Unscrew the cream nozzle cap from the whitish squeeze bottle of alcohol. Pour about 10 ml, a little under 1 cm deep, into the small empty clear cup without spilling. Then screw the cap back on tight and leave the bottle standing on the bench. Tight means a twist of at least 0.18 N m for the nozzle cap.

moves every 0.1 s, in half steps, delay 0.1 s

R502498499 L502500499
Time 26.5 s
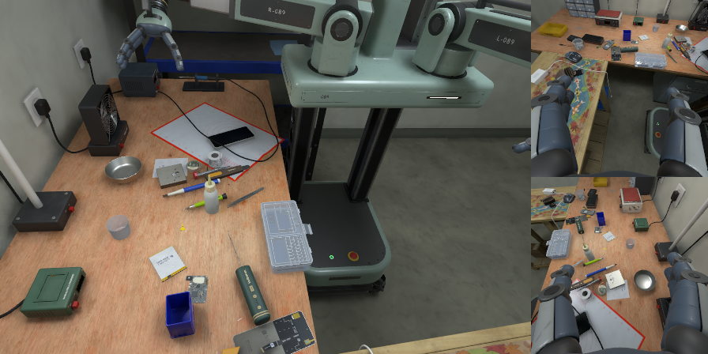C543 R432587451502557418400496495126t500425646i512574647m488574647e455554496 L634582352420555477475504597126t500575645i512426647m488426647e675551390

R502502499 L502504499
R502516499e500518500 L502516499e500518500
R502534499e500536500 L502534499e500536500
R500552500e500554500 L500554500e500554500
R500566500e500566500 L500568500e500566500
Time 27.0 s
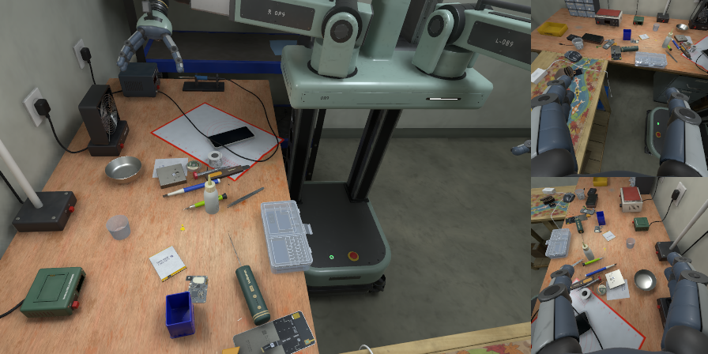C543 R432590451502557418400496495126t500425646i512574647m488574647e455556496 L635584352420555477475504597126t500575645i512426647m488426647e675553390

R500566500e500566500 L500568500e500566500
R502562499e500562500 L502562499e500562500
R502558499e500558500 L502558499e500558500
R502550499e500552500 L502552499e500552500
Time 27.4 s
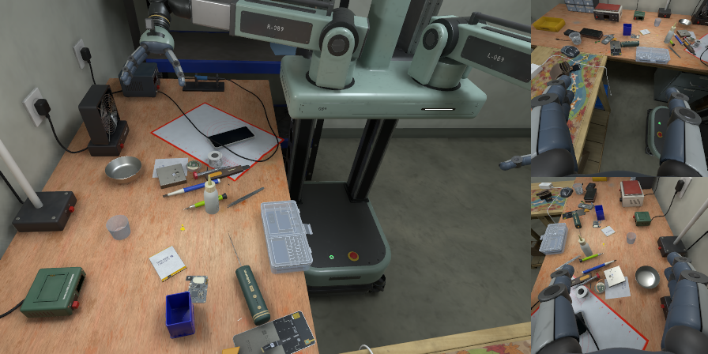C543 R431601451502557418400496495126t500425646i512574647m488574647e455568496 L634596352420555477475504597126t500575645i512426647m488426647e675566390

R502548499e500550500 L502548499e500550500
R502540499e500544500 L502542499e500546500
R502528499 L502528499
hold
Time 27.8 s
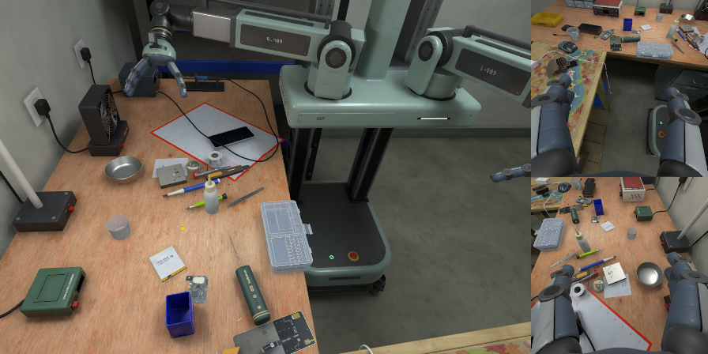C543 R432609451502557418400496495126t500425646i512574647m488574647e455576496 L634603352420555477475504597126t500575645i512426647m488426647e675573390

hold
hold
R506506495497498500500t500502500i500498500m500498500 L488502502496506498500t500498500i500503500m500503500
R513512487497496500500t500512500i500488500m500488500 L474504503492510496500t500488500i500512500m500512500
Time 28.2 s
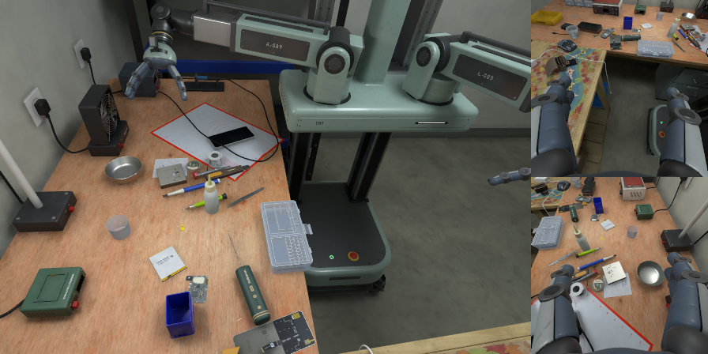C543 R432610451502557418400496495126t500425646i512574647m488574647e455576496 L634604352420555477475504597126t500575645i512426647m488426647e675573390

R519520479494494499500 L455504505487518493500t500488500i500512500m500512500
R524526473493492498500t500510499i500490499m500490499 L439504507484524490500t500490500i500511500m500511500
R529532469490490497500t500507499i500490499m500490499 L426504510479530486500t500493500i500511500m500511500
R535538464490488497500t500506500i500489500m500489500 L413504513475536484500t500494500i500511500m500511500
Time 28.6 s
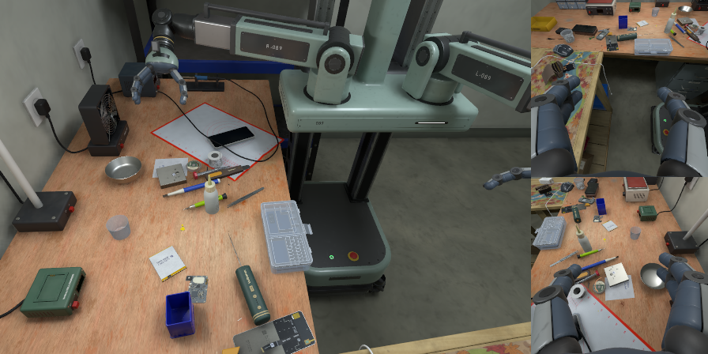C543 R434613448505555416400497492104t500438646i512560647m488560647e456581494 L628605353420557481484512598104t500562646i512440647m488440647e668573389

R540544460488486497500t500506500i500488500m500488500 L406504513472538484500t500494500i500511500m500511500
R544548455488486497500t500506500i500488500m500488500 L400506513472540484500t500494500i500511500m500511500
R547550453486486496500t500507500i500488500m500488500 L399506514472542484500t500493500i500511500m500511500
R548552451486484496500t500508500i500489500m500489500 L399506514472542484500t500492500i500511500m500511500
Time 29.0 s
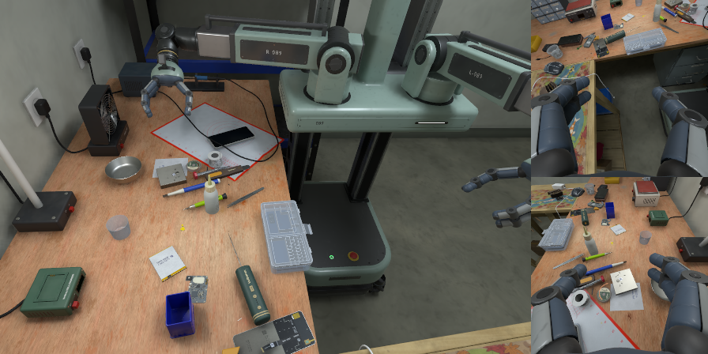C543 R440619442511550414401497486085t500445646i512547647m488547647e458587491 L615606355422561487503525597085t500555646i512453647m488453647e659572388

R550552450485484497500t500509500i500495500m500495500 L397506515470542485500t500491500i500512500m500512500
R549554449485484497500t500509500i500496500m500496500 L398506517470540485500t500491500i500512500m500512500
R550554447485484497500t500509500 L398506517469540484500t500491500i500511500m500511500
R549554449486484496500t500501500i500497500m500497500 L400504516471540482500t500491500i500506500m500506500
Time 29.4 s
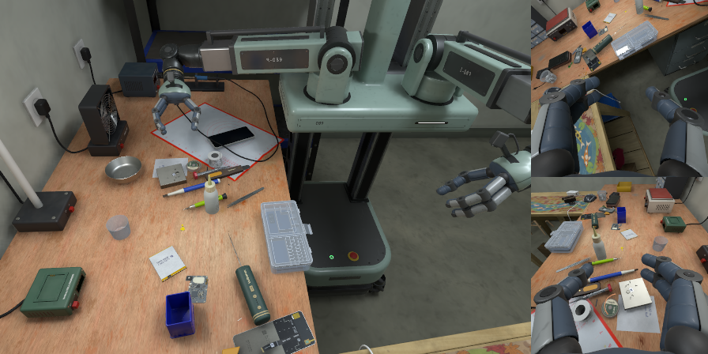C543 R447627435519543412402498478066t500455646i512538647m488538647e461597486 L599607358425566495527538588061t500545646i512466647m488466647e644570386

R547554450486484496500t500510499i500489499m500489499 L399504514471542482500t500489500i500504500m500504500
R544552452486484496500t500504500i500497500m500497500 L399504514472542484500t500488500
R542548456486486496500t500515498i500492499m500492499 L397506515470542485500t500493498i500507498m500507498
R539544459486486496500t500499500i500505500m500505500 L398506517470542485500t500495500i500501500m500501500
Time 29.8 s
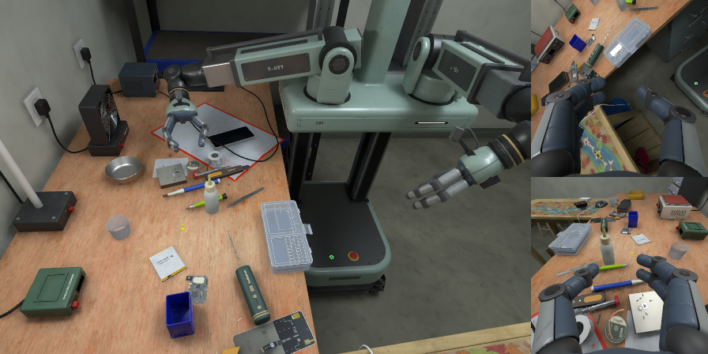C543 R456637426529534410405498469050t500464645i512531646m488531646e463610479 L581608361432573500552548571040t500531646i512473647m488473647e625567385

R536540461488488494500 L398506517470540485500t500498500i500499500m500499500
R531538462488488494500t500494501 L401506517470540485500
R527534466491490495500 L406506516473538486500
R523532471491490495500 L412504514474536487500
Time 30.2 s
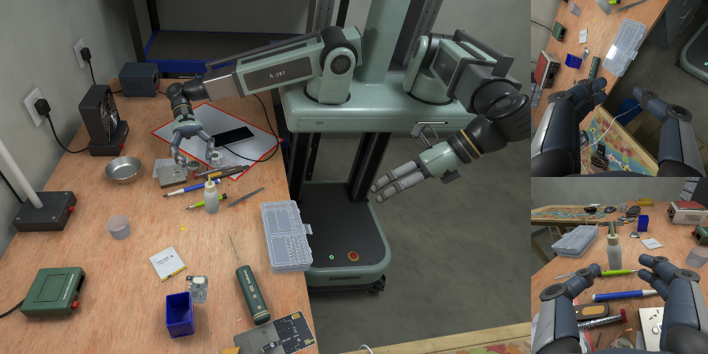C543 R460642421535528410407499464054t500464645i512535646m488535646e463617475 L567610363438578502567552552036t500528646i512474647m488474647e612566385

R517526476492492493500 L422504511478532489500
R512520480493494495500 L432502511480528491500
R509512485495496497500 L443502509484524492500
L455502508487518493500
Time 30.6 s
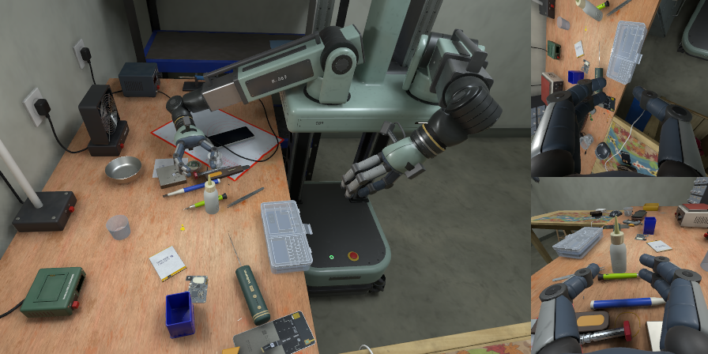C543 R464647416540522411409500459056t500463646i512536646m488536646e462624471 L553611365444583503580553530037t500528646i512474647m488474647e596564386

L472500504492512496500
L487500503
hold
hold
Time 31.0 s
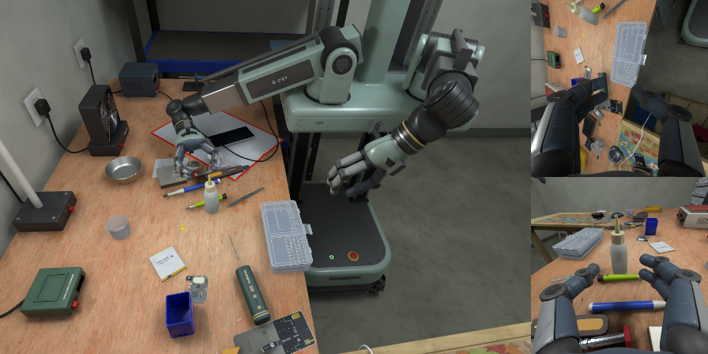C543 R464648415541521411409500458056t500463646i512536646m488536646e462625471 L548611366447584503583552522037t500528646i512474647m488474647e592564387

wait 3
L503498498
R503496500
hold
hold
R502498499
hold
hold
R511508481 L488500502496506498500
R519518462 L475500504492510496500
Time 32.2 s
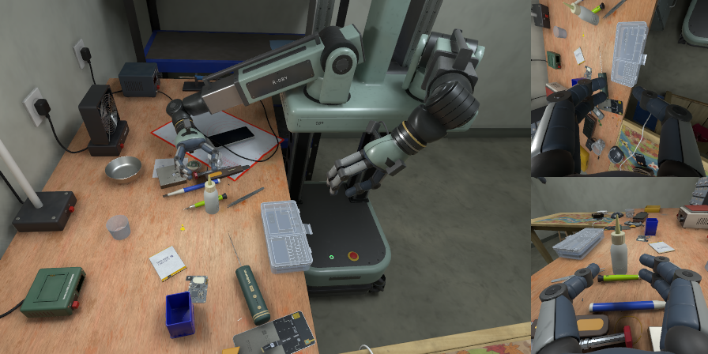C543 R464648415541521411409500458056t500463646i512536646m488536646e462625471 L548611366446584503583552522037t500528646i512474647m488474647e592564386

R528528442 L455502508487518493500
R534532430 L442502510483524491500
R535528431 L430504512480528488500
R533522435502500499500 L426504513478532489500
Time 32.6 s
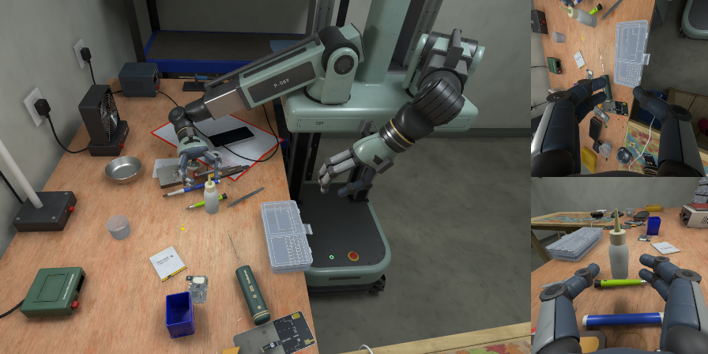C543 R468652407541521411409500458056t500463646i512536646m488536646e466629463 L542612367450587502586550510037t500528646i512474647m488474647e583563388

R526514449 L427504512478530489500
R520510461 L435504511480528491500
R514506476 L446502509484522492500
R509502485 L456502509488518494500
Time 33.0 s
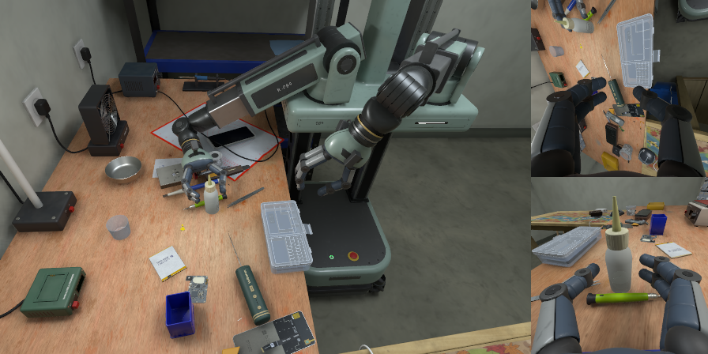C543 R472655400541521411409500458056t500463646i512536646m488536646e469630458 L532612369455589500589545493037t500528646i512474647m488474647e574562389

L472500507492512496500
hold
L496498501
hold
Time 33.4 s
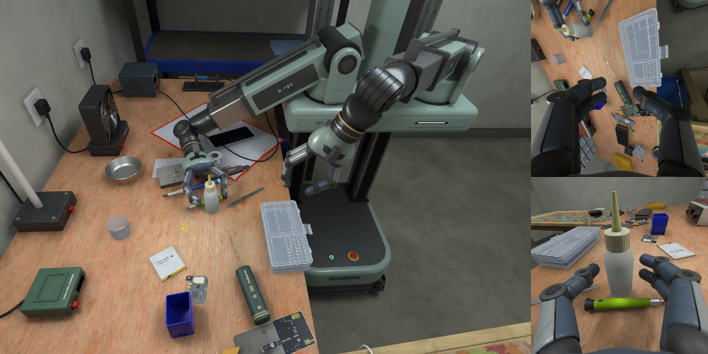C543 R473655398541521411409500458056t500463646i512536646m488536646e469630457 L526613370457590498589542483037t500528646i512474647m488474647e568562390

hold
Rt500505500i500495501m500495501 L494500499499504498500
R501498502 L486500501495506497500
Rt500505500i500495500m500495500 L472502504492512496500
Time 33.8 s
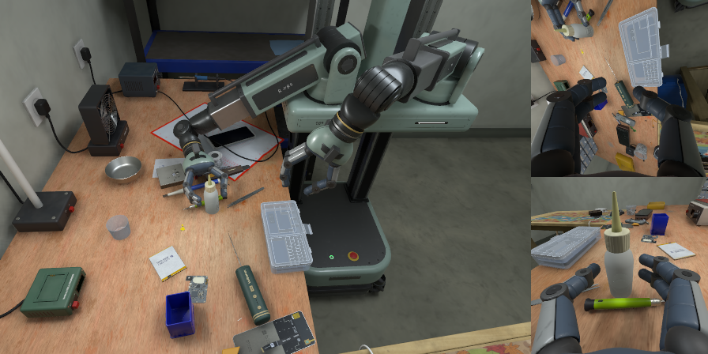C543 R473655398541521411409500458049t500466646i512533647m488533647e469630457 L525613370458591498589541481037t500528646i512474647m488474647e566562390

Rt500505500i500495500m500495500 L464502506489514496500
Rt500505500i500494500m500494500 L459502507488518494500
Rt500505500i500495500m500495500 L455502508487518493500
Rt500505500i500495500m500495500 L458500508487518493500
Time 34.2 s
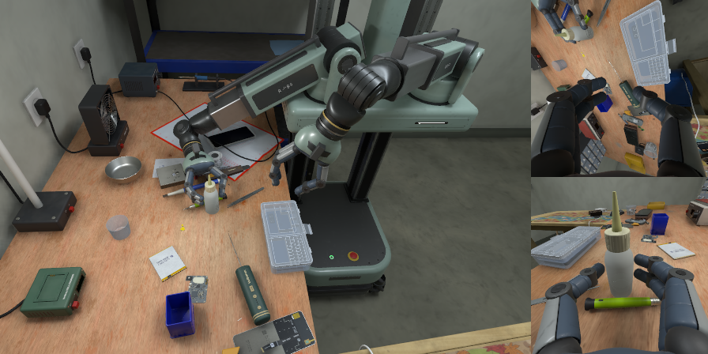C543 R472655398541521411409500458038t500472646i512527647m488526647e469630457 L519614371461592496588537471037t500528646i512474647m488474647e560562392

Rt500505500i500494500m500494500 L461500508488516494500
Rt500501500i500499500m500499500 L468500505491514495500
Rt500512496i500492497m500492497 L474500506492512496500
Rt500523491i500483494m500483494 L484500502
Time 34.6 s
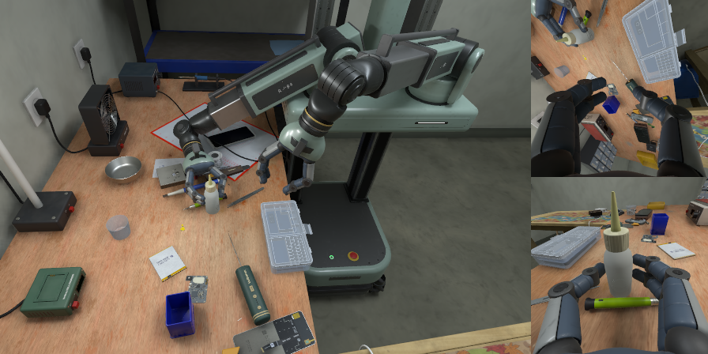C543 R472655398541521411409500458034t500473646i512525647m488524647e469630457 L513614372463593494587532462037t500528646i512474647m488474647e553561393

Rt500531486i500477491m500477491
Rt500529487
Rt500529487i500477491
Ri500477492m500477492
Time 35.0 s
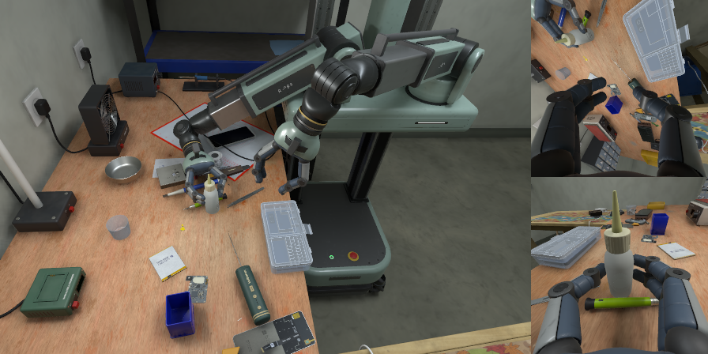C543 R472655398541521411409500458031t500476645i512524646m488524646e469630457 L512614372463593493586531460037t500528646i512474647m488474647e552562394

hold
R502496499 L500498500
R502486499498494504500 L488500502496506498500
R502476499499488508500 L475500504492510496500
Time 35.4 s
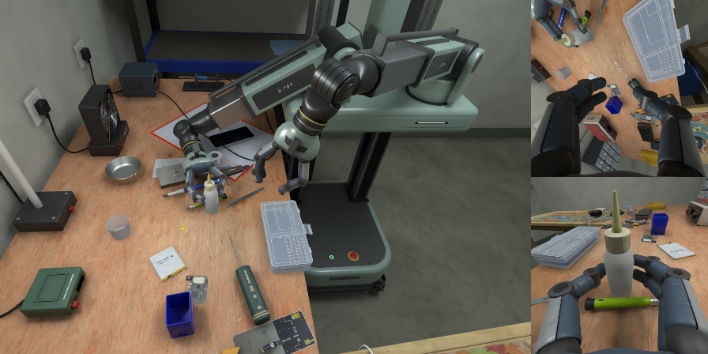C543 R472655398541521411409500458031t500476645i512524646m488524646e469630457 L512614372463593493586531460037t500528646i512474647m488474647e552562394

R502464493497480512500 L459502507487518493500
R503456488496474518500 L447502511485522491500
R505450481495466519500 L437502511481528489500
R506448472495460522500 L429502513478530489500
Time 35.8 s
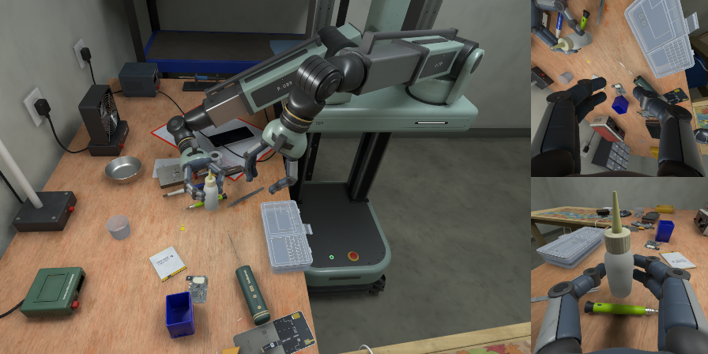C543 R473649397550523417416492447031t500476645i512524646m488524646e465624453 L504615374467594490582524449037t500528646i512474647m488474647e543561396

R507448464495456522500 L430502512478530489500
R510450454493454523500 L433504512480528491500
R512458442495454522500 L443502512483524491500
R516468434495456522500 L452502510484520492500
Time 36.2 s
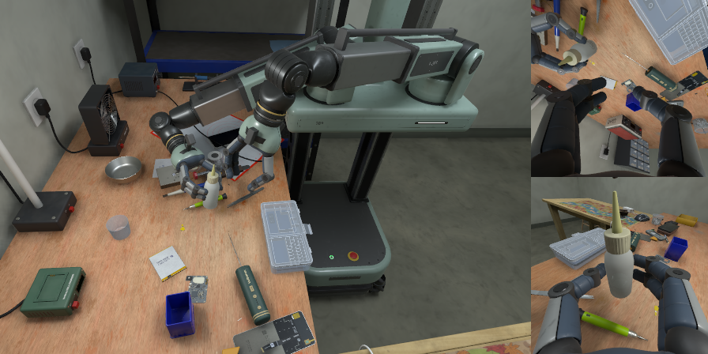C543 R474643392564527428430482431031t500476645i512524646m488524646e459619445 L495615375470594485575514436037t500528646i512474647m488474647e534562399

R517478428496460521500 L461500508488518494500
R517486428498464520500 L471500505491514495500
R517492431498470517500
R516494439498474514500 L491498502
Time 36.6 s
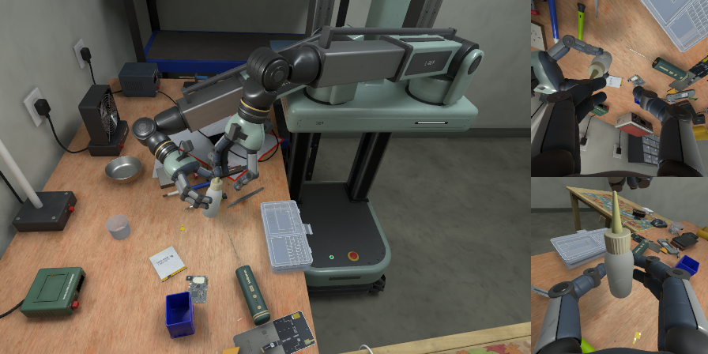C543 R477639380575535444451474417031t500476645i512524646m488524646e453612425 L488616376472594481569506428037t500528646i512474647m488474647e526562402

R514496450499480511500
R511496463499484508500 L500498500
R507498477
R504498486
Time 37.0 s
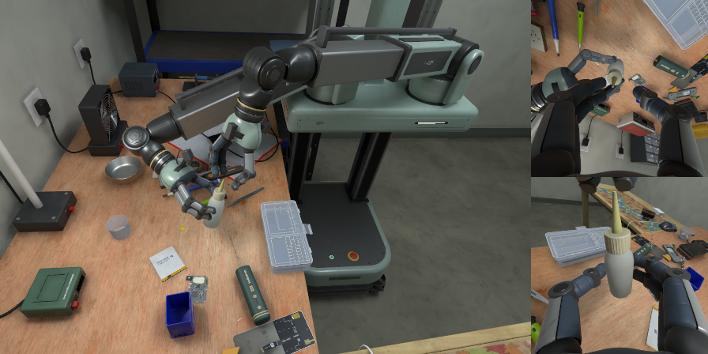C543 R479639374579538452461471413031t500476645i512524646m488524646e452610415 L487616377472594481569505427037t500528646i512474647m488474647e525562402

hold
R503498498498500501500
R502498499
hold
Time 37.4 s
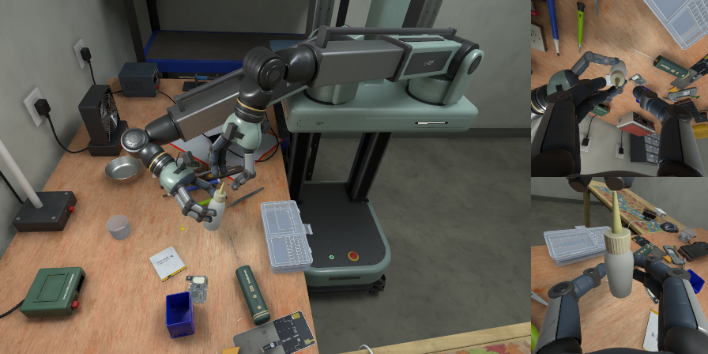C543 R479639373579539452461470413031t500476645i512524646m488524646e452610414 L487616377472594481569506427037t500528646i512474647m488474647e525562402

hold
L496518495
L488536492
L483552488
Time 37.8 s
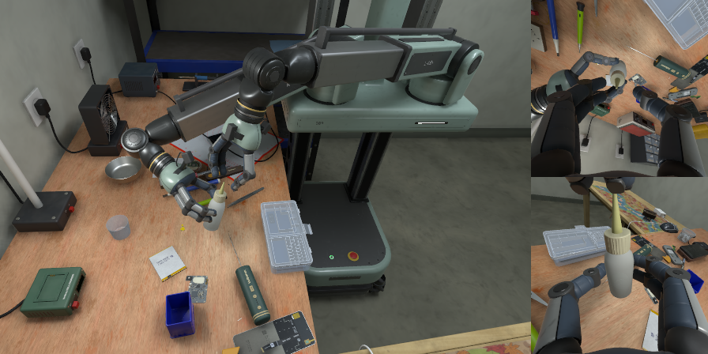C543 R479639373579539452461470413031t500476645i512524646m488524646e452610415 L487617376472594481569506427037t500528646i512474647m488474647e525562402

L483554488
L484550490498500501500
L488538492
L493524495
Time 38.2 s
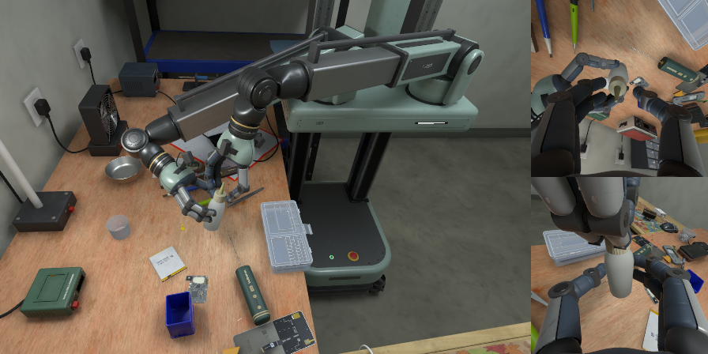C543 R479639373579539452461470413031t500476645i512524646m488524646e452610415 L484625375472594481569505427037t500528646i512474647m488474647e522569401

hold
hold
hold
hold
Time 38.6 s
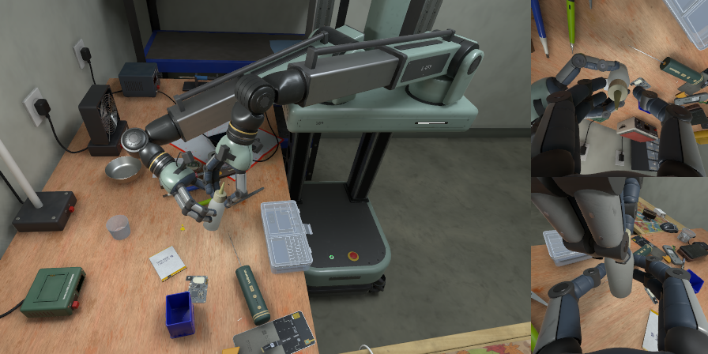C543 R479639373579539452461470413031t500476645i512524646m488524646e452610415 L483628374472594480569505427037t500528646i512474647m488474647e521572400

Lt500495500i500505500m500505500
hold
Lt500494500i500505500m500505500
Lt500495500i500505500m500505500
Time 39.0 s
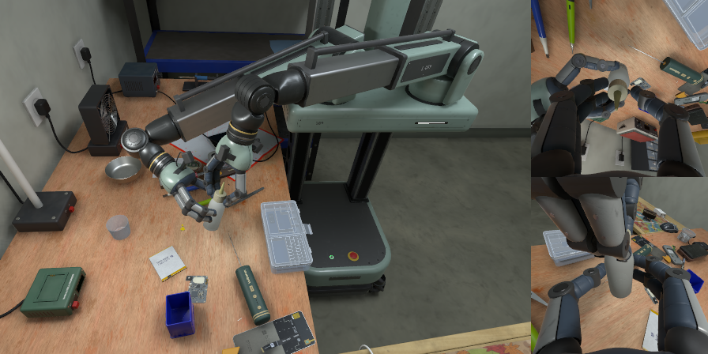C543 R479639373579539452461470413031t500476645i512524646m488524646e452610415 L483628374472594480569505427027t500523646i512478647m488478647e521572400

Lt500495500i500505500m500505500
Lt500495500i500505500m500505500
Lt500499500i500500499m500505500
Lt500494498i500504499m500504499
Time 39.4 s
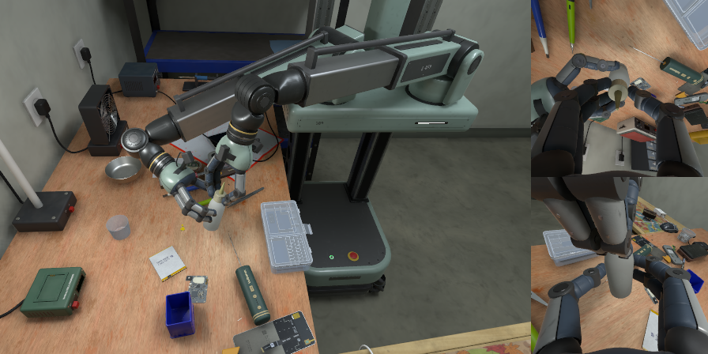C543 R479639373579539452461470413031t500476645i512524646m488524646e452610415 L483628374472594480569505427020t500519646i512481647m488482647e521572400

Lt500483492i500513495m500512495
Lt500478490i500517494m500515494
Li500517494m500515494
Lm500515494
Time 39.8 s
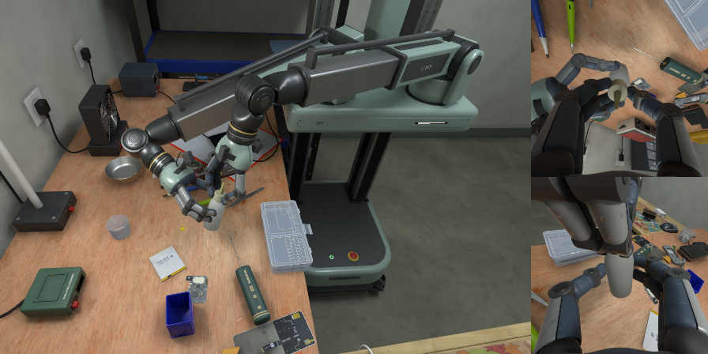C543 R479639373579539452461470413031t500476645i512524646m488524646e452610415 L483628374472594480569505427017t500517645i512482646m488484646e521572400

Lt500479490i500518493m500516493
Lt500476488i500520492m500518492
Lt500474487i500522491m500520491
Lt500473486i500524490m500521491
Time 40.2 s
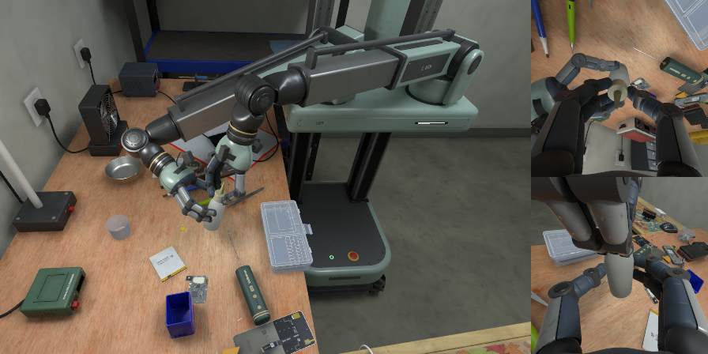C543 R479639373579539452461470413031t500476645i512524646m488524646e452610415 L483628374472594480569505428016t500517645i512482646m488484646e521572400

hold
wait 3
L503496500
hold
hold
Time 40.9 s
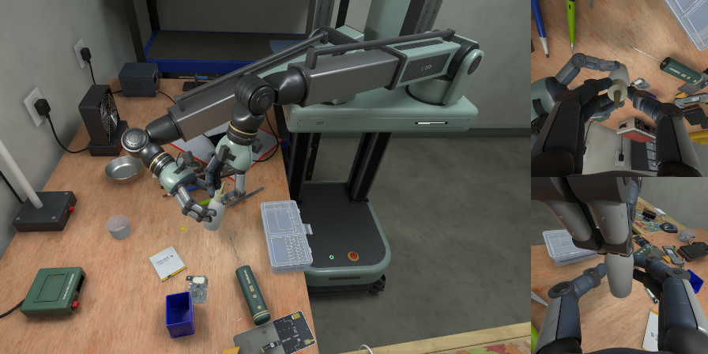C543 R479639373579539452461470413031t500476645i512524646m488524646e452610415 L483628374472594480569505428016t500516645i512482646m488484646e521572400

L503496500508476507500
L503496500517446512500
L504496502528410519500
Rt500528488i500476491m500476491 L504496502534384524500t500476488i500521492m500519492
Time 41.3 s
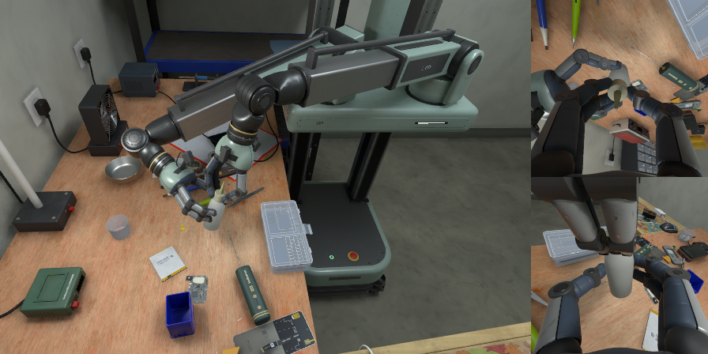C543 R479639373579539452461470413031t500476644i512524646m488524647e452610415 L483628374472594480579511439016t500516645i512483646m488484646e522572400

L504496502540370527500t500473486i500522491m500521491
Rt500526489m500474489 L505498503540370527500
L504498502529402520500i500523490
L504498502517442512500
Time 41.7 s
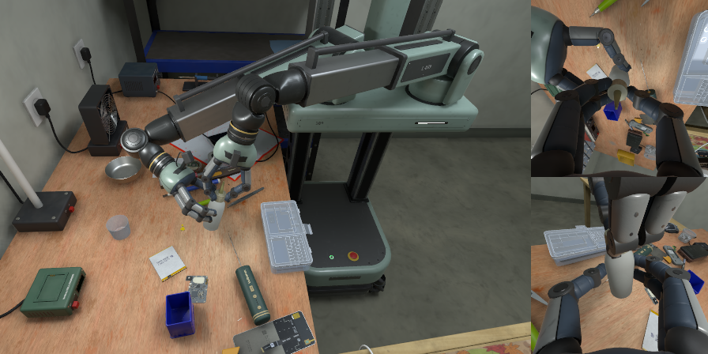C543 R479639373579539452462470413031t500476644i512524647m488524646e452610414 L484628374472594480595530503016t500516645i512482647m488485646e522572400

hold
hold
Rm500476491
hold
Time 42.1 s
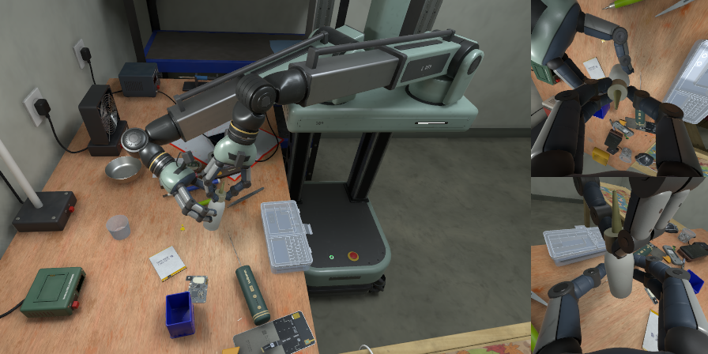C543 R479639373579539452461470413031t500476644i512524646m488524646e452610415 L484628375472594480592532521016t500516645i512482647m488485646e522572401

Lt500479491i500518493m500515494
Lt500493497i500506498m500505498
Lt500501500i500499500m500499500
Lt500503500i500497500m500497500
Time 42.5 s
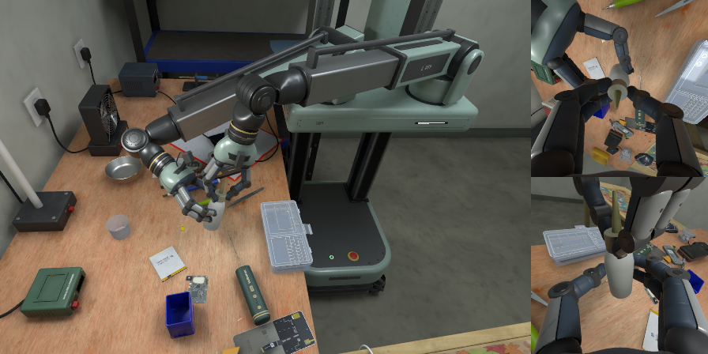C543 R479639373579539452461470413031t500476644i512524646m488524646e452610415 L484628375472594480592532521018t500517645i512482647m488484646e522572401

Lt500505500i500496500m500496500
Lt500508500i500493500m500492500
Lt500506500m500492500
Li500497500
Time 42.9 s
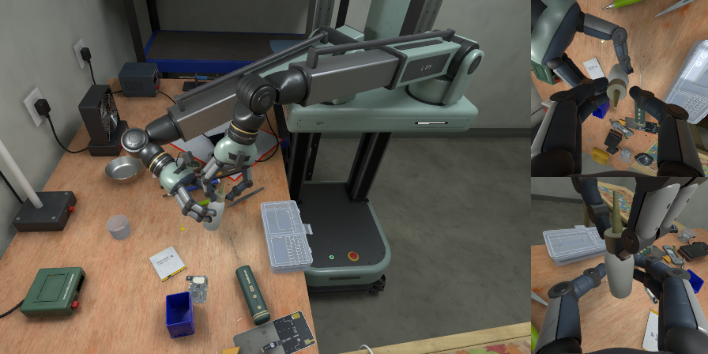C543 R479639373579539452461470413031t500476644i512524646m488524646e452610415 L484628375472594480592532521030t500524645i512476647m488477646e522572401

L502496499500502500500i500500499m500499500
L502498499498512497500
L502498499492528493500i500501500
R503498500501500502500 L502498499483560488500
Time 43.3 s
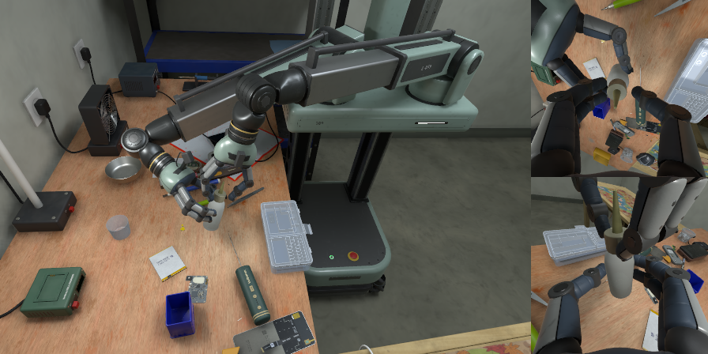C543 R479639373579539452461470413031t500476644i512524646m488524646e452610415 L484628375472594481593532518034t500526645i512475646m488475646e522572401

L500498500474590483500
R501496502502500503500 L500498500467610478500
R500496500 L500498500463620476500
L500498500462624474500
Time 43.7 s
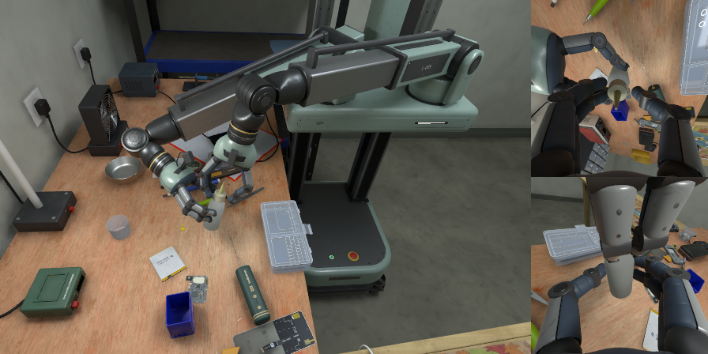C543 R479639373578540452462470413031t500476644i512524646m488524646e452609415 L484628374472594481591520463034t500526645i512475647m488475646e522572401

R500498500501500502500 L502498499462626474500
L502498499462628474500
R501498502501502502500 L502498499462624474500
L502496499467610478500
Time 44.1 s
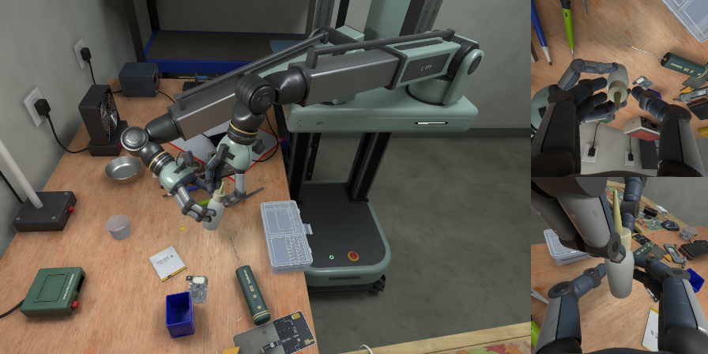C543 R478639373578541452462471412031t500476644i512524646m488524646e452609414 L483628374472594481555499416034t500526645i512475647m488475646e522572401

R502496499 L502496499472590481500
R502496499501500502500 L502496499483560488500
hold
L503498500
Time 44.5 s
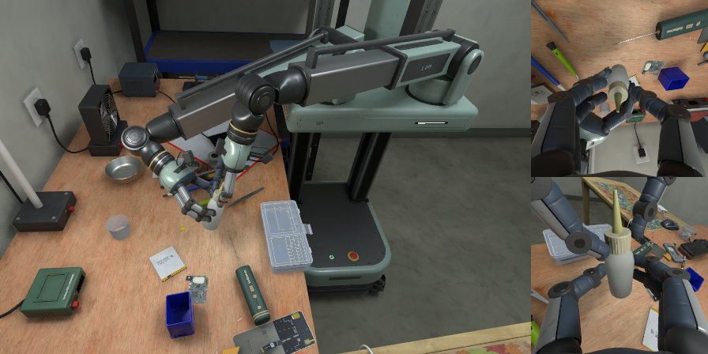C543 R478639373577541452461471413031t500476644i512524646m488524646e453609415 L483628374472594481511483402034t500526645i512475647m488475646e522572400

hold
hold
hold
Lt500496500i500505500m500504500
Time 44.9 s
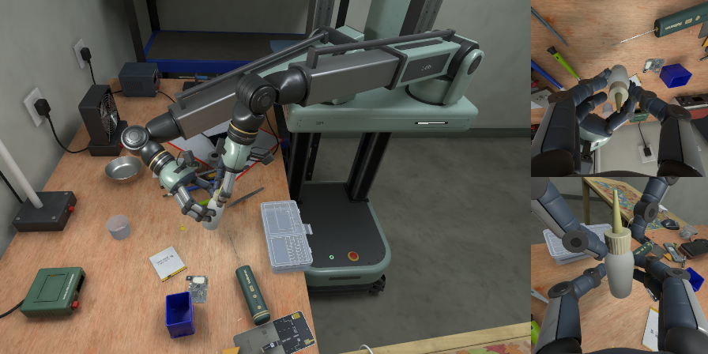C543 R478639373577542452462471412031t500476644i512524646m488524646e453608415 L484628374471594481507482402034t500526645i512475647m488475646e522572400

hold
Lt500496500i500505500m500504500
Lt500496500i500505500m500504500
Lt500496500i500505500m500504500
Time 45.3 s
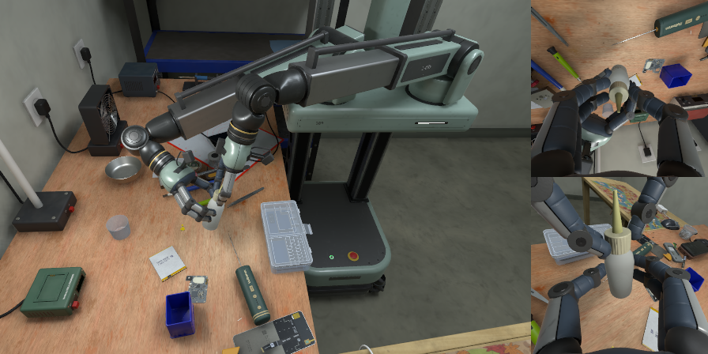C543 R478639373577542452462471412031t500476644i512524646m488524646e453608415 L483628374471594481507482402024t500521645i512481647m488479646e522572400

Lt500496500i500505500m500504500
Lt500501500i500505500m500499500
Lt500499500i500501500m500501500
Lt500488496i500508497m500509497
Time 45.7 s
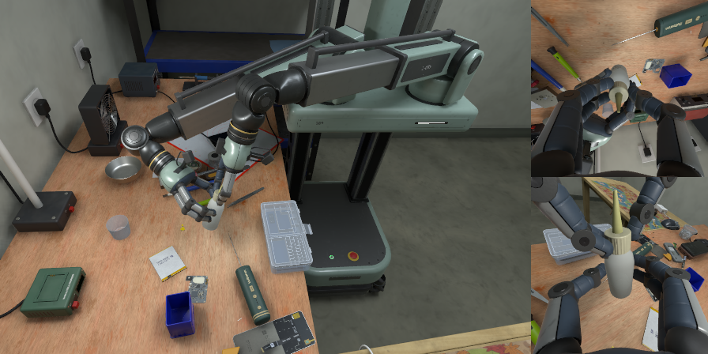C543 R478639373577542452462471412031t500476644i512524646m488524646e453608415 L484628374471594481507482402021t500521646i512484647m488480647e522572400

L502498499t500479491i500514493m500516494
Rt500526490m500475490 Lt500482492i500513494m500514495
Lt500481491i500514494m500516494
hold
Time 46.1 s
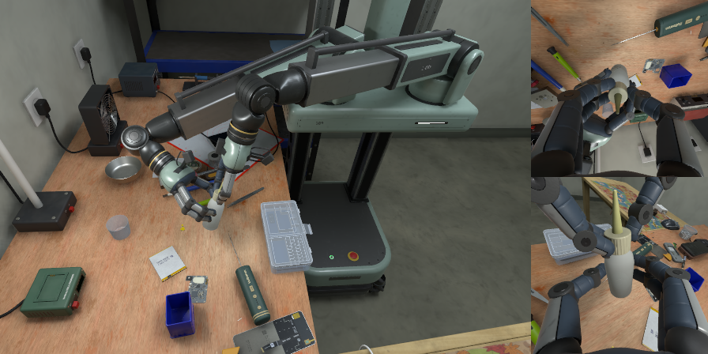C543 R478639373577542452462471412031t500476645i512524646m488524646e453608415 L483628374471594481507482402017t500518645i512486646m488482646e522572400

hold
Li500513495
hold
L502498499500498500500
R503498500498502501500 L503498500504484502500
R501498502497506500500 L503498500509466505500
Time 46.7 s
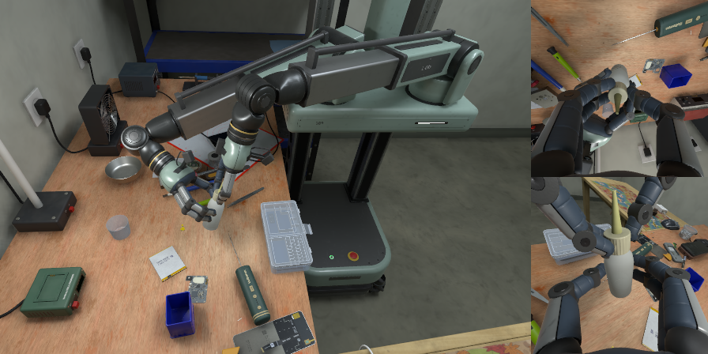C543 R478639373577542452462471412031t500475645i512523646m488524646e452608415 L483628374471594481508482402016t500517644i512486646m488482646e522572400

R502498503496510498500 L503496500517442512500
R502498503496516498500 L503496500524418517500
R502498503495518497500 L504496502530398522500
R502500503495520497500 L502498503536382525500
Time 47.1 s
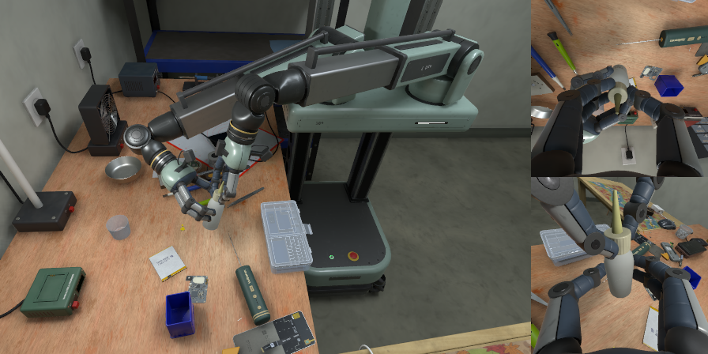C543 R478639373576540448458470415031t500475645i512523646m488524646e454609417 L484628375472594481532490406016t500517644i512486646m488481646e522572401

R502500503493522495500 L502498503537374527500t500480491i500514494m500518493
R504500502493522495500 L501498502540370527500t500478489i500516493m500520492
R504498502492524496500 L501496502540368527500t500482492i500513495m500517494
R502498503492524496500 L501496502540368527500
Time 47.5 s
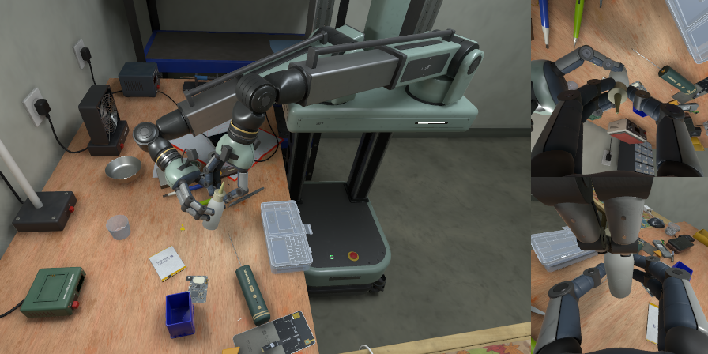C543 R478639373570537439448469421031t500475645i512523646m488523646e457611422 L484628375472594480582513445016t500517644i512486646m488482646e522572401

R502498503492524496500 L501496502540366527500
R502500503493522495500 L500496503540368527500t500480491i500514494m500518493
R504500502493522495500 L500496503540368527500t500482492i500513495m500517494
R504498502493522498500 L498494501541368529500
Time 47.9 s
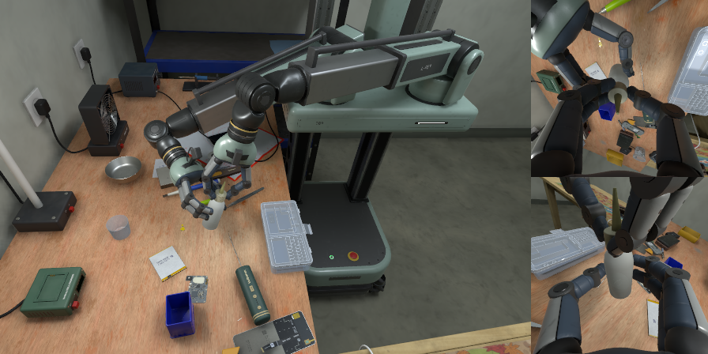C543 R479639373562532428436467430031t500475645i512523646m488523646e463613429 L483628376472594480591533524016t500517644i512486646m488481646e522572402

R504498502493522498500 L500494500541366529500
R502498503492524496500 L500494500541366529500
R503500500493524495500 L500492500540368527500t500480492i500513495m500518493
R503500500493524495500 L500492500540368527500t500482492
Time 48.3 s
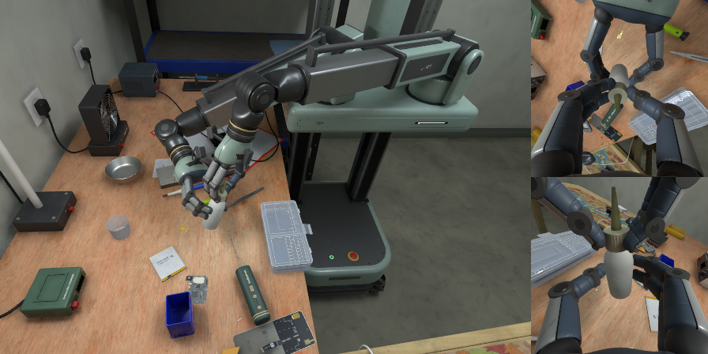C543 R479639373553528420428466440031t500475645i512523646m488523646e469615433 L483627376471594480546531583016t500517644i512487646m488481646e521572402

R503500500493522495500 L500492500540368527500i500512495
R504500502493522495500 L502492499541368529500t500479490i500515494m500520492
R503500500493522495500t500528488m500477491 L502492499541368529500t500477489i500517493m500522491
R503500500493522495500 L503492498541368529500t500474486i500519491m500524489
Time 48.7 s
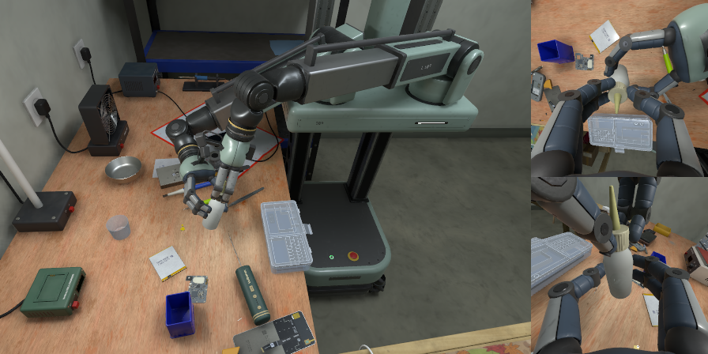C543 R479639373545524414421466449031t500475645i512523646m488523646e473616436 L483627375472594480486516598016t500517645i512487646m488481646e521571401

R504500499493524495500 L503492498540366527500
R504500499493524495500 L504494499541366526500i500518492
R504500499493524495500 L504492499541366526500t500475487
R504500499493522495500 L504494499540370527500
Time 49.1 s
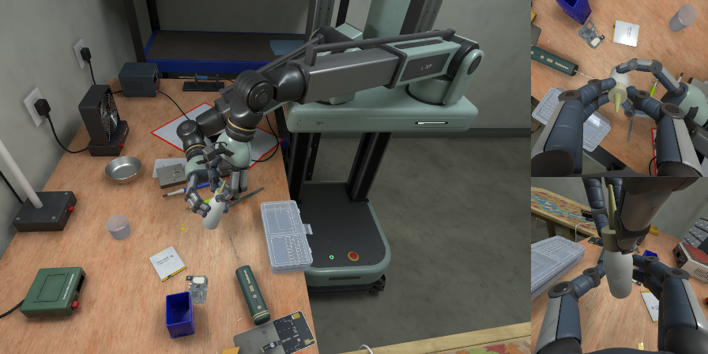C543 R479639374533519408414467462031t500475645i512522646m488523646e481618440 L483626375472594480419488558015t500517644i512487646m488481646e521571401

R504502499495522497500 L504494499537376527500
R503502500495520497500 L504494499534386524500
R504502499496516498500 L504494499529404520500
R504498499496512498500 L504494499524424517500
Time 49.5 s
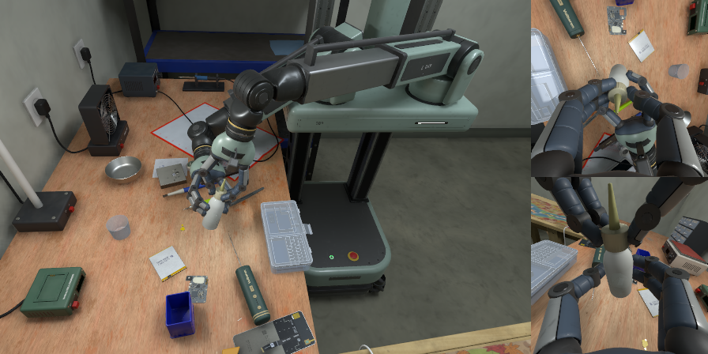C543 R479640374523516404409467473031t500475645i512523646m488523646e486620442 L483626375472594480405470493014t500517644i512489645m488481646e521570401

R504498499499508498500 L504494499514450512500
L506492501t500477489i500514494m500523490
Lt500483493i500509497m500518493
hold
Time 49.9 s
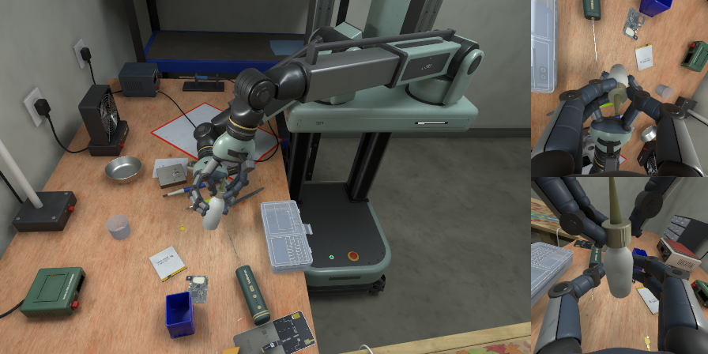C543 R479640374519514403408468478031t500475645i512523646m488523646e488620443 L483625375472594480412466465015t500517644i512488646m488481646e522570401

Li500510496
Lt500482492
hold
hold
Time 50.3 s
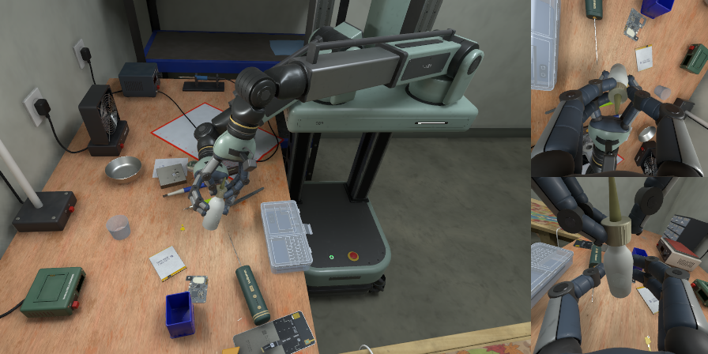C543 R479640374519514403408468478031t500475645i512523646m488523646e488620443 L483625375472594480413466465015t500517645i512488646m488481646e522570401

L507486502
L509474505
L512464506
R500496500 L513462507
R490494503498500501500 L512464506
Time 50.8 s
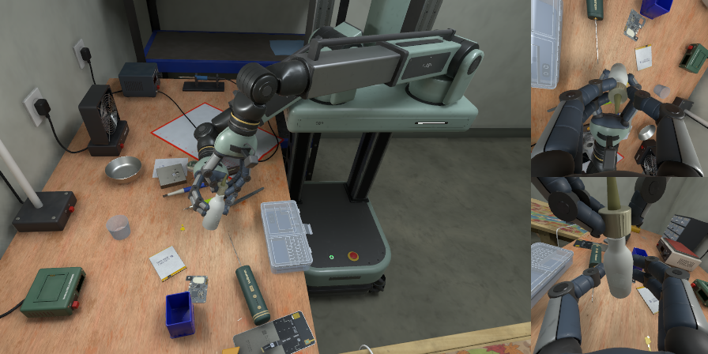C543 R479640374519514403408468478031t500475645i512523646m488523646e488620443 L484622376472594480413466465015t500517645i512488646m488481646e523566402

R478490507497502502500 L511470504
R463486514497504502500 L507480502
R448484521495506504500 L504488502
R430486528495506504500
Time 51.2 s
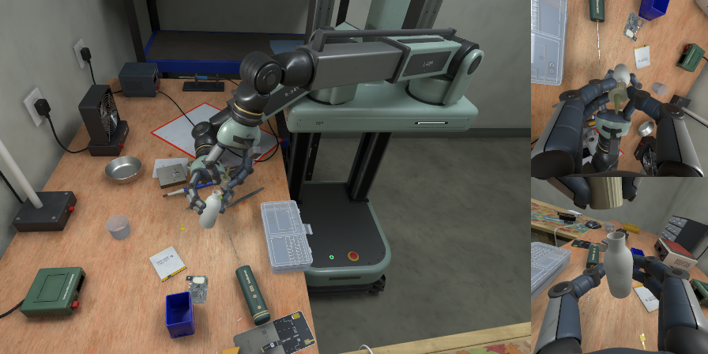C543 R475639375517513402408467479031t500475645i512523646m488523646e485619444 L486617376472594480413466465015t500517645i512488646m488481646e524563402

R414490530494508505500
R398496535496508508500
R385500538497510512500
R371502541504510518500
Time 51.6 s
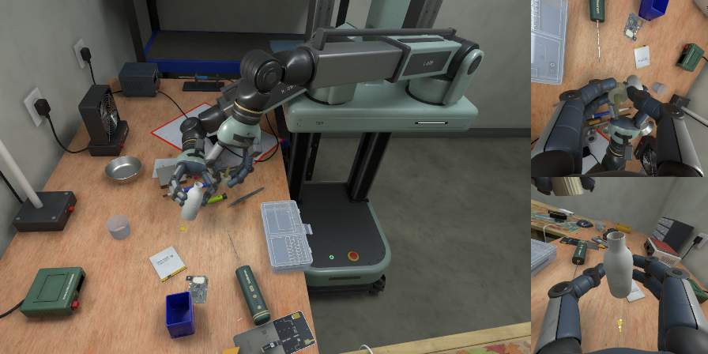C543 R464637379514511402408464483031t500475645i512523646m488523646e477620447 L486617376472594480413466465015t500517645i512488646m488481646e524563403

R365500539510508523500
R362494533518506529500
R365490526526506533500
R374486518531504536500
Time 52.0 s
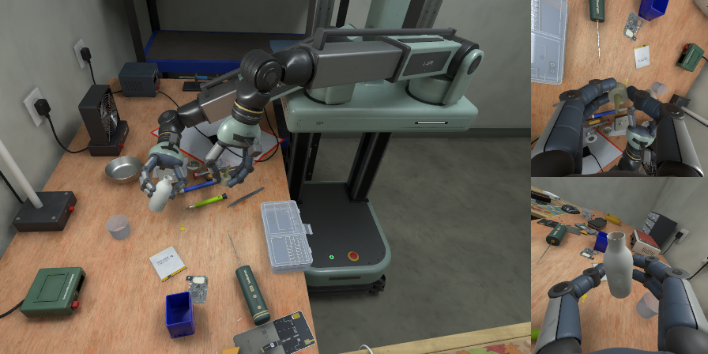C543 R443638385508516402412455485031t500475645i512523646m488523646e461619451 L486617377472594480413466465015t500517645i512488646m488481646e524563403

R385486510536504535500
R399492498539502533500
R410498490540502532500
R424506481538500529500
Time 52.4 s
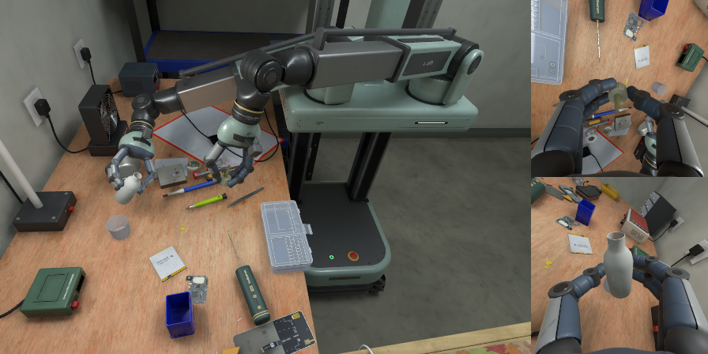C543 R422637387502537407422442476031t500475645i512523646m488523646e444608449 L486617377472594480413466465015t500517645i512488646m488481646e524563403

R434512478537500524500
R446518477535500521500
R454520475531500519500
R466524476528500516500
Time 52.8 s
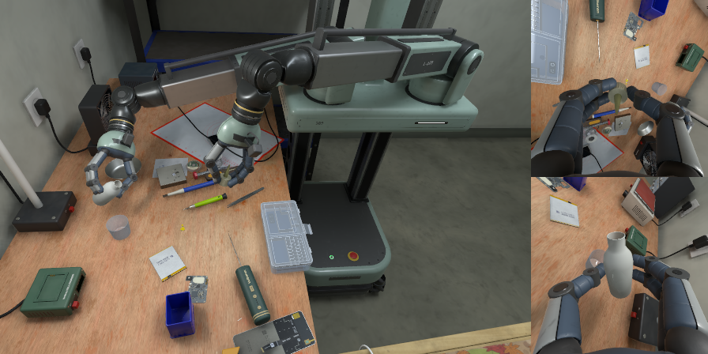C543 R412640384497552415429438465031t500475645i512523646m488523646e438603443 L486617377472594480413466465015t500517645i512488646m488481646e524563403

R473522476524500514500
R480520478522500511500
R484518482517500509500
R489514486513500507500
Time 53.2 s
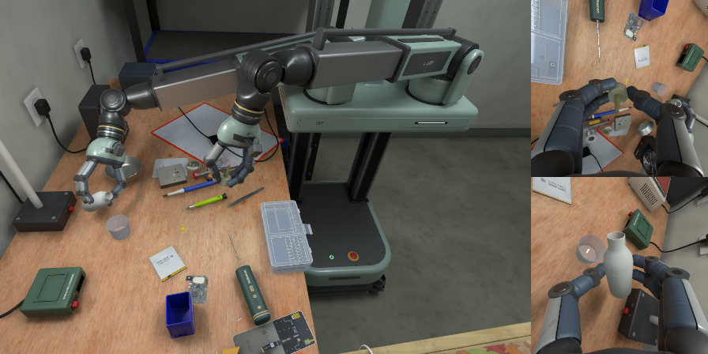C543 R407644381492564424435439455031t500475645i512523646m488523646e435601434 L486617376472594480413466465015t500517645i512488646m488481646e524563403

R493510488511500507500
R497506492
R499502496
hold
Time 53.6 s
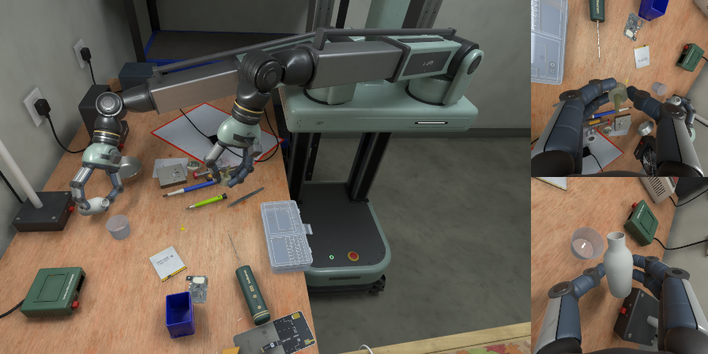C543 R405646379490568427437439452031t500475645i512523646m488523646e435601432 L486617376472594480413466465015t500517645i512488646m488481646e524563403

hold
hold
R502500499502500503500
R500504500502500506500
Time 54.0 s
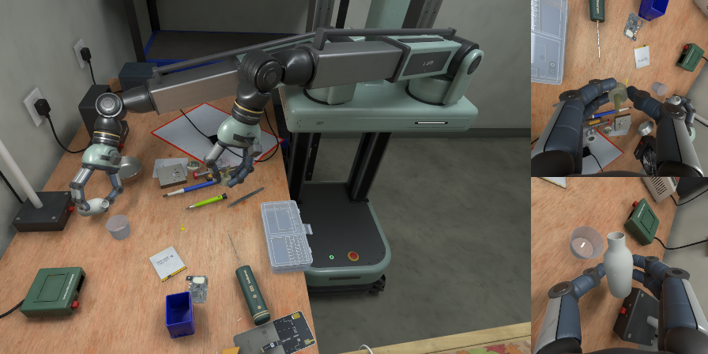C543 R405647379490568428437439452031t500475645i512523646m488523646e435601432 L486617376472594480413466465015t500517645i512488646m488481646e524563403

R500508500504500512500
R501510502505500516500
R503512500506500521500
R503514500509500524500 Li500509496m500519492
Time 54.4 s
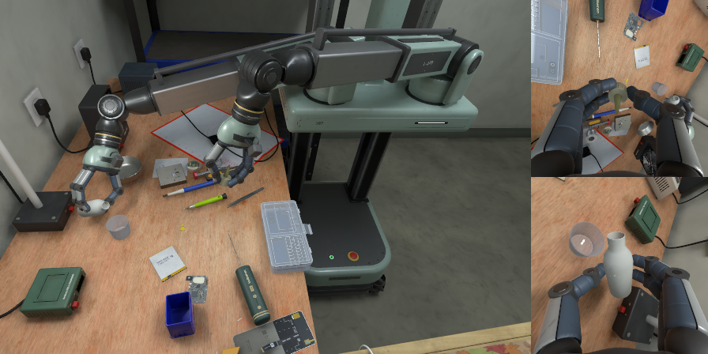C543 R405648379486569429440437451031t500475645i512523646m488523646e437602431 L486617376472594480413466465015t500517645i512488646m488481646e524563403

R503516500510500528500
R503514500511500530500
R504512499512500531500
R504508499512500531500
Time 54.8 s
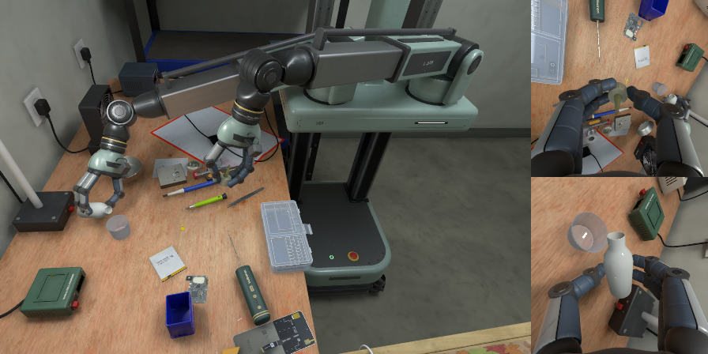C543 R404651379477570432449432448031t500475645i512523646m488523646e442604430 L486617376472594480413466465015t500517645i512488646m488481646e524563403

R504506499512500531500
R504502499510502533500
R504498499511500530500
R506496498510500528500
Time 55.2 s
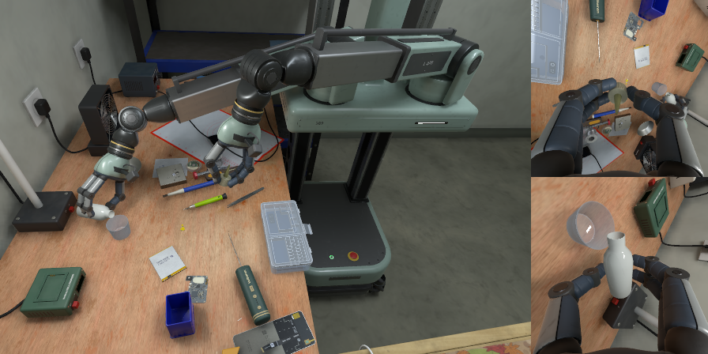C543 R405652379465569437461428443031t500475645i512523646m488523646e449605428 L486617376472594480413466465015t500517645i512488646m488481646e524563403

R504496499509500524500
R506494501508500519500
R504494499505500516500
R506494498506500513500t500530487i500478492m500478492
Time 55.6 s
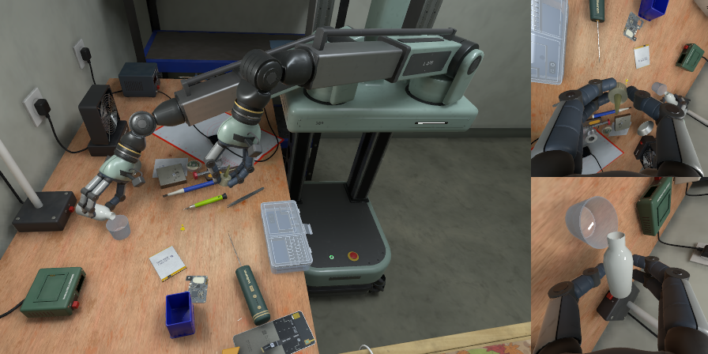C543 R405652379456567440471426440031t500475645i512523646m488523646e454606427 L486617376472594480413466465015t500517645i512488646m488481646e524563403

R504494499504500512500
R504494499504500512500
R503494500504500512500
R504494499504500512500
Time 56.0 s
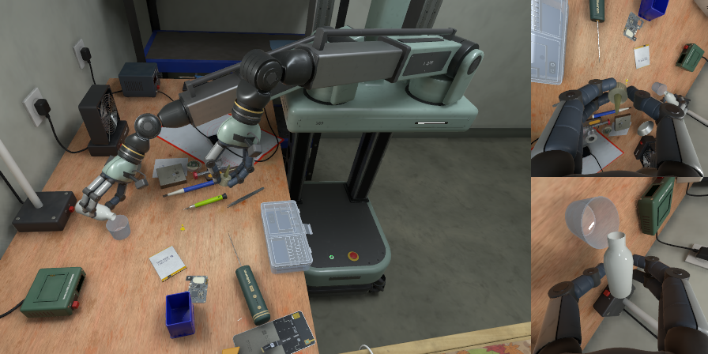C543 R405651379451565442477426437031t500475645i512523646m488523646e458606426 L486617376472594480413466465015t500517645i512488646m488481646e524563403

R503494498504500512500
R504494499504500512500
R503496498503500510500
R504496499
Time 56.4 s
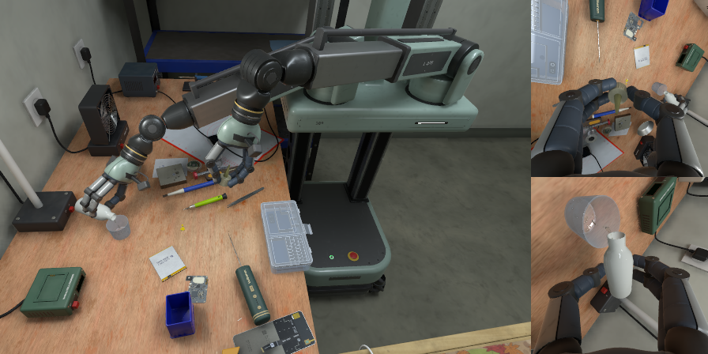C543 R405651379447563443481426436031t500475645i512523646m488523646e460607425 L486617376472594480413466465015t500517645i512488646m488481646e524563403

R503496498502500506500
hold
hold
hold
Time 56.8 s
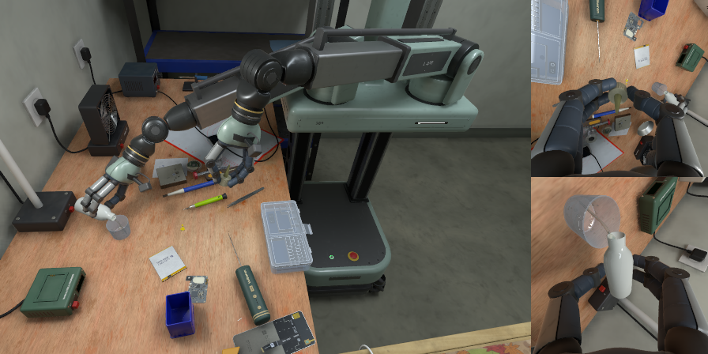C543 R406651379445562444483426435031t500475645i512523646m488523646e461607425 L486617376472594480413466465015t500517645i512488646m488481646e524563403

hold
hold
hold
hold
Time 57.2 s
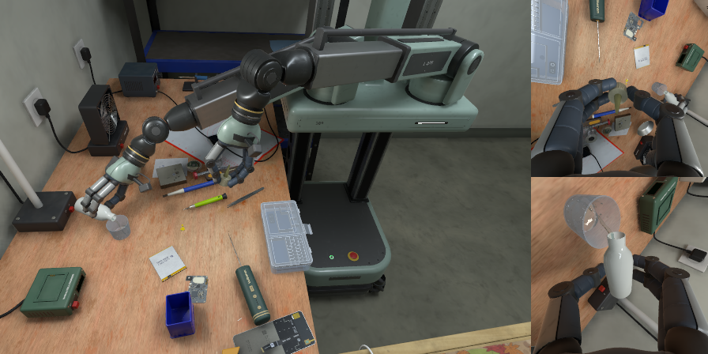C543 R406651379445562444484426435031t500475645i512523646m488523646e461607425 L486617376472594480413466465015t500517645i512488646m488481646e524563403

hold
hold
hold
hold
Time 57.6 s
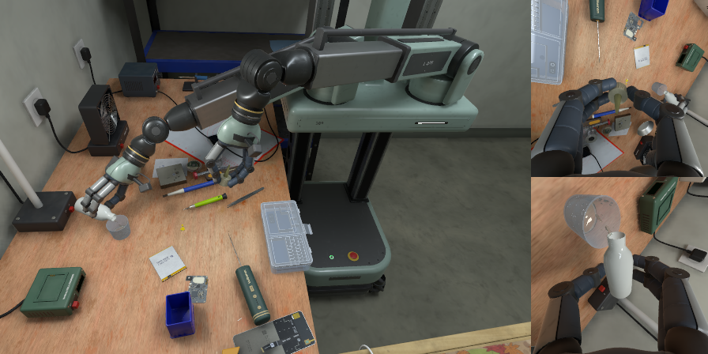C543 R406651379445562444484426435031t500475645i512523646m488523646e461607425 L486617376472594480413466465015t500517645i512488646m488481646e524563403

hold
hold
hold
hold
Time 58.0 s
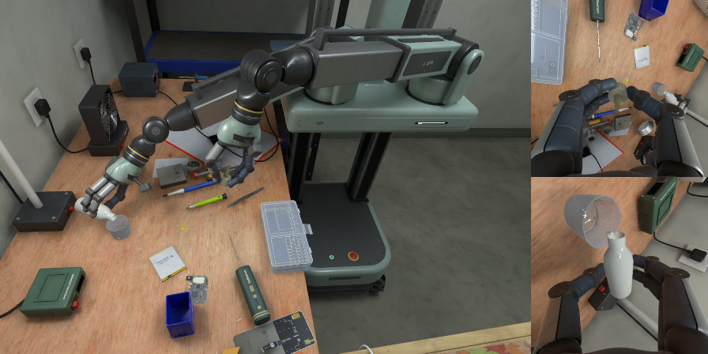C543 R406651379445562444484426435031t500475645i512523646m488523646e461607425 L486617376472594480413466465015t500517645i512488646m488481646e524563403

R501498502499500498500
R501498502498500497500
R501498502497500492500
R500500500497500490500
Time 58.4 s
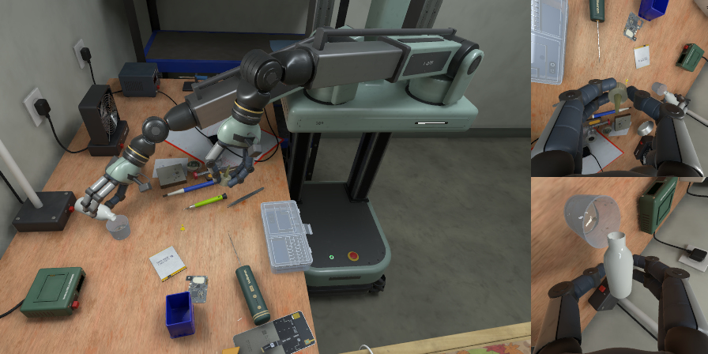C543 R406651379445562444483426435031t500475645i512523646m488523646e461607425 L486617376472594480413466465015t500517645i512488646m488481646e524563403

R498500501496500485500
R497502500494500482500
R498502501492500481500
R498502501491500479500
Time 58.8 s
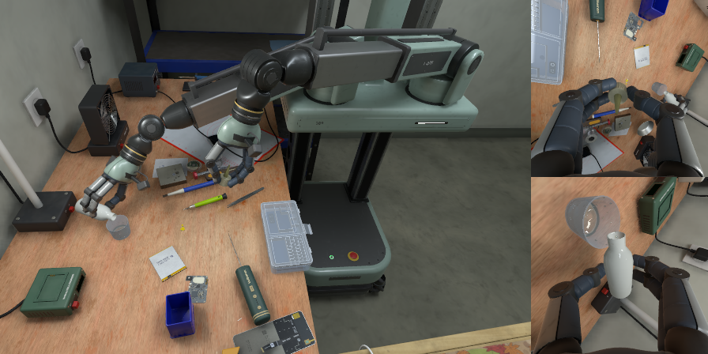C543 R405651379450564442478426437031t500475645i512523646m488523646e458607426 L486617376472594480413466465015t500517645i512488646m488481646e524563403

R498500501492500481500
R498500501494500482500
R500498500494500487500
R500498500497500490500 Li500508497m500520491
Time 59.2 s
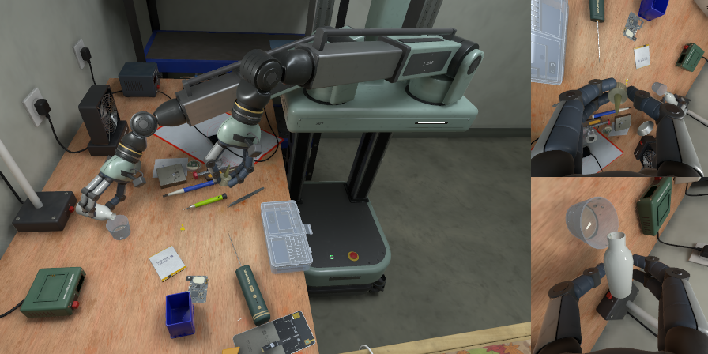C543 R405652379457567439469426440031t500475645i512523646m488523646e453606427 L486617376472594480413466465015t500517645i512488646m488481646e524563403

hold
hold
hold
hold
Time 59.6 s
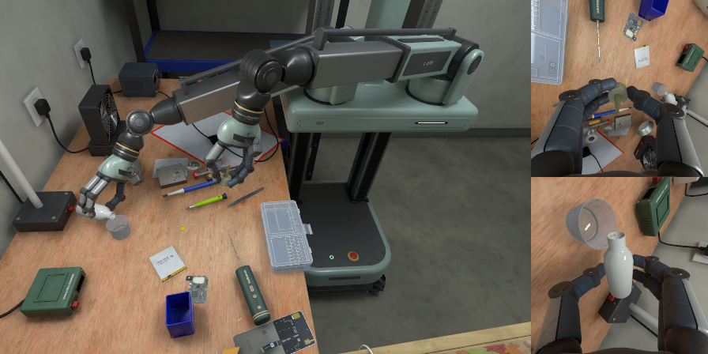C543 R405652379460568439467426441031t500475645i512523646m488523646e452606427 L486617376472594480413466465015t500517645i512488646m488482646e524563403

hold
hold
hold
hold
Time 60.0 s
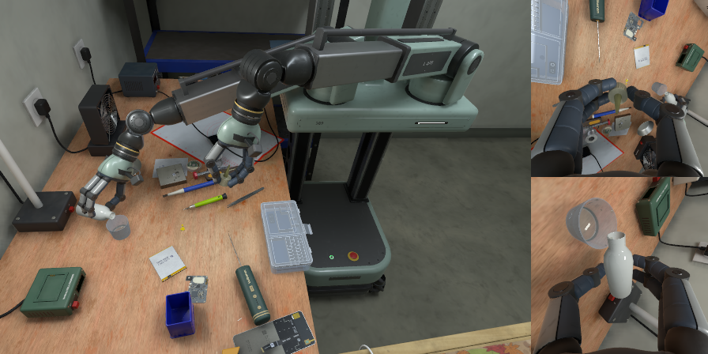C543 R405652379460568439466426441031t500475645i512523646m488523646e452606427 L486617376472594480413466465015t500517645i512488646m488482646e524563403

hold
hold
hold
hold
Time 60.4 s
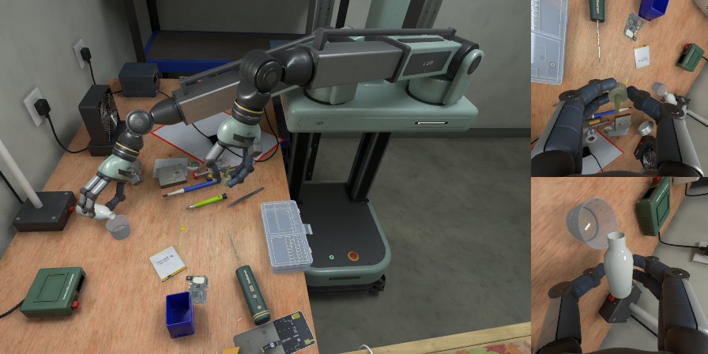C543 R405652379460568439466426441031t500475645i512523646m488523646e452606427 L486617376472594480413466465015t500517645i512488646m488482646e524563403

hold
hold
hold
hold
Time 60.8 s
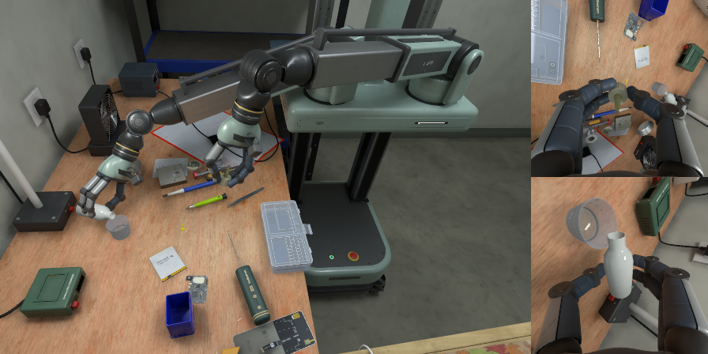C543 R405652379460568439466426441031t500475645i512523646m488523646e452606427 L486617376472594480413466465015t500517645i512488646m488482646e524563403

hold
hold
hold
hold
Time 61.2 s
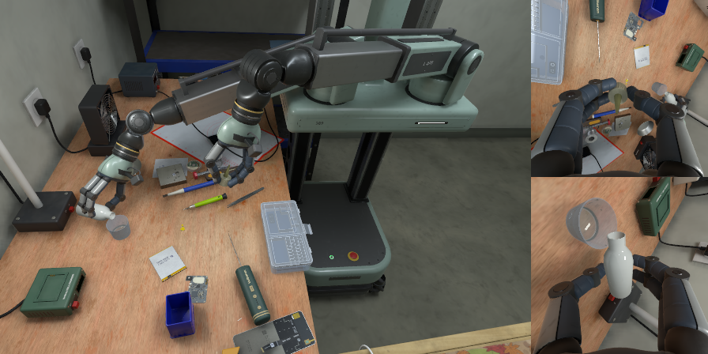C543 R405652379460568439466426441031t500475645i512523646m488523646e452606427 L486617376472594480413466465015t500517645i512488646m488482646e524563403

hold
hold
R502498499498500497500
R502498499497500492500
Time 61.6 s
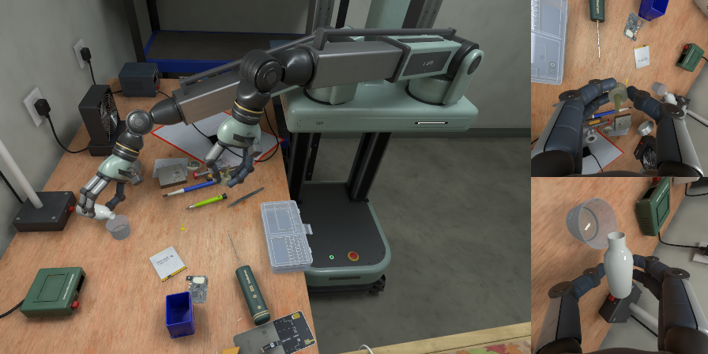C543 R405652379460568439466426441031t500475645i512523646m488523646e452606427 L486617376472594480413466465015t500517645i512488646m488482646e524563403

R500498500494500487500
R500496500492500481500
R498492501490500475500
R500490500488500469500
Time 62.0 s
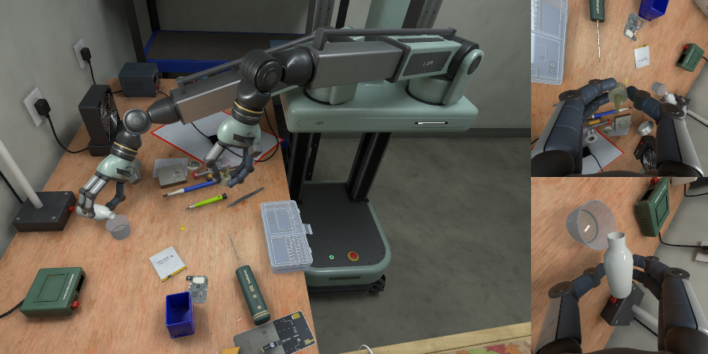C543 R405652379463568437462427443031t500475645i512523646m488523646e450605428 L486617376472594480413466465015t500517645i512488646m488482646e524563403

R500482500486500463500
R501476502483498460500
R507464505473496463500
R516456508464496467500
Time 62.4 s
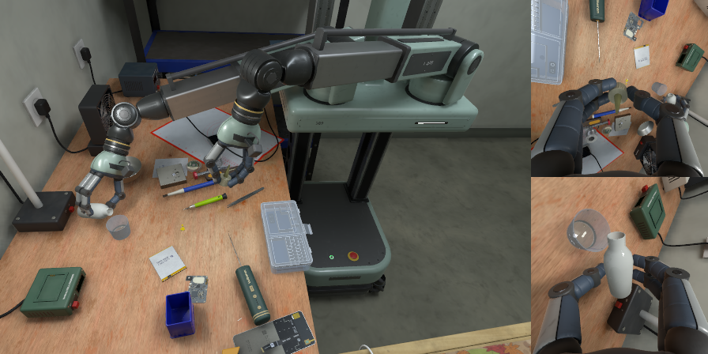C543 R405651379476569432449431448031t500475645i512523646m488523646e443604430 L486617376472594480413466465015t500517645i512488646m488482646e524563403

R534450517459496471500
R551450526456496471500
R570452534458496470500
R584458535460498465500
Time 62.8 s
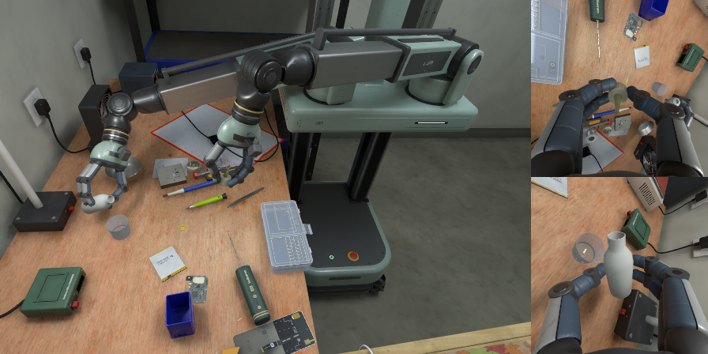C543 R409644381489558419438432460031t500475645i512523646m488523646e440604438 L486617376472594480413466465015t500517645i512488646m488482646e524563403

R597468533463498463500
R609478528465500459500
R620488520466500458500
R630494512469500458500
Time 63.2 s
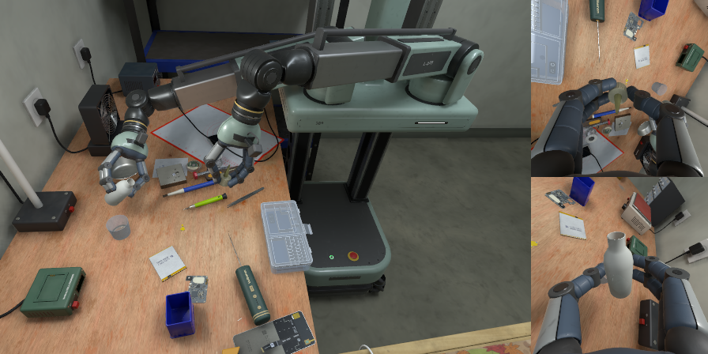C543 R423638386499541409426438474031t500475645i512523646m488523646e448608448 L486617377472594480413466465015t500517645i512488646m488482646e524563403

R638500503472498458500
R643502494475496461500
R642500482477496467500
R635498474479494473500
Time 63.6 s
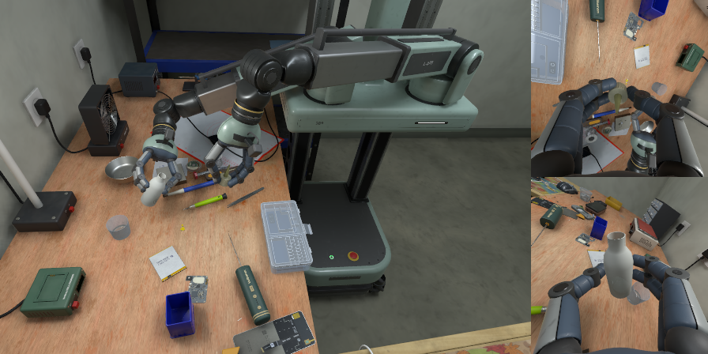C543 R444638387506525403413453482031t500475645i512523646m488523646e463614452 L486617377472594480413466465015t500517645i512488646m488482646e524563403

R622496464484492480500
R609496460490490485500
R593498457494490487500
R582502458497490490500
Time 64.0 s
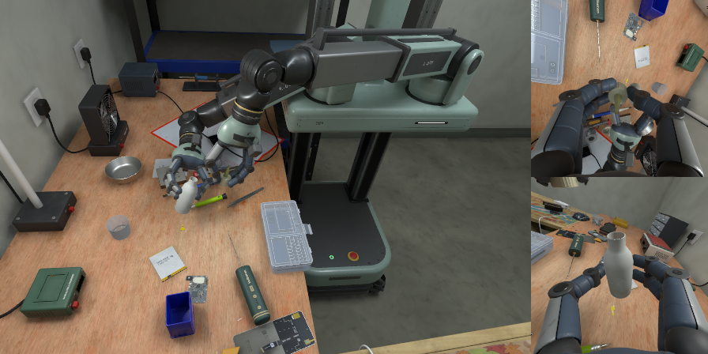C543 R464637382512515402409463483031t500475645i512523646m488523646e478618450 L486617377472594480413466465015t500517645i512488646m488482646e524563403

R569506461499492493500
R558508467501492494500
R544508472
R533508481502496496500
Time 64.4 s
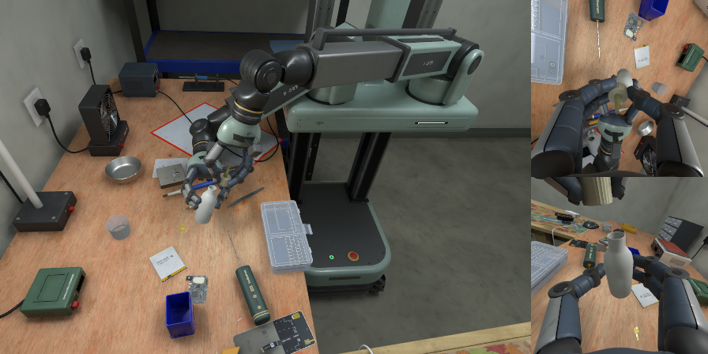C543 R475638376517513402408467480031t500475645i512523646m488523646e486619445 L486617376472594480413466465015t500517645i512488646m488482646e524563403

R521506488
R512502493
hold
hold
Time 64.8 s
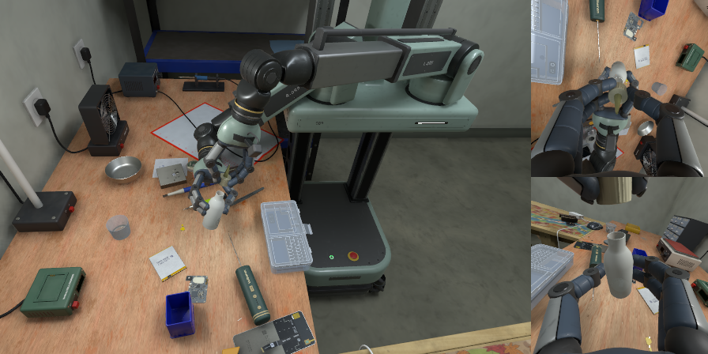C543 R479640374519513403408469478031t500475645i512523646m488523646e488620443 L486617376472594480413466465015t500517645i512488646m488482646e524563403

hold
hold
hold
hold
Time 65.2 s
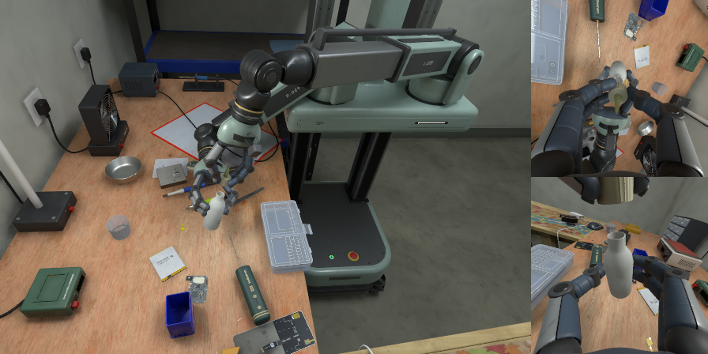C543 R479640373519513403408469478031t500475645i512523646m488523646e488620443 L486617376472594480413466465015t500517645i512488646m488482646e524563403

hold
hold
hold
L499512496t500483493i500507498
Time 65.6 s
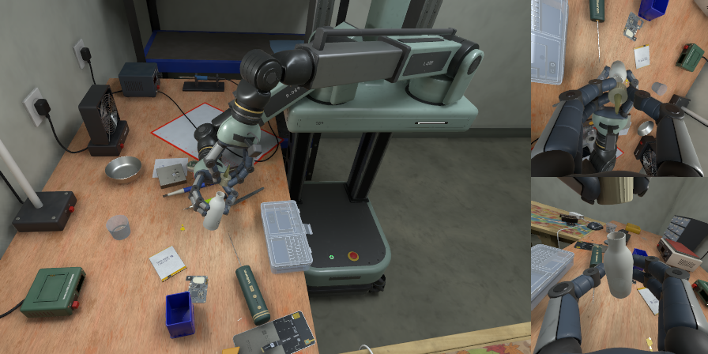C543 R479640373519513403408469478031t500475645i512523646m488523646e488620443 L486617376472594480413466465015t500517645i512488646m488482646e524563403

L497526490
L493540488t500484494i500506498m500519492
L492546486t500485494
L491544489m500518492
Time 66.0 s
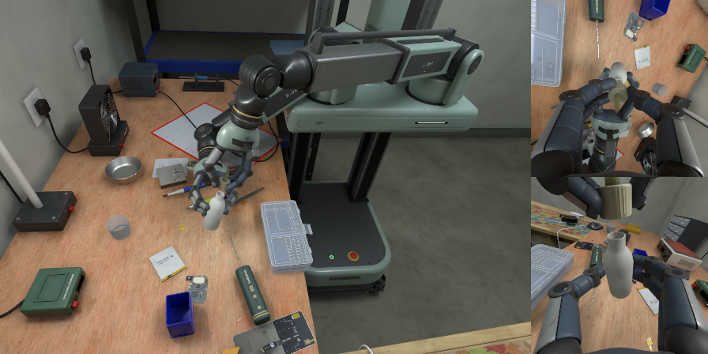C543 R479640374519513403408469478031t500475645i512523646m488523646e488620443 L485620375472594480413466465016t500517645i512487646m488482646e523566402

L493534491i500506498
L496522495
hold
L502502499
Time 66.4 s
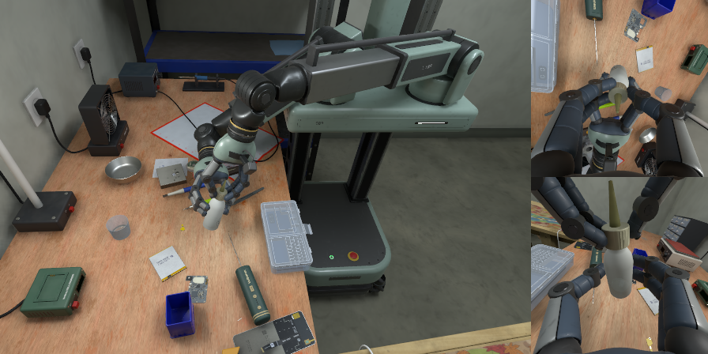C543 R479640373519513403408469478031t500475645i512523646m488523646e488620443 L483627374472594480413466465016t500517645i512487646m488482646e522571400

hold
Lt500482492i500508497m500520491
Lt500479490i500510496m500521490
Lt500478490i500511496m500522490
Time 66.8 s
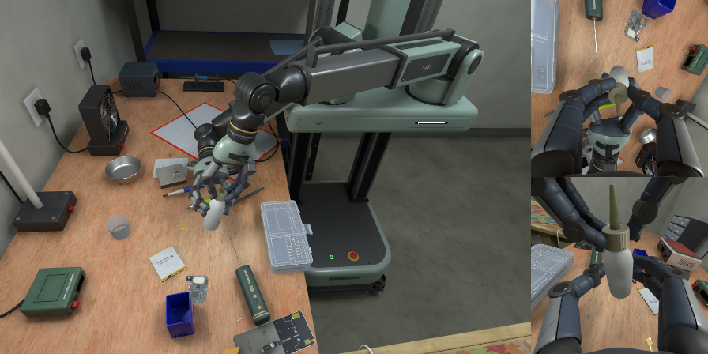C543 R479640373519513403408469478031t500475645i512523646m488523646e488620443 L483627374472594480413466465016t500517645i512488646m488482645e522571400

Li500510496
hold
L502500499500504500500
R503496500500498500500 L500500500495516497500
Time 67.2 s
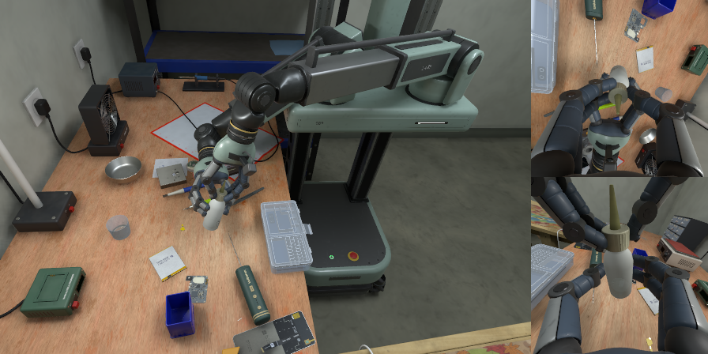C543 R479640373519513403408469478031t500475645i512523646m488523646e488620443 L483627374472594480413466465015t500517645i512488646m488482645e522571400

R503496500501494502500 L500500500489534493500
R500496500501490502500 L500498500483558488500
R500496500502488503500 L498498501476580483500
R500496500505484503500 L498498501470602478500
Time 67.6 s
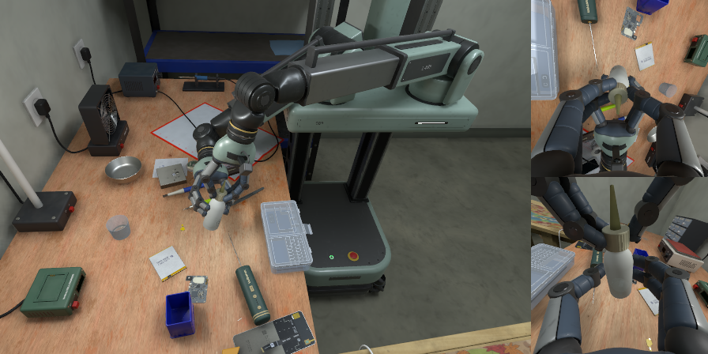C543 R479640374521514403408469476031t500475645i512523646m488523646e487620442 L483627374472594480408468479015t500517645i512488646m488482645e521571400

R502496499505482503500 L497500502464620475500
R500496497507480505500 L497500502462632474500
R499496498507480505500 L498500504460638473500
R499496498507480505500 L500500503459638471500
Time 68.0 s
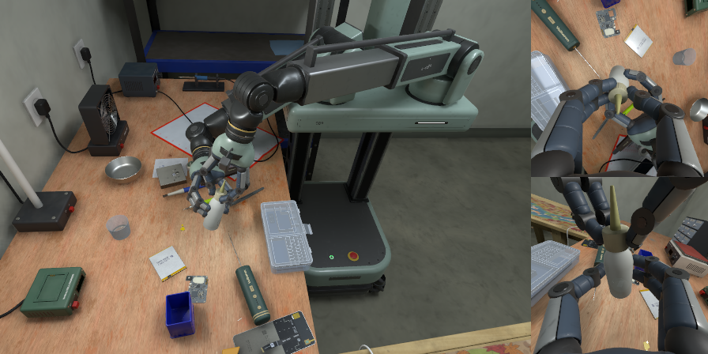C543 R479640373529517406411468467031t500475645i512523646m488523646e482619441 L483627374472594480410481539015t500517645i512488646m488482645e521571400

R500496500507480505500 L501500504458638472500
R500496500505480503500 L502500506458638472500
R500496500505478503500 L502500506458640472500
R499496498505478503500 L504500505459640471500
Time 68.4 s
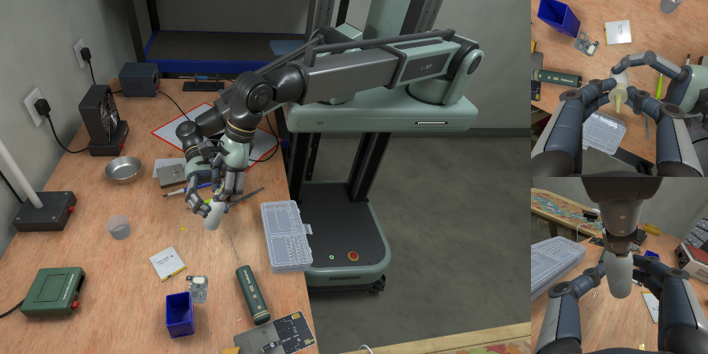C543 R479640373540521411417467455031t500475645i512523646m488523646e475617438 L482627375472594480468510594015t500517645i512488646m488482645e521572401

R499496498507478505500 L502500503459640471500
R499496498507480505500 L505502503459640471500
R502498499507480505500 L507502502459638471500
R500496497507480505500 L507500502458638472500
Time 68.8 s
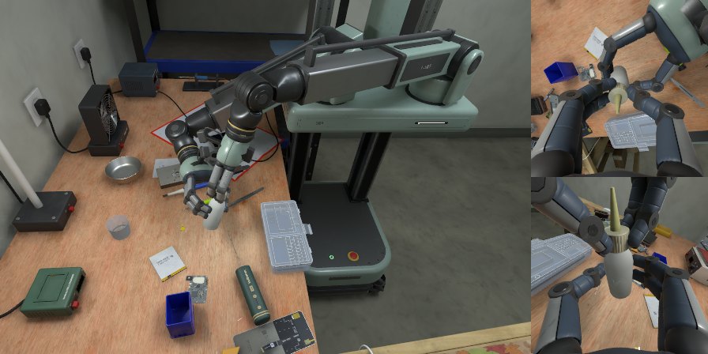C543 R479639373548524416423467446031t500475645i512523646m488523646e471616435 L483627376472594481534528590015t500517645i512488646m488482645e521572401

R500496497507480505500 L507500499458638472500
R499496498507480505500 L507500499458640472500
R499496498505480503500 L506500498459640471500
R499496498505478503500 L506500498459640471500
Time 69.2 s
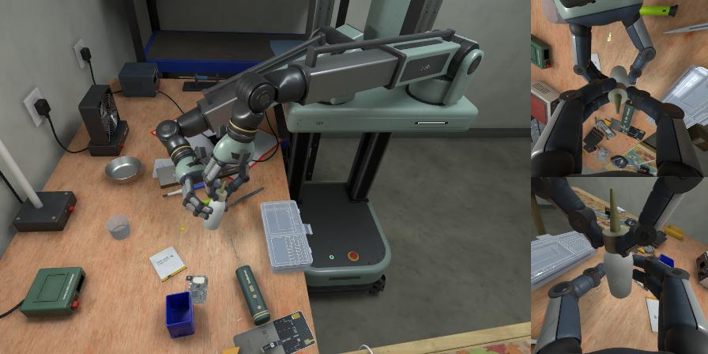C543 R479639373556528422430467437031t500475645i512523646m488523646e466614431 L483628376472594481587534535015t500517645i512488646m488482645e522572402

R500498497507478502500 L506500495459638471500
R500498497507478505500 L506500495458638472500
R500498497507480505500 L506500495458638472500
R502496499507480505500 L503498495458640472500
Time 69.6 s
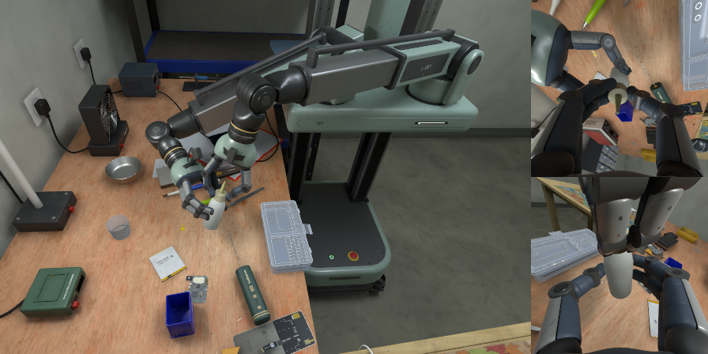C543 R479639373565532431439468427031t500475645i512523646m488523646e460612426 L484628376472594481586516451015t500517645i512488646m488482645e522572401

R500496497507480505500 L503498495458640472500
R500496497507480505500 L501496494458640472500
R500496497507478505500 L501496494458638472500
R500496497505478503500 L501496494458638472500
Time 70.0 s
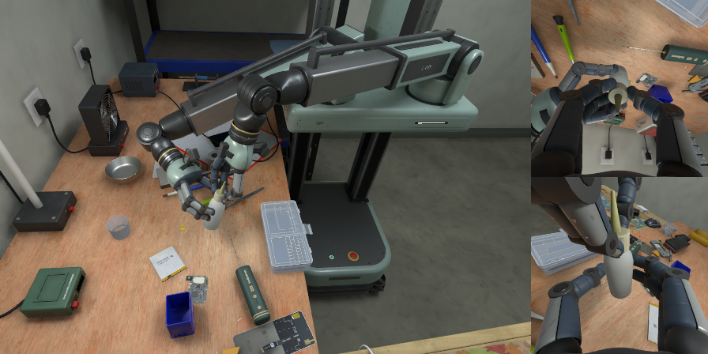C543 R479639373571536440448469420031t500475645i512523646m488523646e457611421 L484628375472594481530490405015t500517645i512488646m488482645e522572401

R500496497505480503500 L499496496459636471500
R502498499505482503500 L499498496460628473500
R502498499505484503500 L498498497466612476500t500481491i500509497m500520492
R502498499504488502500 L499498498476578483500t500479489i500512495m500521491
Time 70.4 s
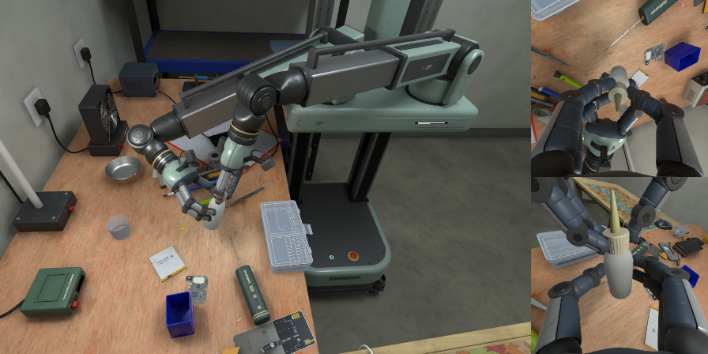C543 R479639373576539448457470415031t500475645i512523646m488523646e454609416 L484628374472594481459470414016t500517645i512487646m488482645e522572400

Li500513495
L502498499495520497500t500479490i500514495
R501498502501496502500
hold
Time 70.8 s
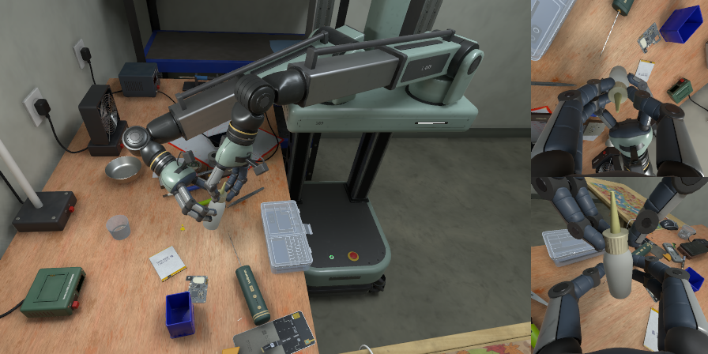C543 R479639373577540451460471413031t500474645i512522646m488523645e453609415 L484628374472594481438467429016t500517644i512486646m488482645e521572400

hold
hold
hold
hold
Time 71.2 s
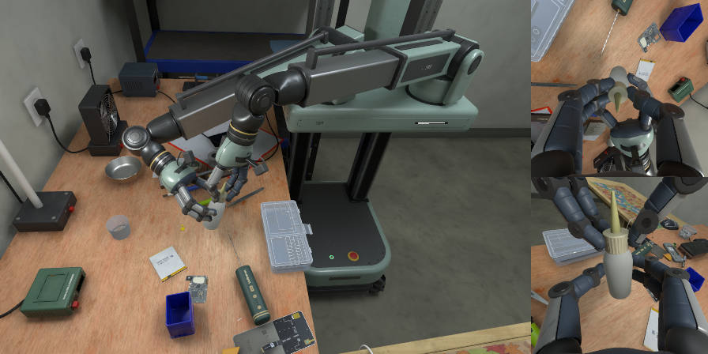C543 R479639373577541452460471413031t500474645i512522646m488522645e453609415 L484628374472594481437467429016t500517644i512485647m488482645e521572400

hold
Lt500486494i500510496m500513495
Lt500497499i500502499m500503499
Ri500479493m500479494 Lt500502500i500499500m500499500
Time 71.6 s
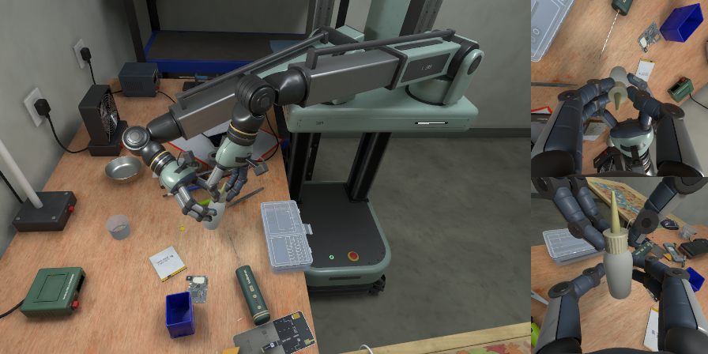C543 R479639373577541452460471413031t500474645i512522646m488522645e453609415 L484628374472594481437467429016t500517644i512485647m488482645e521572400

Lt500503500i500497500m500497500
Lt500506500i500493500m500493500
Ri500477491m500477492 Lt500514500i500485499m500486500
R502496499 Lt500511501i500488500m500488501
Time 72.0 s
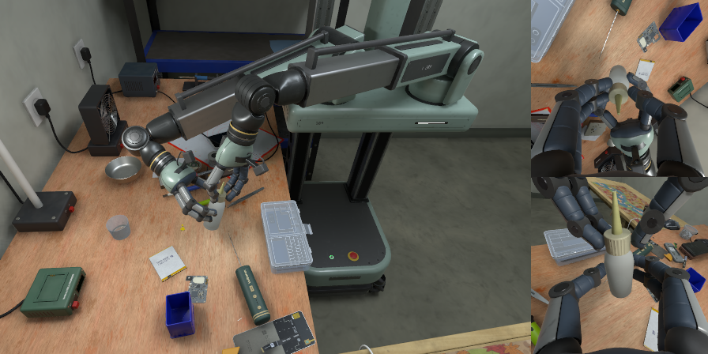C543 R479639373578541452461472412031t500476645i512523646m488524646e453609415 L484628374472594481437467430028t500523645i512479647m488477646e522572400

Lm500494501
Lm500500501
Lm500501500
hold
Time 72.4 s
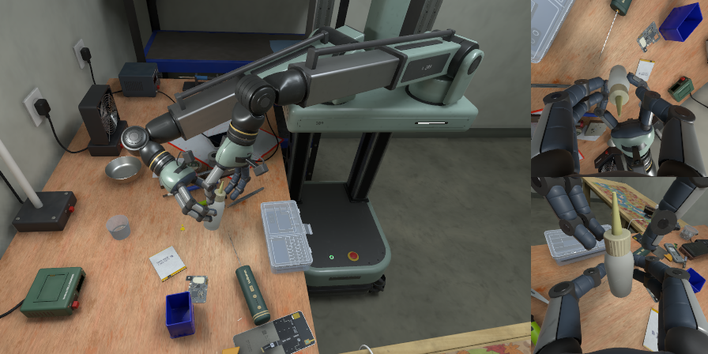C543 R479639373578541453462471412031t500476645i512523646m488524646e453609414 L484628374472594481437467430046t500532646i512470647m488469647e522572400

hold
hold
hold
hold
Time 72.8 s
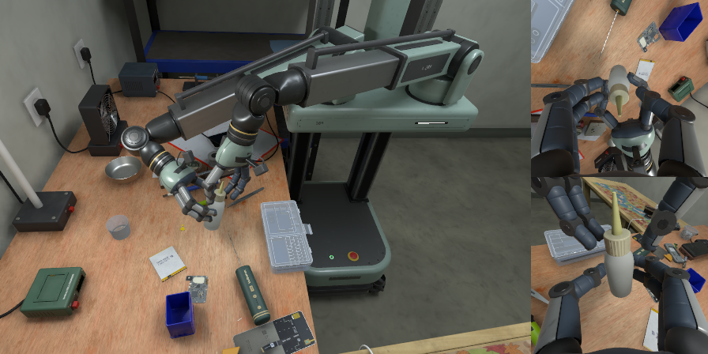C543 R479639373578541453462471412031t500476645i512523646m488524646e453609414 L484628374472594481437467430045t500532646i512470647m488469646e522572400

hold
L503492500
L508476504
L516456508
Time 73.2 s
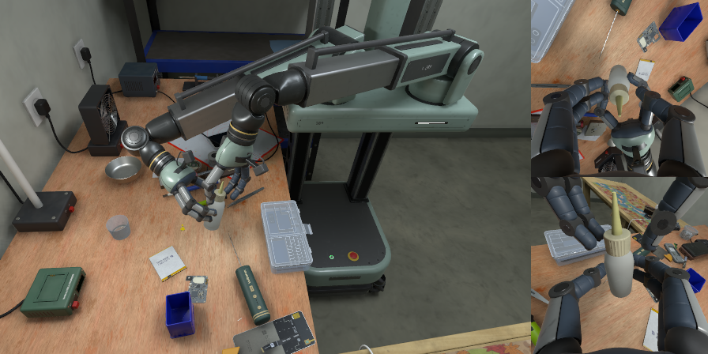C543 R479639373578541453462471412031t500476645i512523646m488524646e453609414 L484628374472594481437467430045t500532646i512469647m488469646e522571400

L526432513
L534418517501496502500
L543416519505482503500
R500498503502502499500 L552424517509468505500
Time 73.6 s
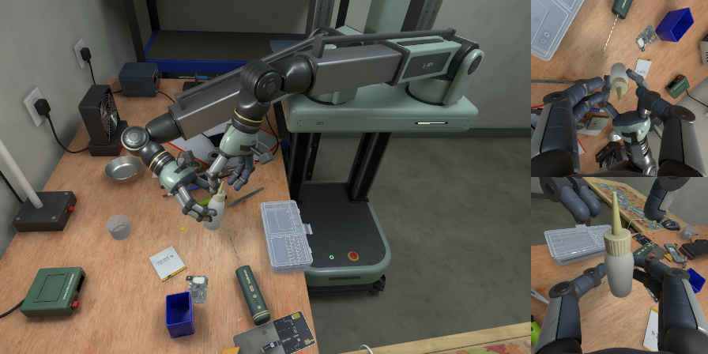C543 R479639373578541453462471412031t500476645i512523646m488524646e453609414 L487620376472594481437467430045t500532646i512469647m488469646e524565402

R496498511502506496500 L566436516512458508500
R489496522505512491500 L578450515513454510500
R483494536506518485500 L594462515513456510500
R477494549509524480500 L601474512513458510500
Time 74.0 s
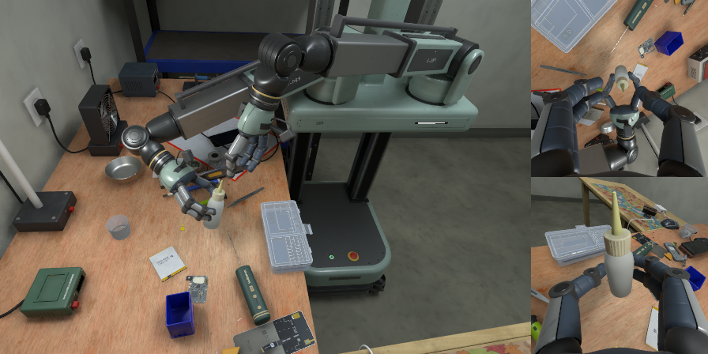C543 R478639374578540451459473413031t500476645i512523646m488524646e452609416 L496609378472594480453468418045t500532646i512469647m488469646e533556405

R476498560510530477500 L600482510511464507500
R477502567511536476500 L590490508509470505500
R483510569510542474500 L575494507508478504500
R489518567510544477500 L559496504505484503500
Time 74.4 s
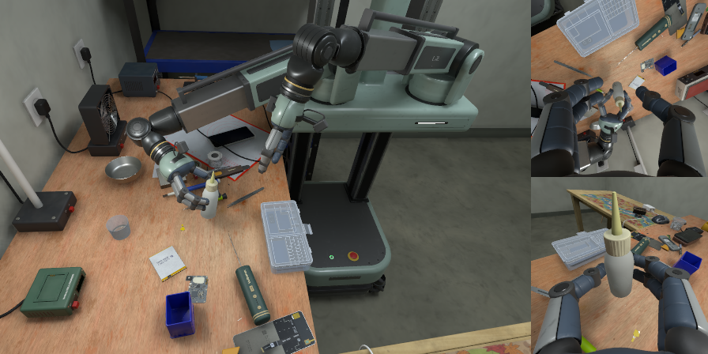C543 R474639384573533440441485420031t500476645i512523646m488524646e452613432 L512606380472594480474472408045t500532646i512469647m488469646e550554408

R499530560507546479500 L538498503
R503536549505546483500
R508540539504544486500
R508538529504540489500
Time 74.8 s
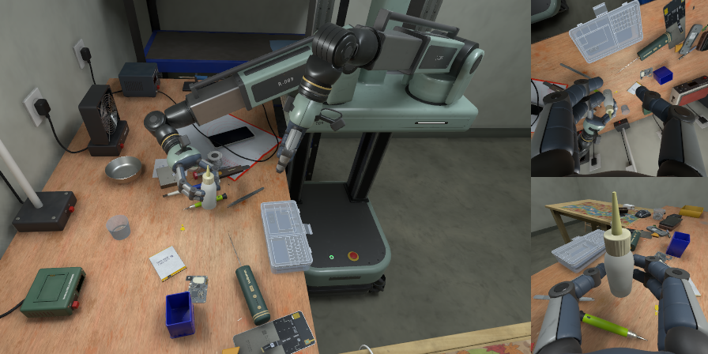C543 R473644392559528425422495437031t500476645i512523646m488524646e460619447 L518606381471594480479474406045t500532646i512469647m488469646e554554408

R507534522504534492500
R507528515502530493500
R504522512502524496500
R503516508500518497500
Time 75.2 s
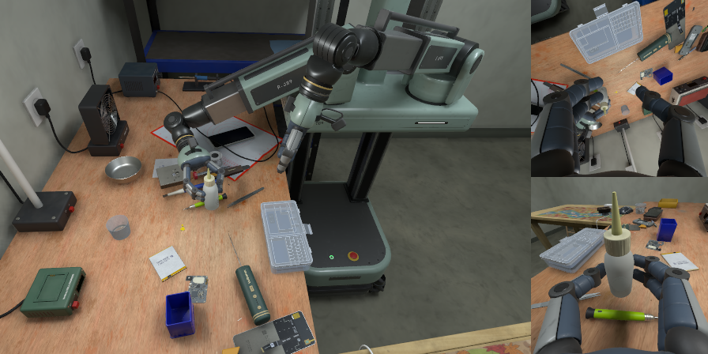C543 R473649396546527415412500453031t500476645i512523646m488524646e468623454 L518606381472594480479474406045t500532646i512469647m488469646e554554408

hold
hold
hold
R502498499
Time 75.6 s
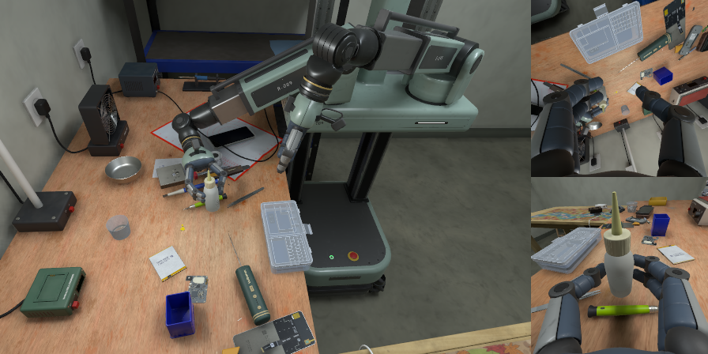C543 R473651397541526413409501458031t500476645i512523646m488524646e470624455 L518606381472594480479474406045t500532646i512469647m488469646e554554408

R502498499
hold
hold
hold
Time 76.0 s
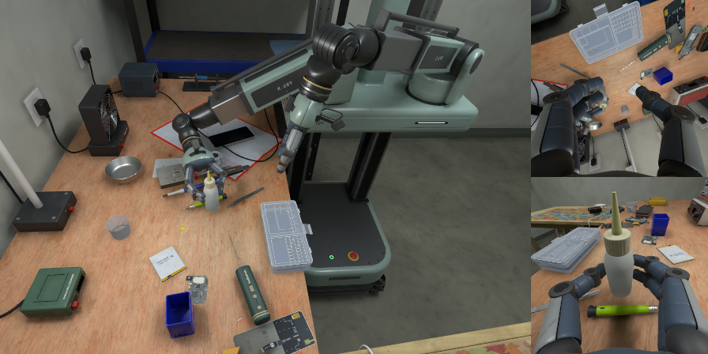C543 R473651397541526412409501458031t500476645i512523646m488524646e470624455 L518606381472594480479474406045t500532646i512469647m488469646e554554408

Rt500528488m500476491
hold
hold
hold
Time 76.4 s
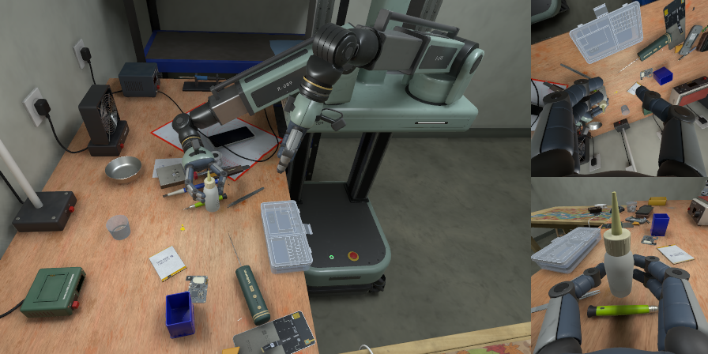C543 R473651396541526413409501458031t500476645i512523646m488524646e470624455 L518606381472594480479474406045t500532646i512469647m488469646e554554408

hold
R502504499501500502500
R502508499
R502514499504500502500
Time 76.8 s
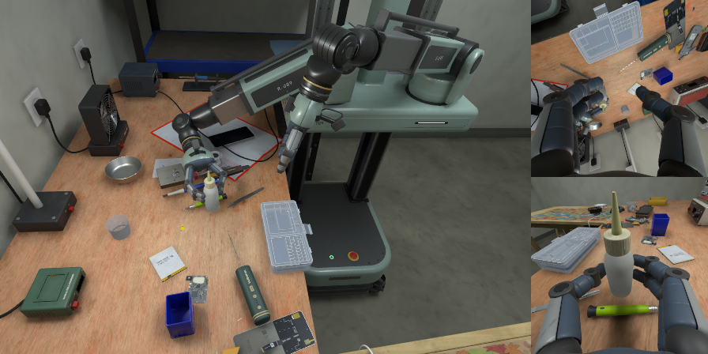C543 R473651396541526413409501458031t500476645i512523646m488524646e470624455 L518606381472594480479474406045t500532646i512469647m488469646e554554408

R504516499505500503500
R504516499
R504514499
R502508499502500503500
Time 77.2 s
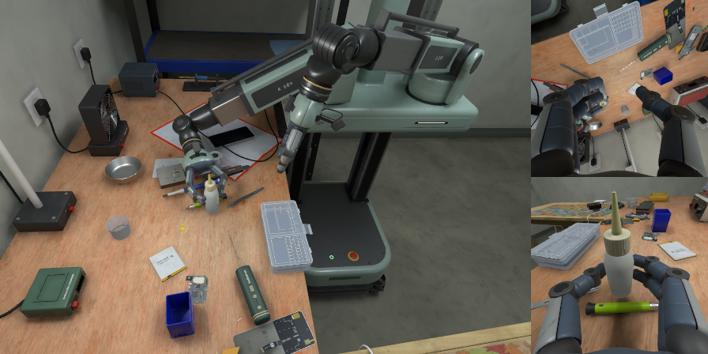C543 R473654396540529413409500458031t500476645i512523646m488524646e471625455 L518606381472594480479474406045t500532646i512469647m488469646e554554408

hold
hold
hold
hold
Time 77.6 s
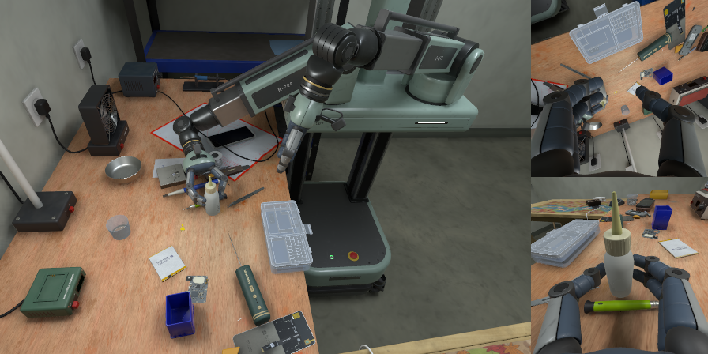C543 R473655396540530413409500458031t500476645i512523646m488524646e471626455 L518606381472594480479474406045t500532646i512469647m488469646e554554408

hold
hold
Rt500520492i500483494m500483494
Rt500506499i500495499m500495499
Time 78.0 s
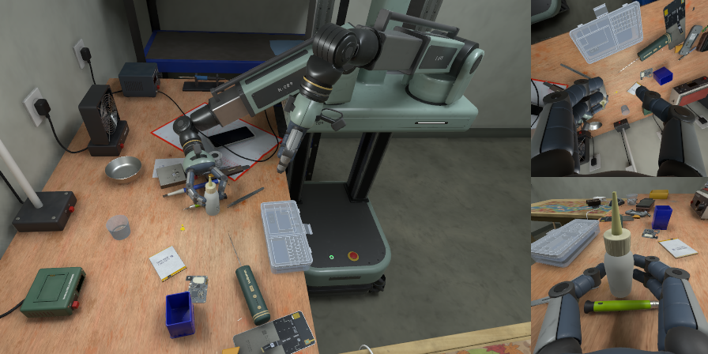C543 R473655396540530413409500458031t500476645i512523646m488524646e471626455 L518606381472594480479474406045t500532646i512469647m488469646e554554408

Rt500499500i500501500m500501500
Rt500497500i500503500m500503500
Rt500495500i500506500m500505500
Rt500482500i500519500m500518500
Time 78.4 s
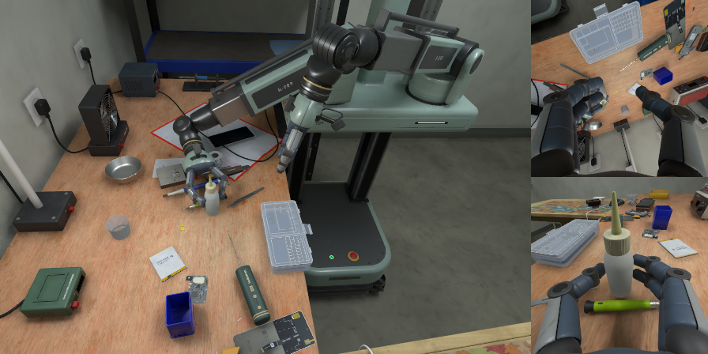C543 R473655396540530413409500458037t500472645i512526647m488526647e471626455 L518606381472594480479474406045t500532646i512469647m488469646e554554408

Rt500476500i500524500m500524500
Rt500482500m500519500
Ri500509500
Ri500503500
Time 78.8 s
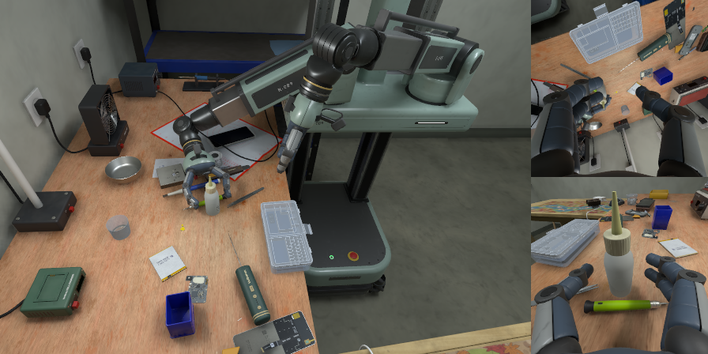C543 R473655396540530413409500458078t500451646i512547647m488547647e471626455 L518606381472594480479474406045t500532646i512469647m488469646e554554408

hold
hold
hold
hold
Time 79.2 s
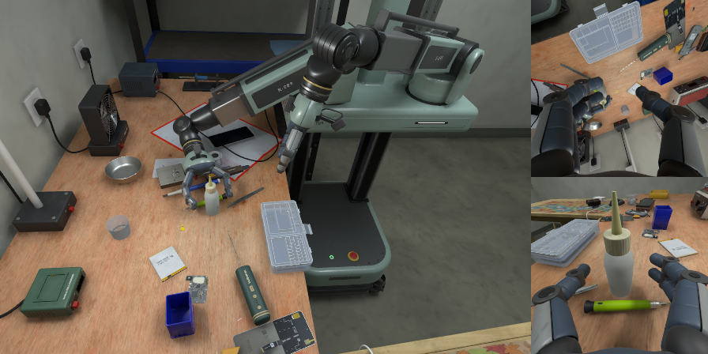C543 R473655396540530413409500458083t500449646i512550647m488550647e471626455 L518606381472594480479474406045t500532646i512469647m488469646e554554408

hold
hold
R500498503
R494494515
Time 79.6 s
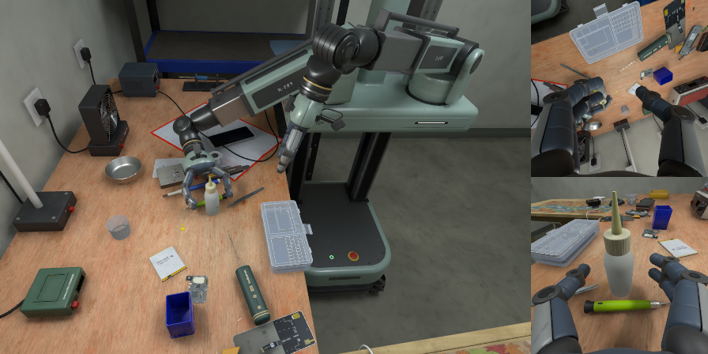C543 R473655396540530413409500458084t500449646i512550647m488550647e471626455 L518606381472594480479474406045t500532646i512469647m488469646e554554408

R488490530
R479482550
R473472565
R467456575
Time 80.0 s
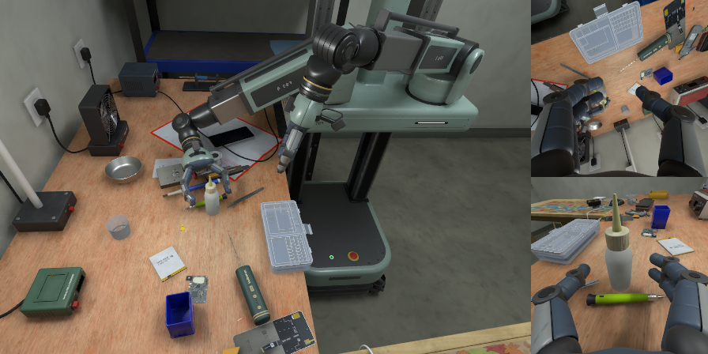C543 R471654400540530413409500458084t500449646i512550647m488550647e469625458 L518606381472594480479474406045t500532646i512469647m488469646e554554408

R466440576
R471426569
R476416557
R484416541
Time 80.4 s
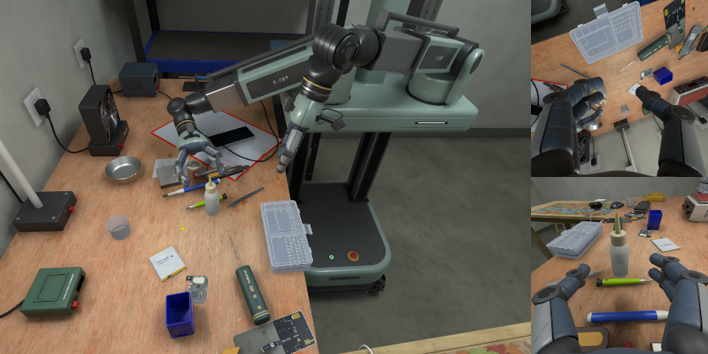C543 R466646412540530413409500458084t500449646i512550647m488550647e465619467 L518606381472594480479474406045t500532646i512469647m488469646e554554408

R490422529
R494434518
R497446510
R498464504
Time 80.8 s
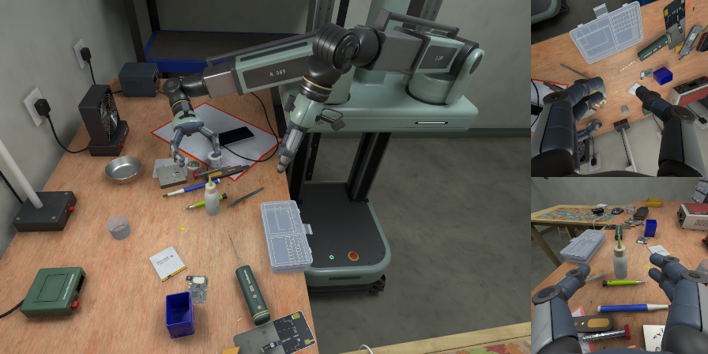C543 R464633418540530414409500458084t500449646i512550647m488550647e464607472 L518606381472594480479474406045t500532646i512469647m488469646e554554408

hold
hold
hold
hold
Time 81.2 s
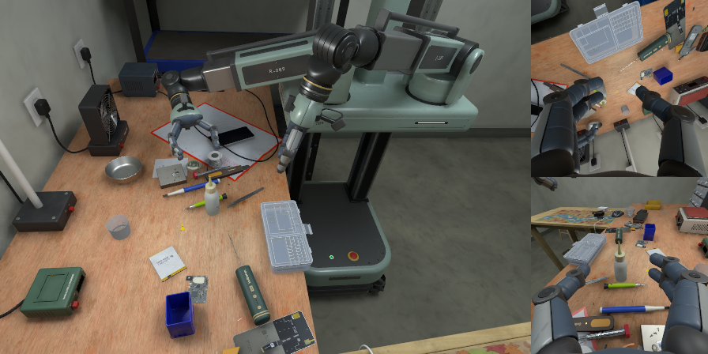C543 R463630418540530413409500458084t500449646i512550647m488550647e463606472 L518606381472594480479474406045t500532646i512469647m488469646e554554408

hold
hold
hold
hold
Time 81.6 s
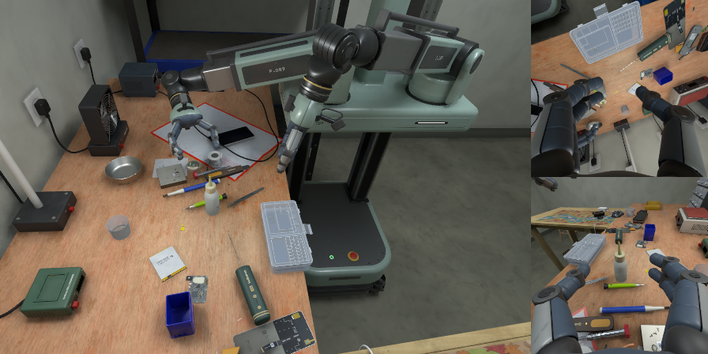C543 R463630418540530413409500458084t500449646i512550647m488550647e463606472 L518606381472594480479474406045t500532646i512469647m488469646e554554408

hold
hold
hold
hold
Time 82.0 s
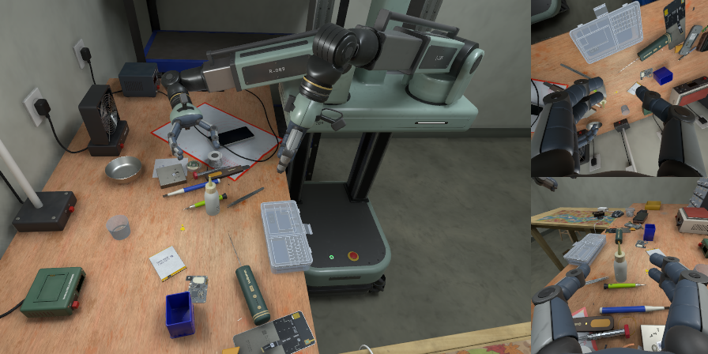C543 R463630418540530413409500458084t500449646i512550647m488550647e463606472 L518606381472594480479474406045t500532646i512469647m488469646e554554408

hold
hold
hold
hold
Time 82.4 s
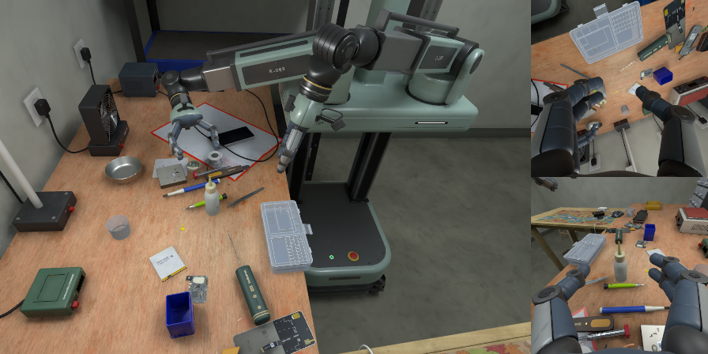C543 R463630418540530413409500458084t500449646i512550647m488550647e463606472 L518606381472594480479474406045t500532646i512469647m488469646e554554408

hold
hold
hold
hold
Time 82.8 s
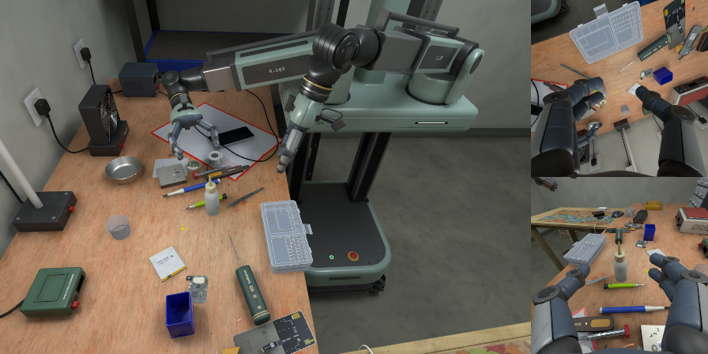C543 R463630418540530413409500458084t500449646i512550647m488550647e463606472 L518606381472594480479474406045t500532646i512469647m488469646e554554408

done
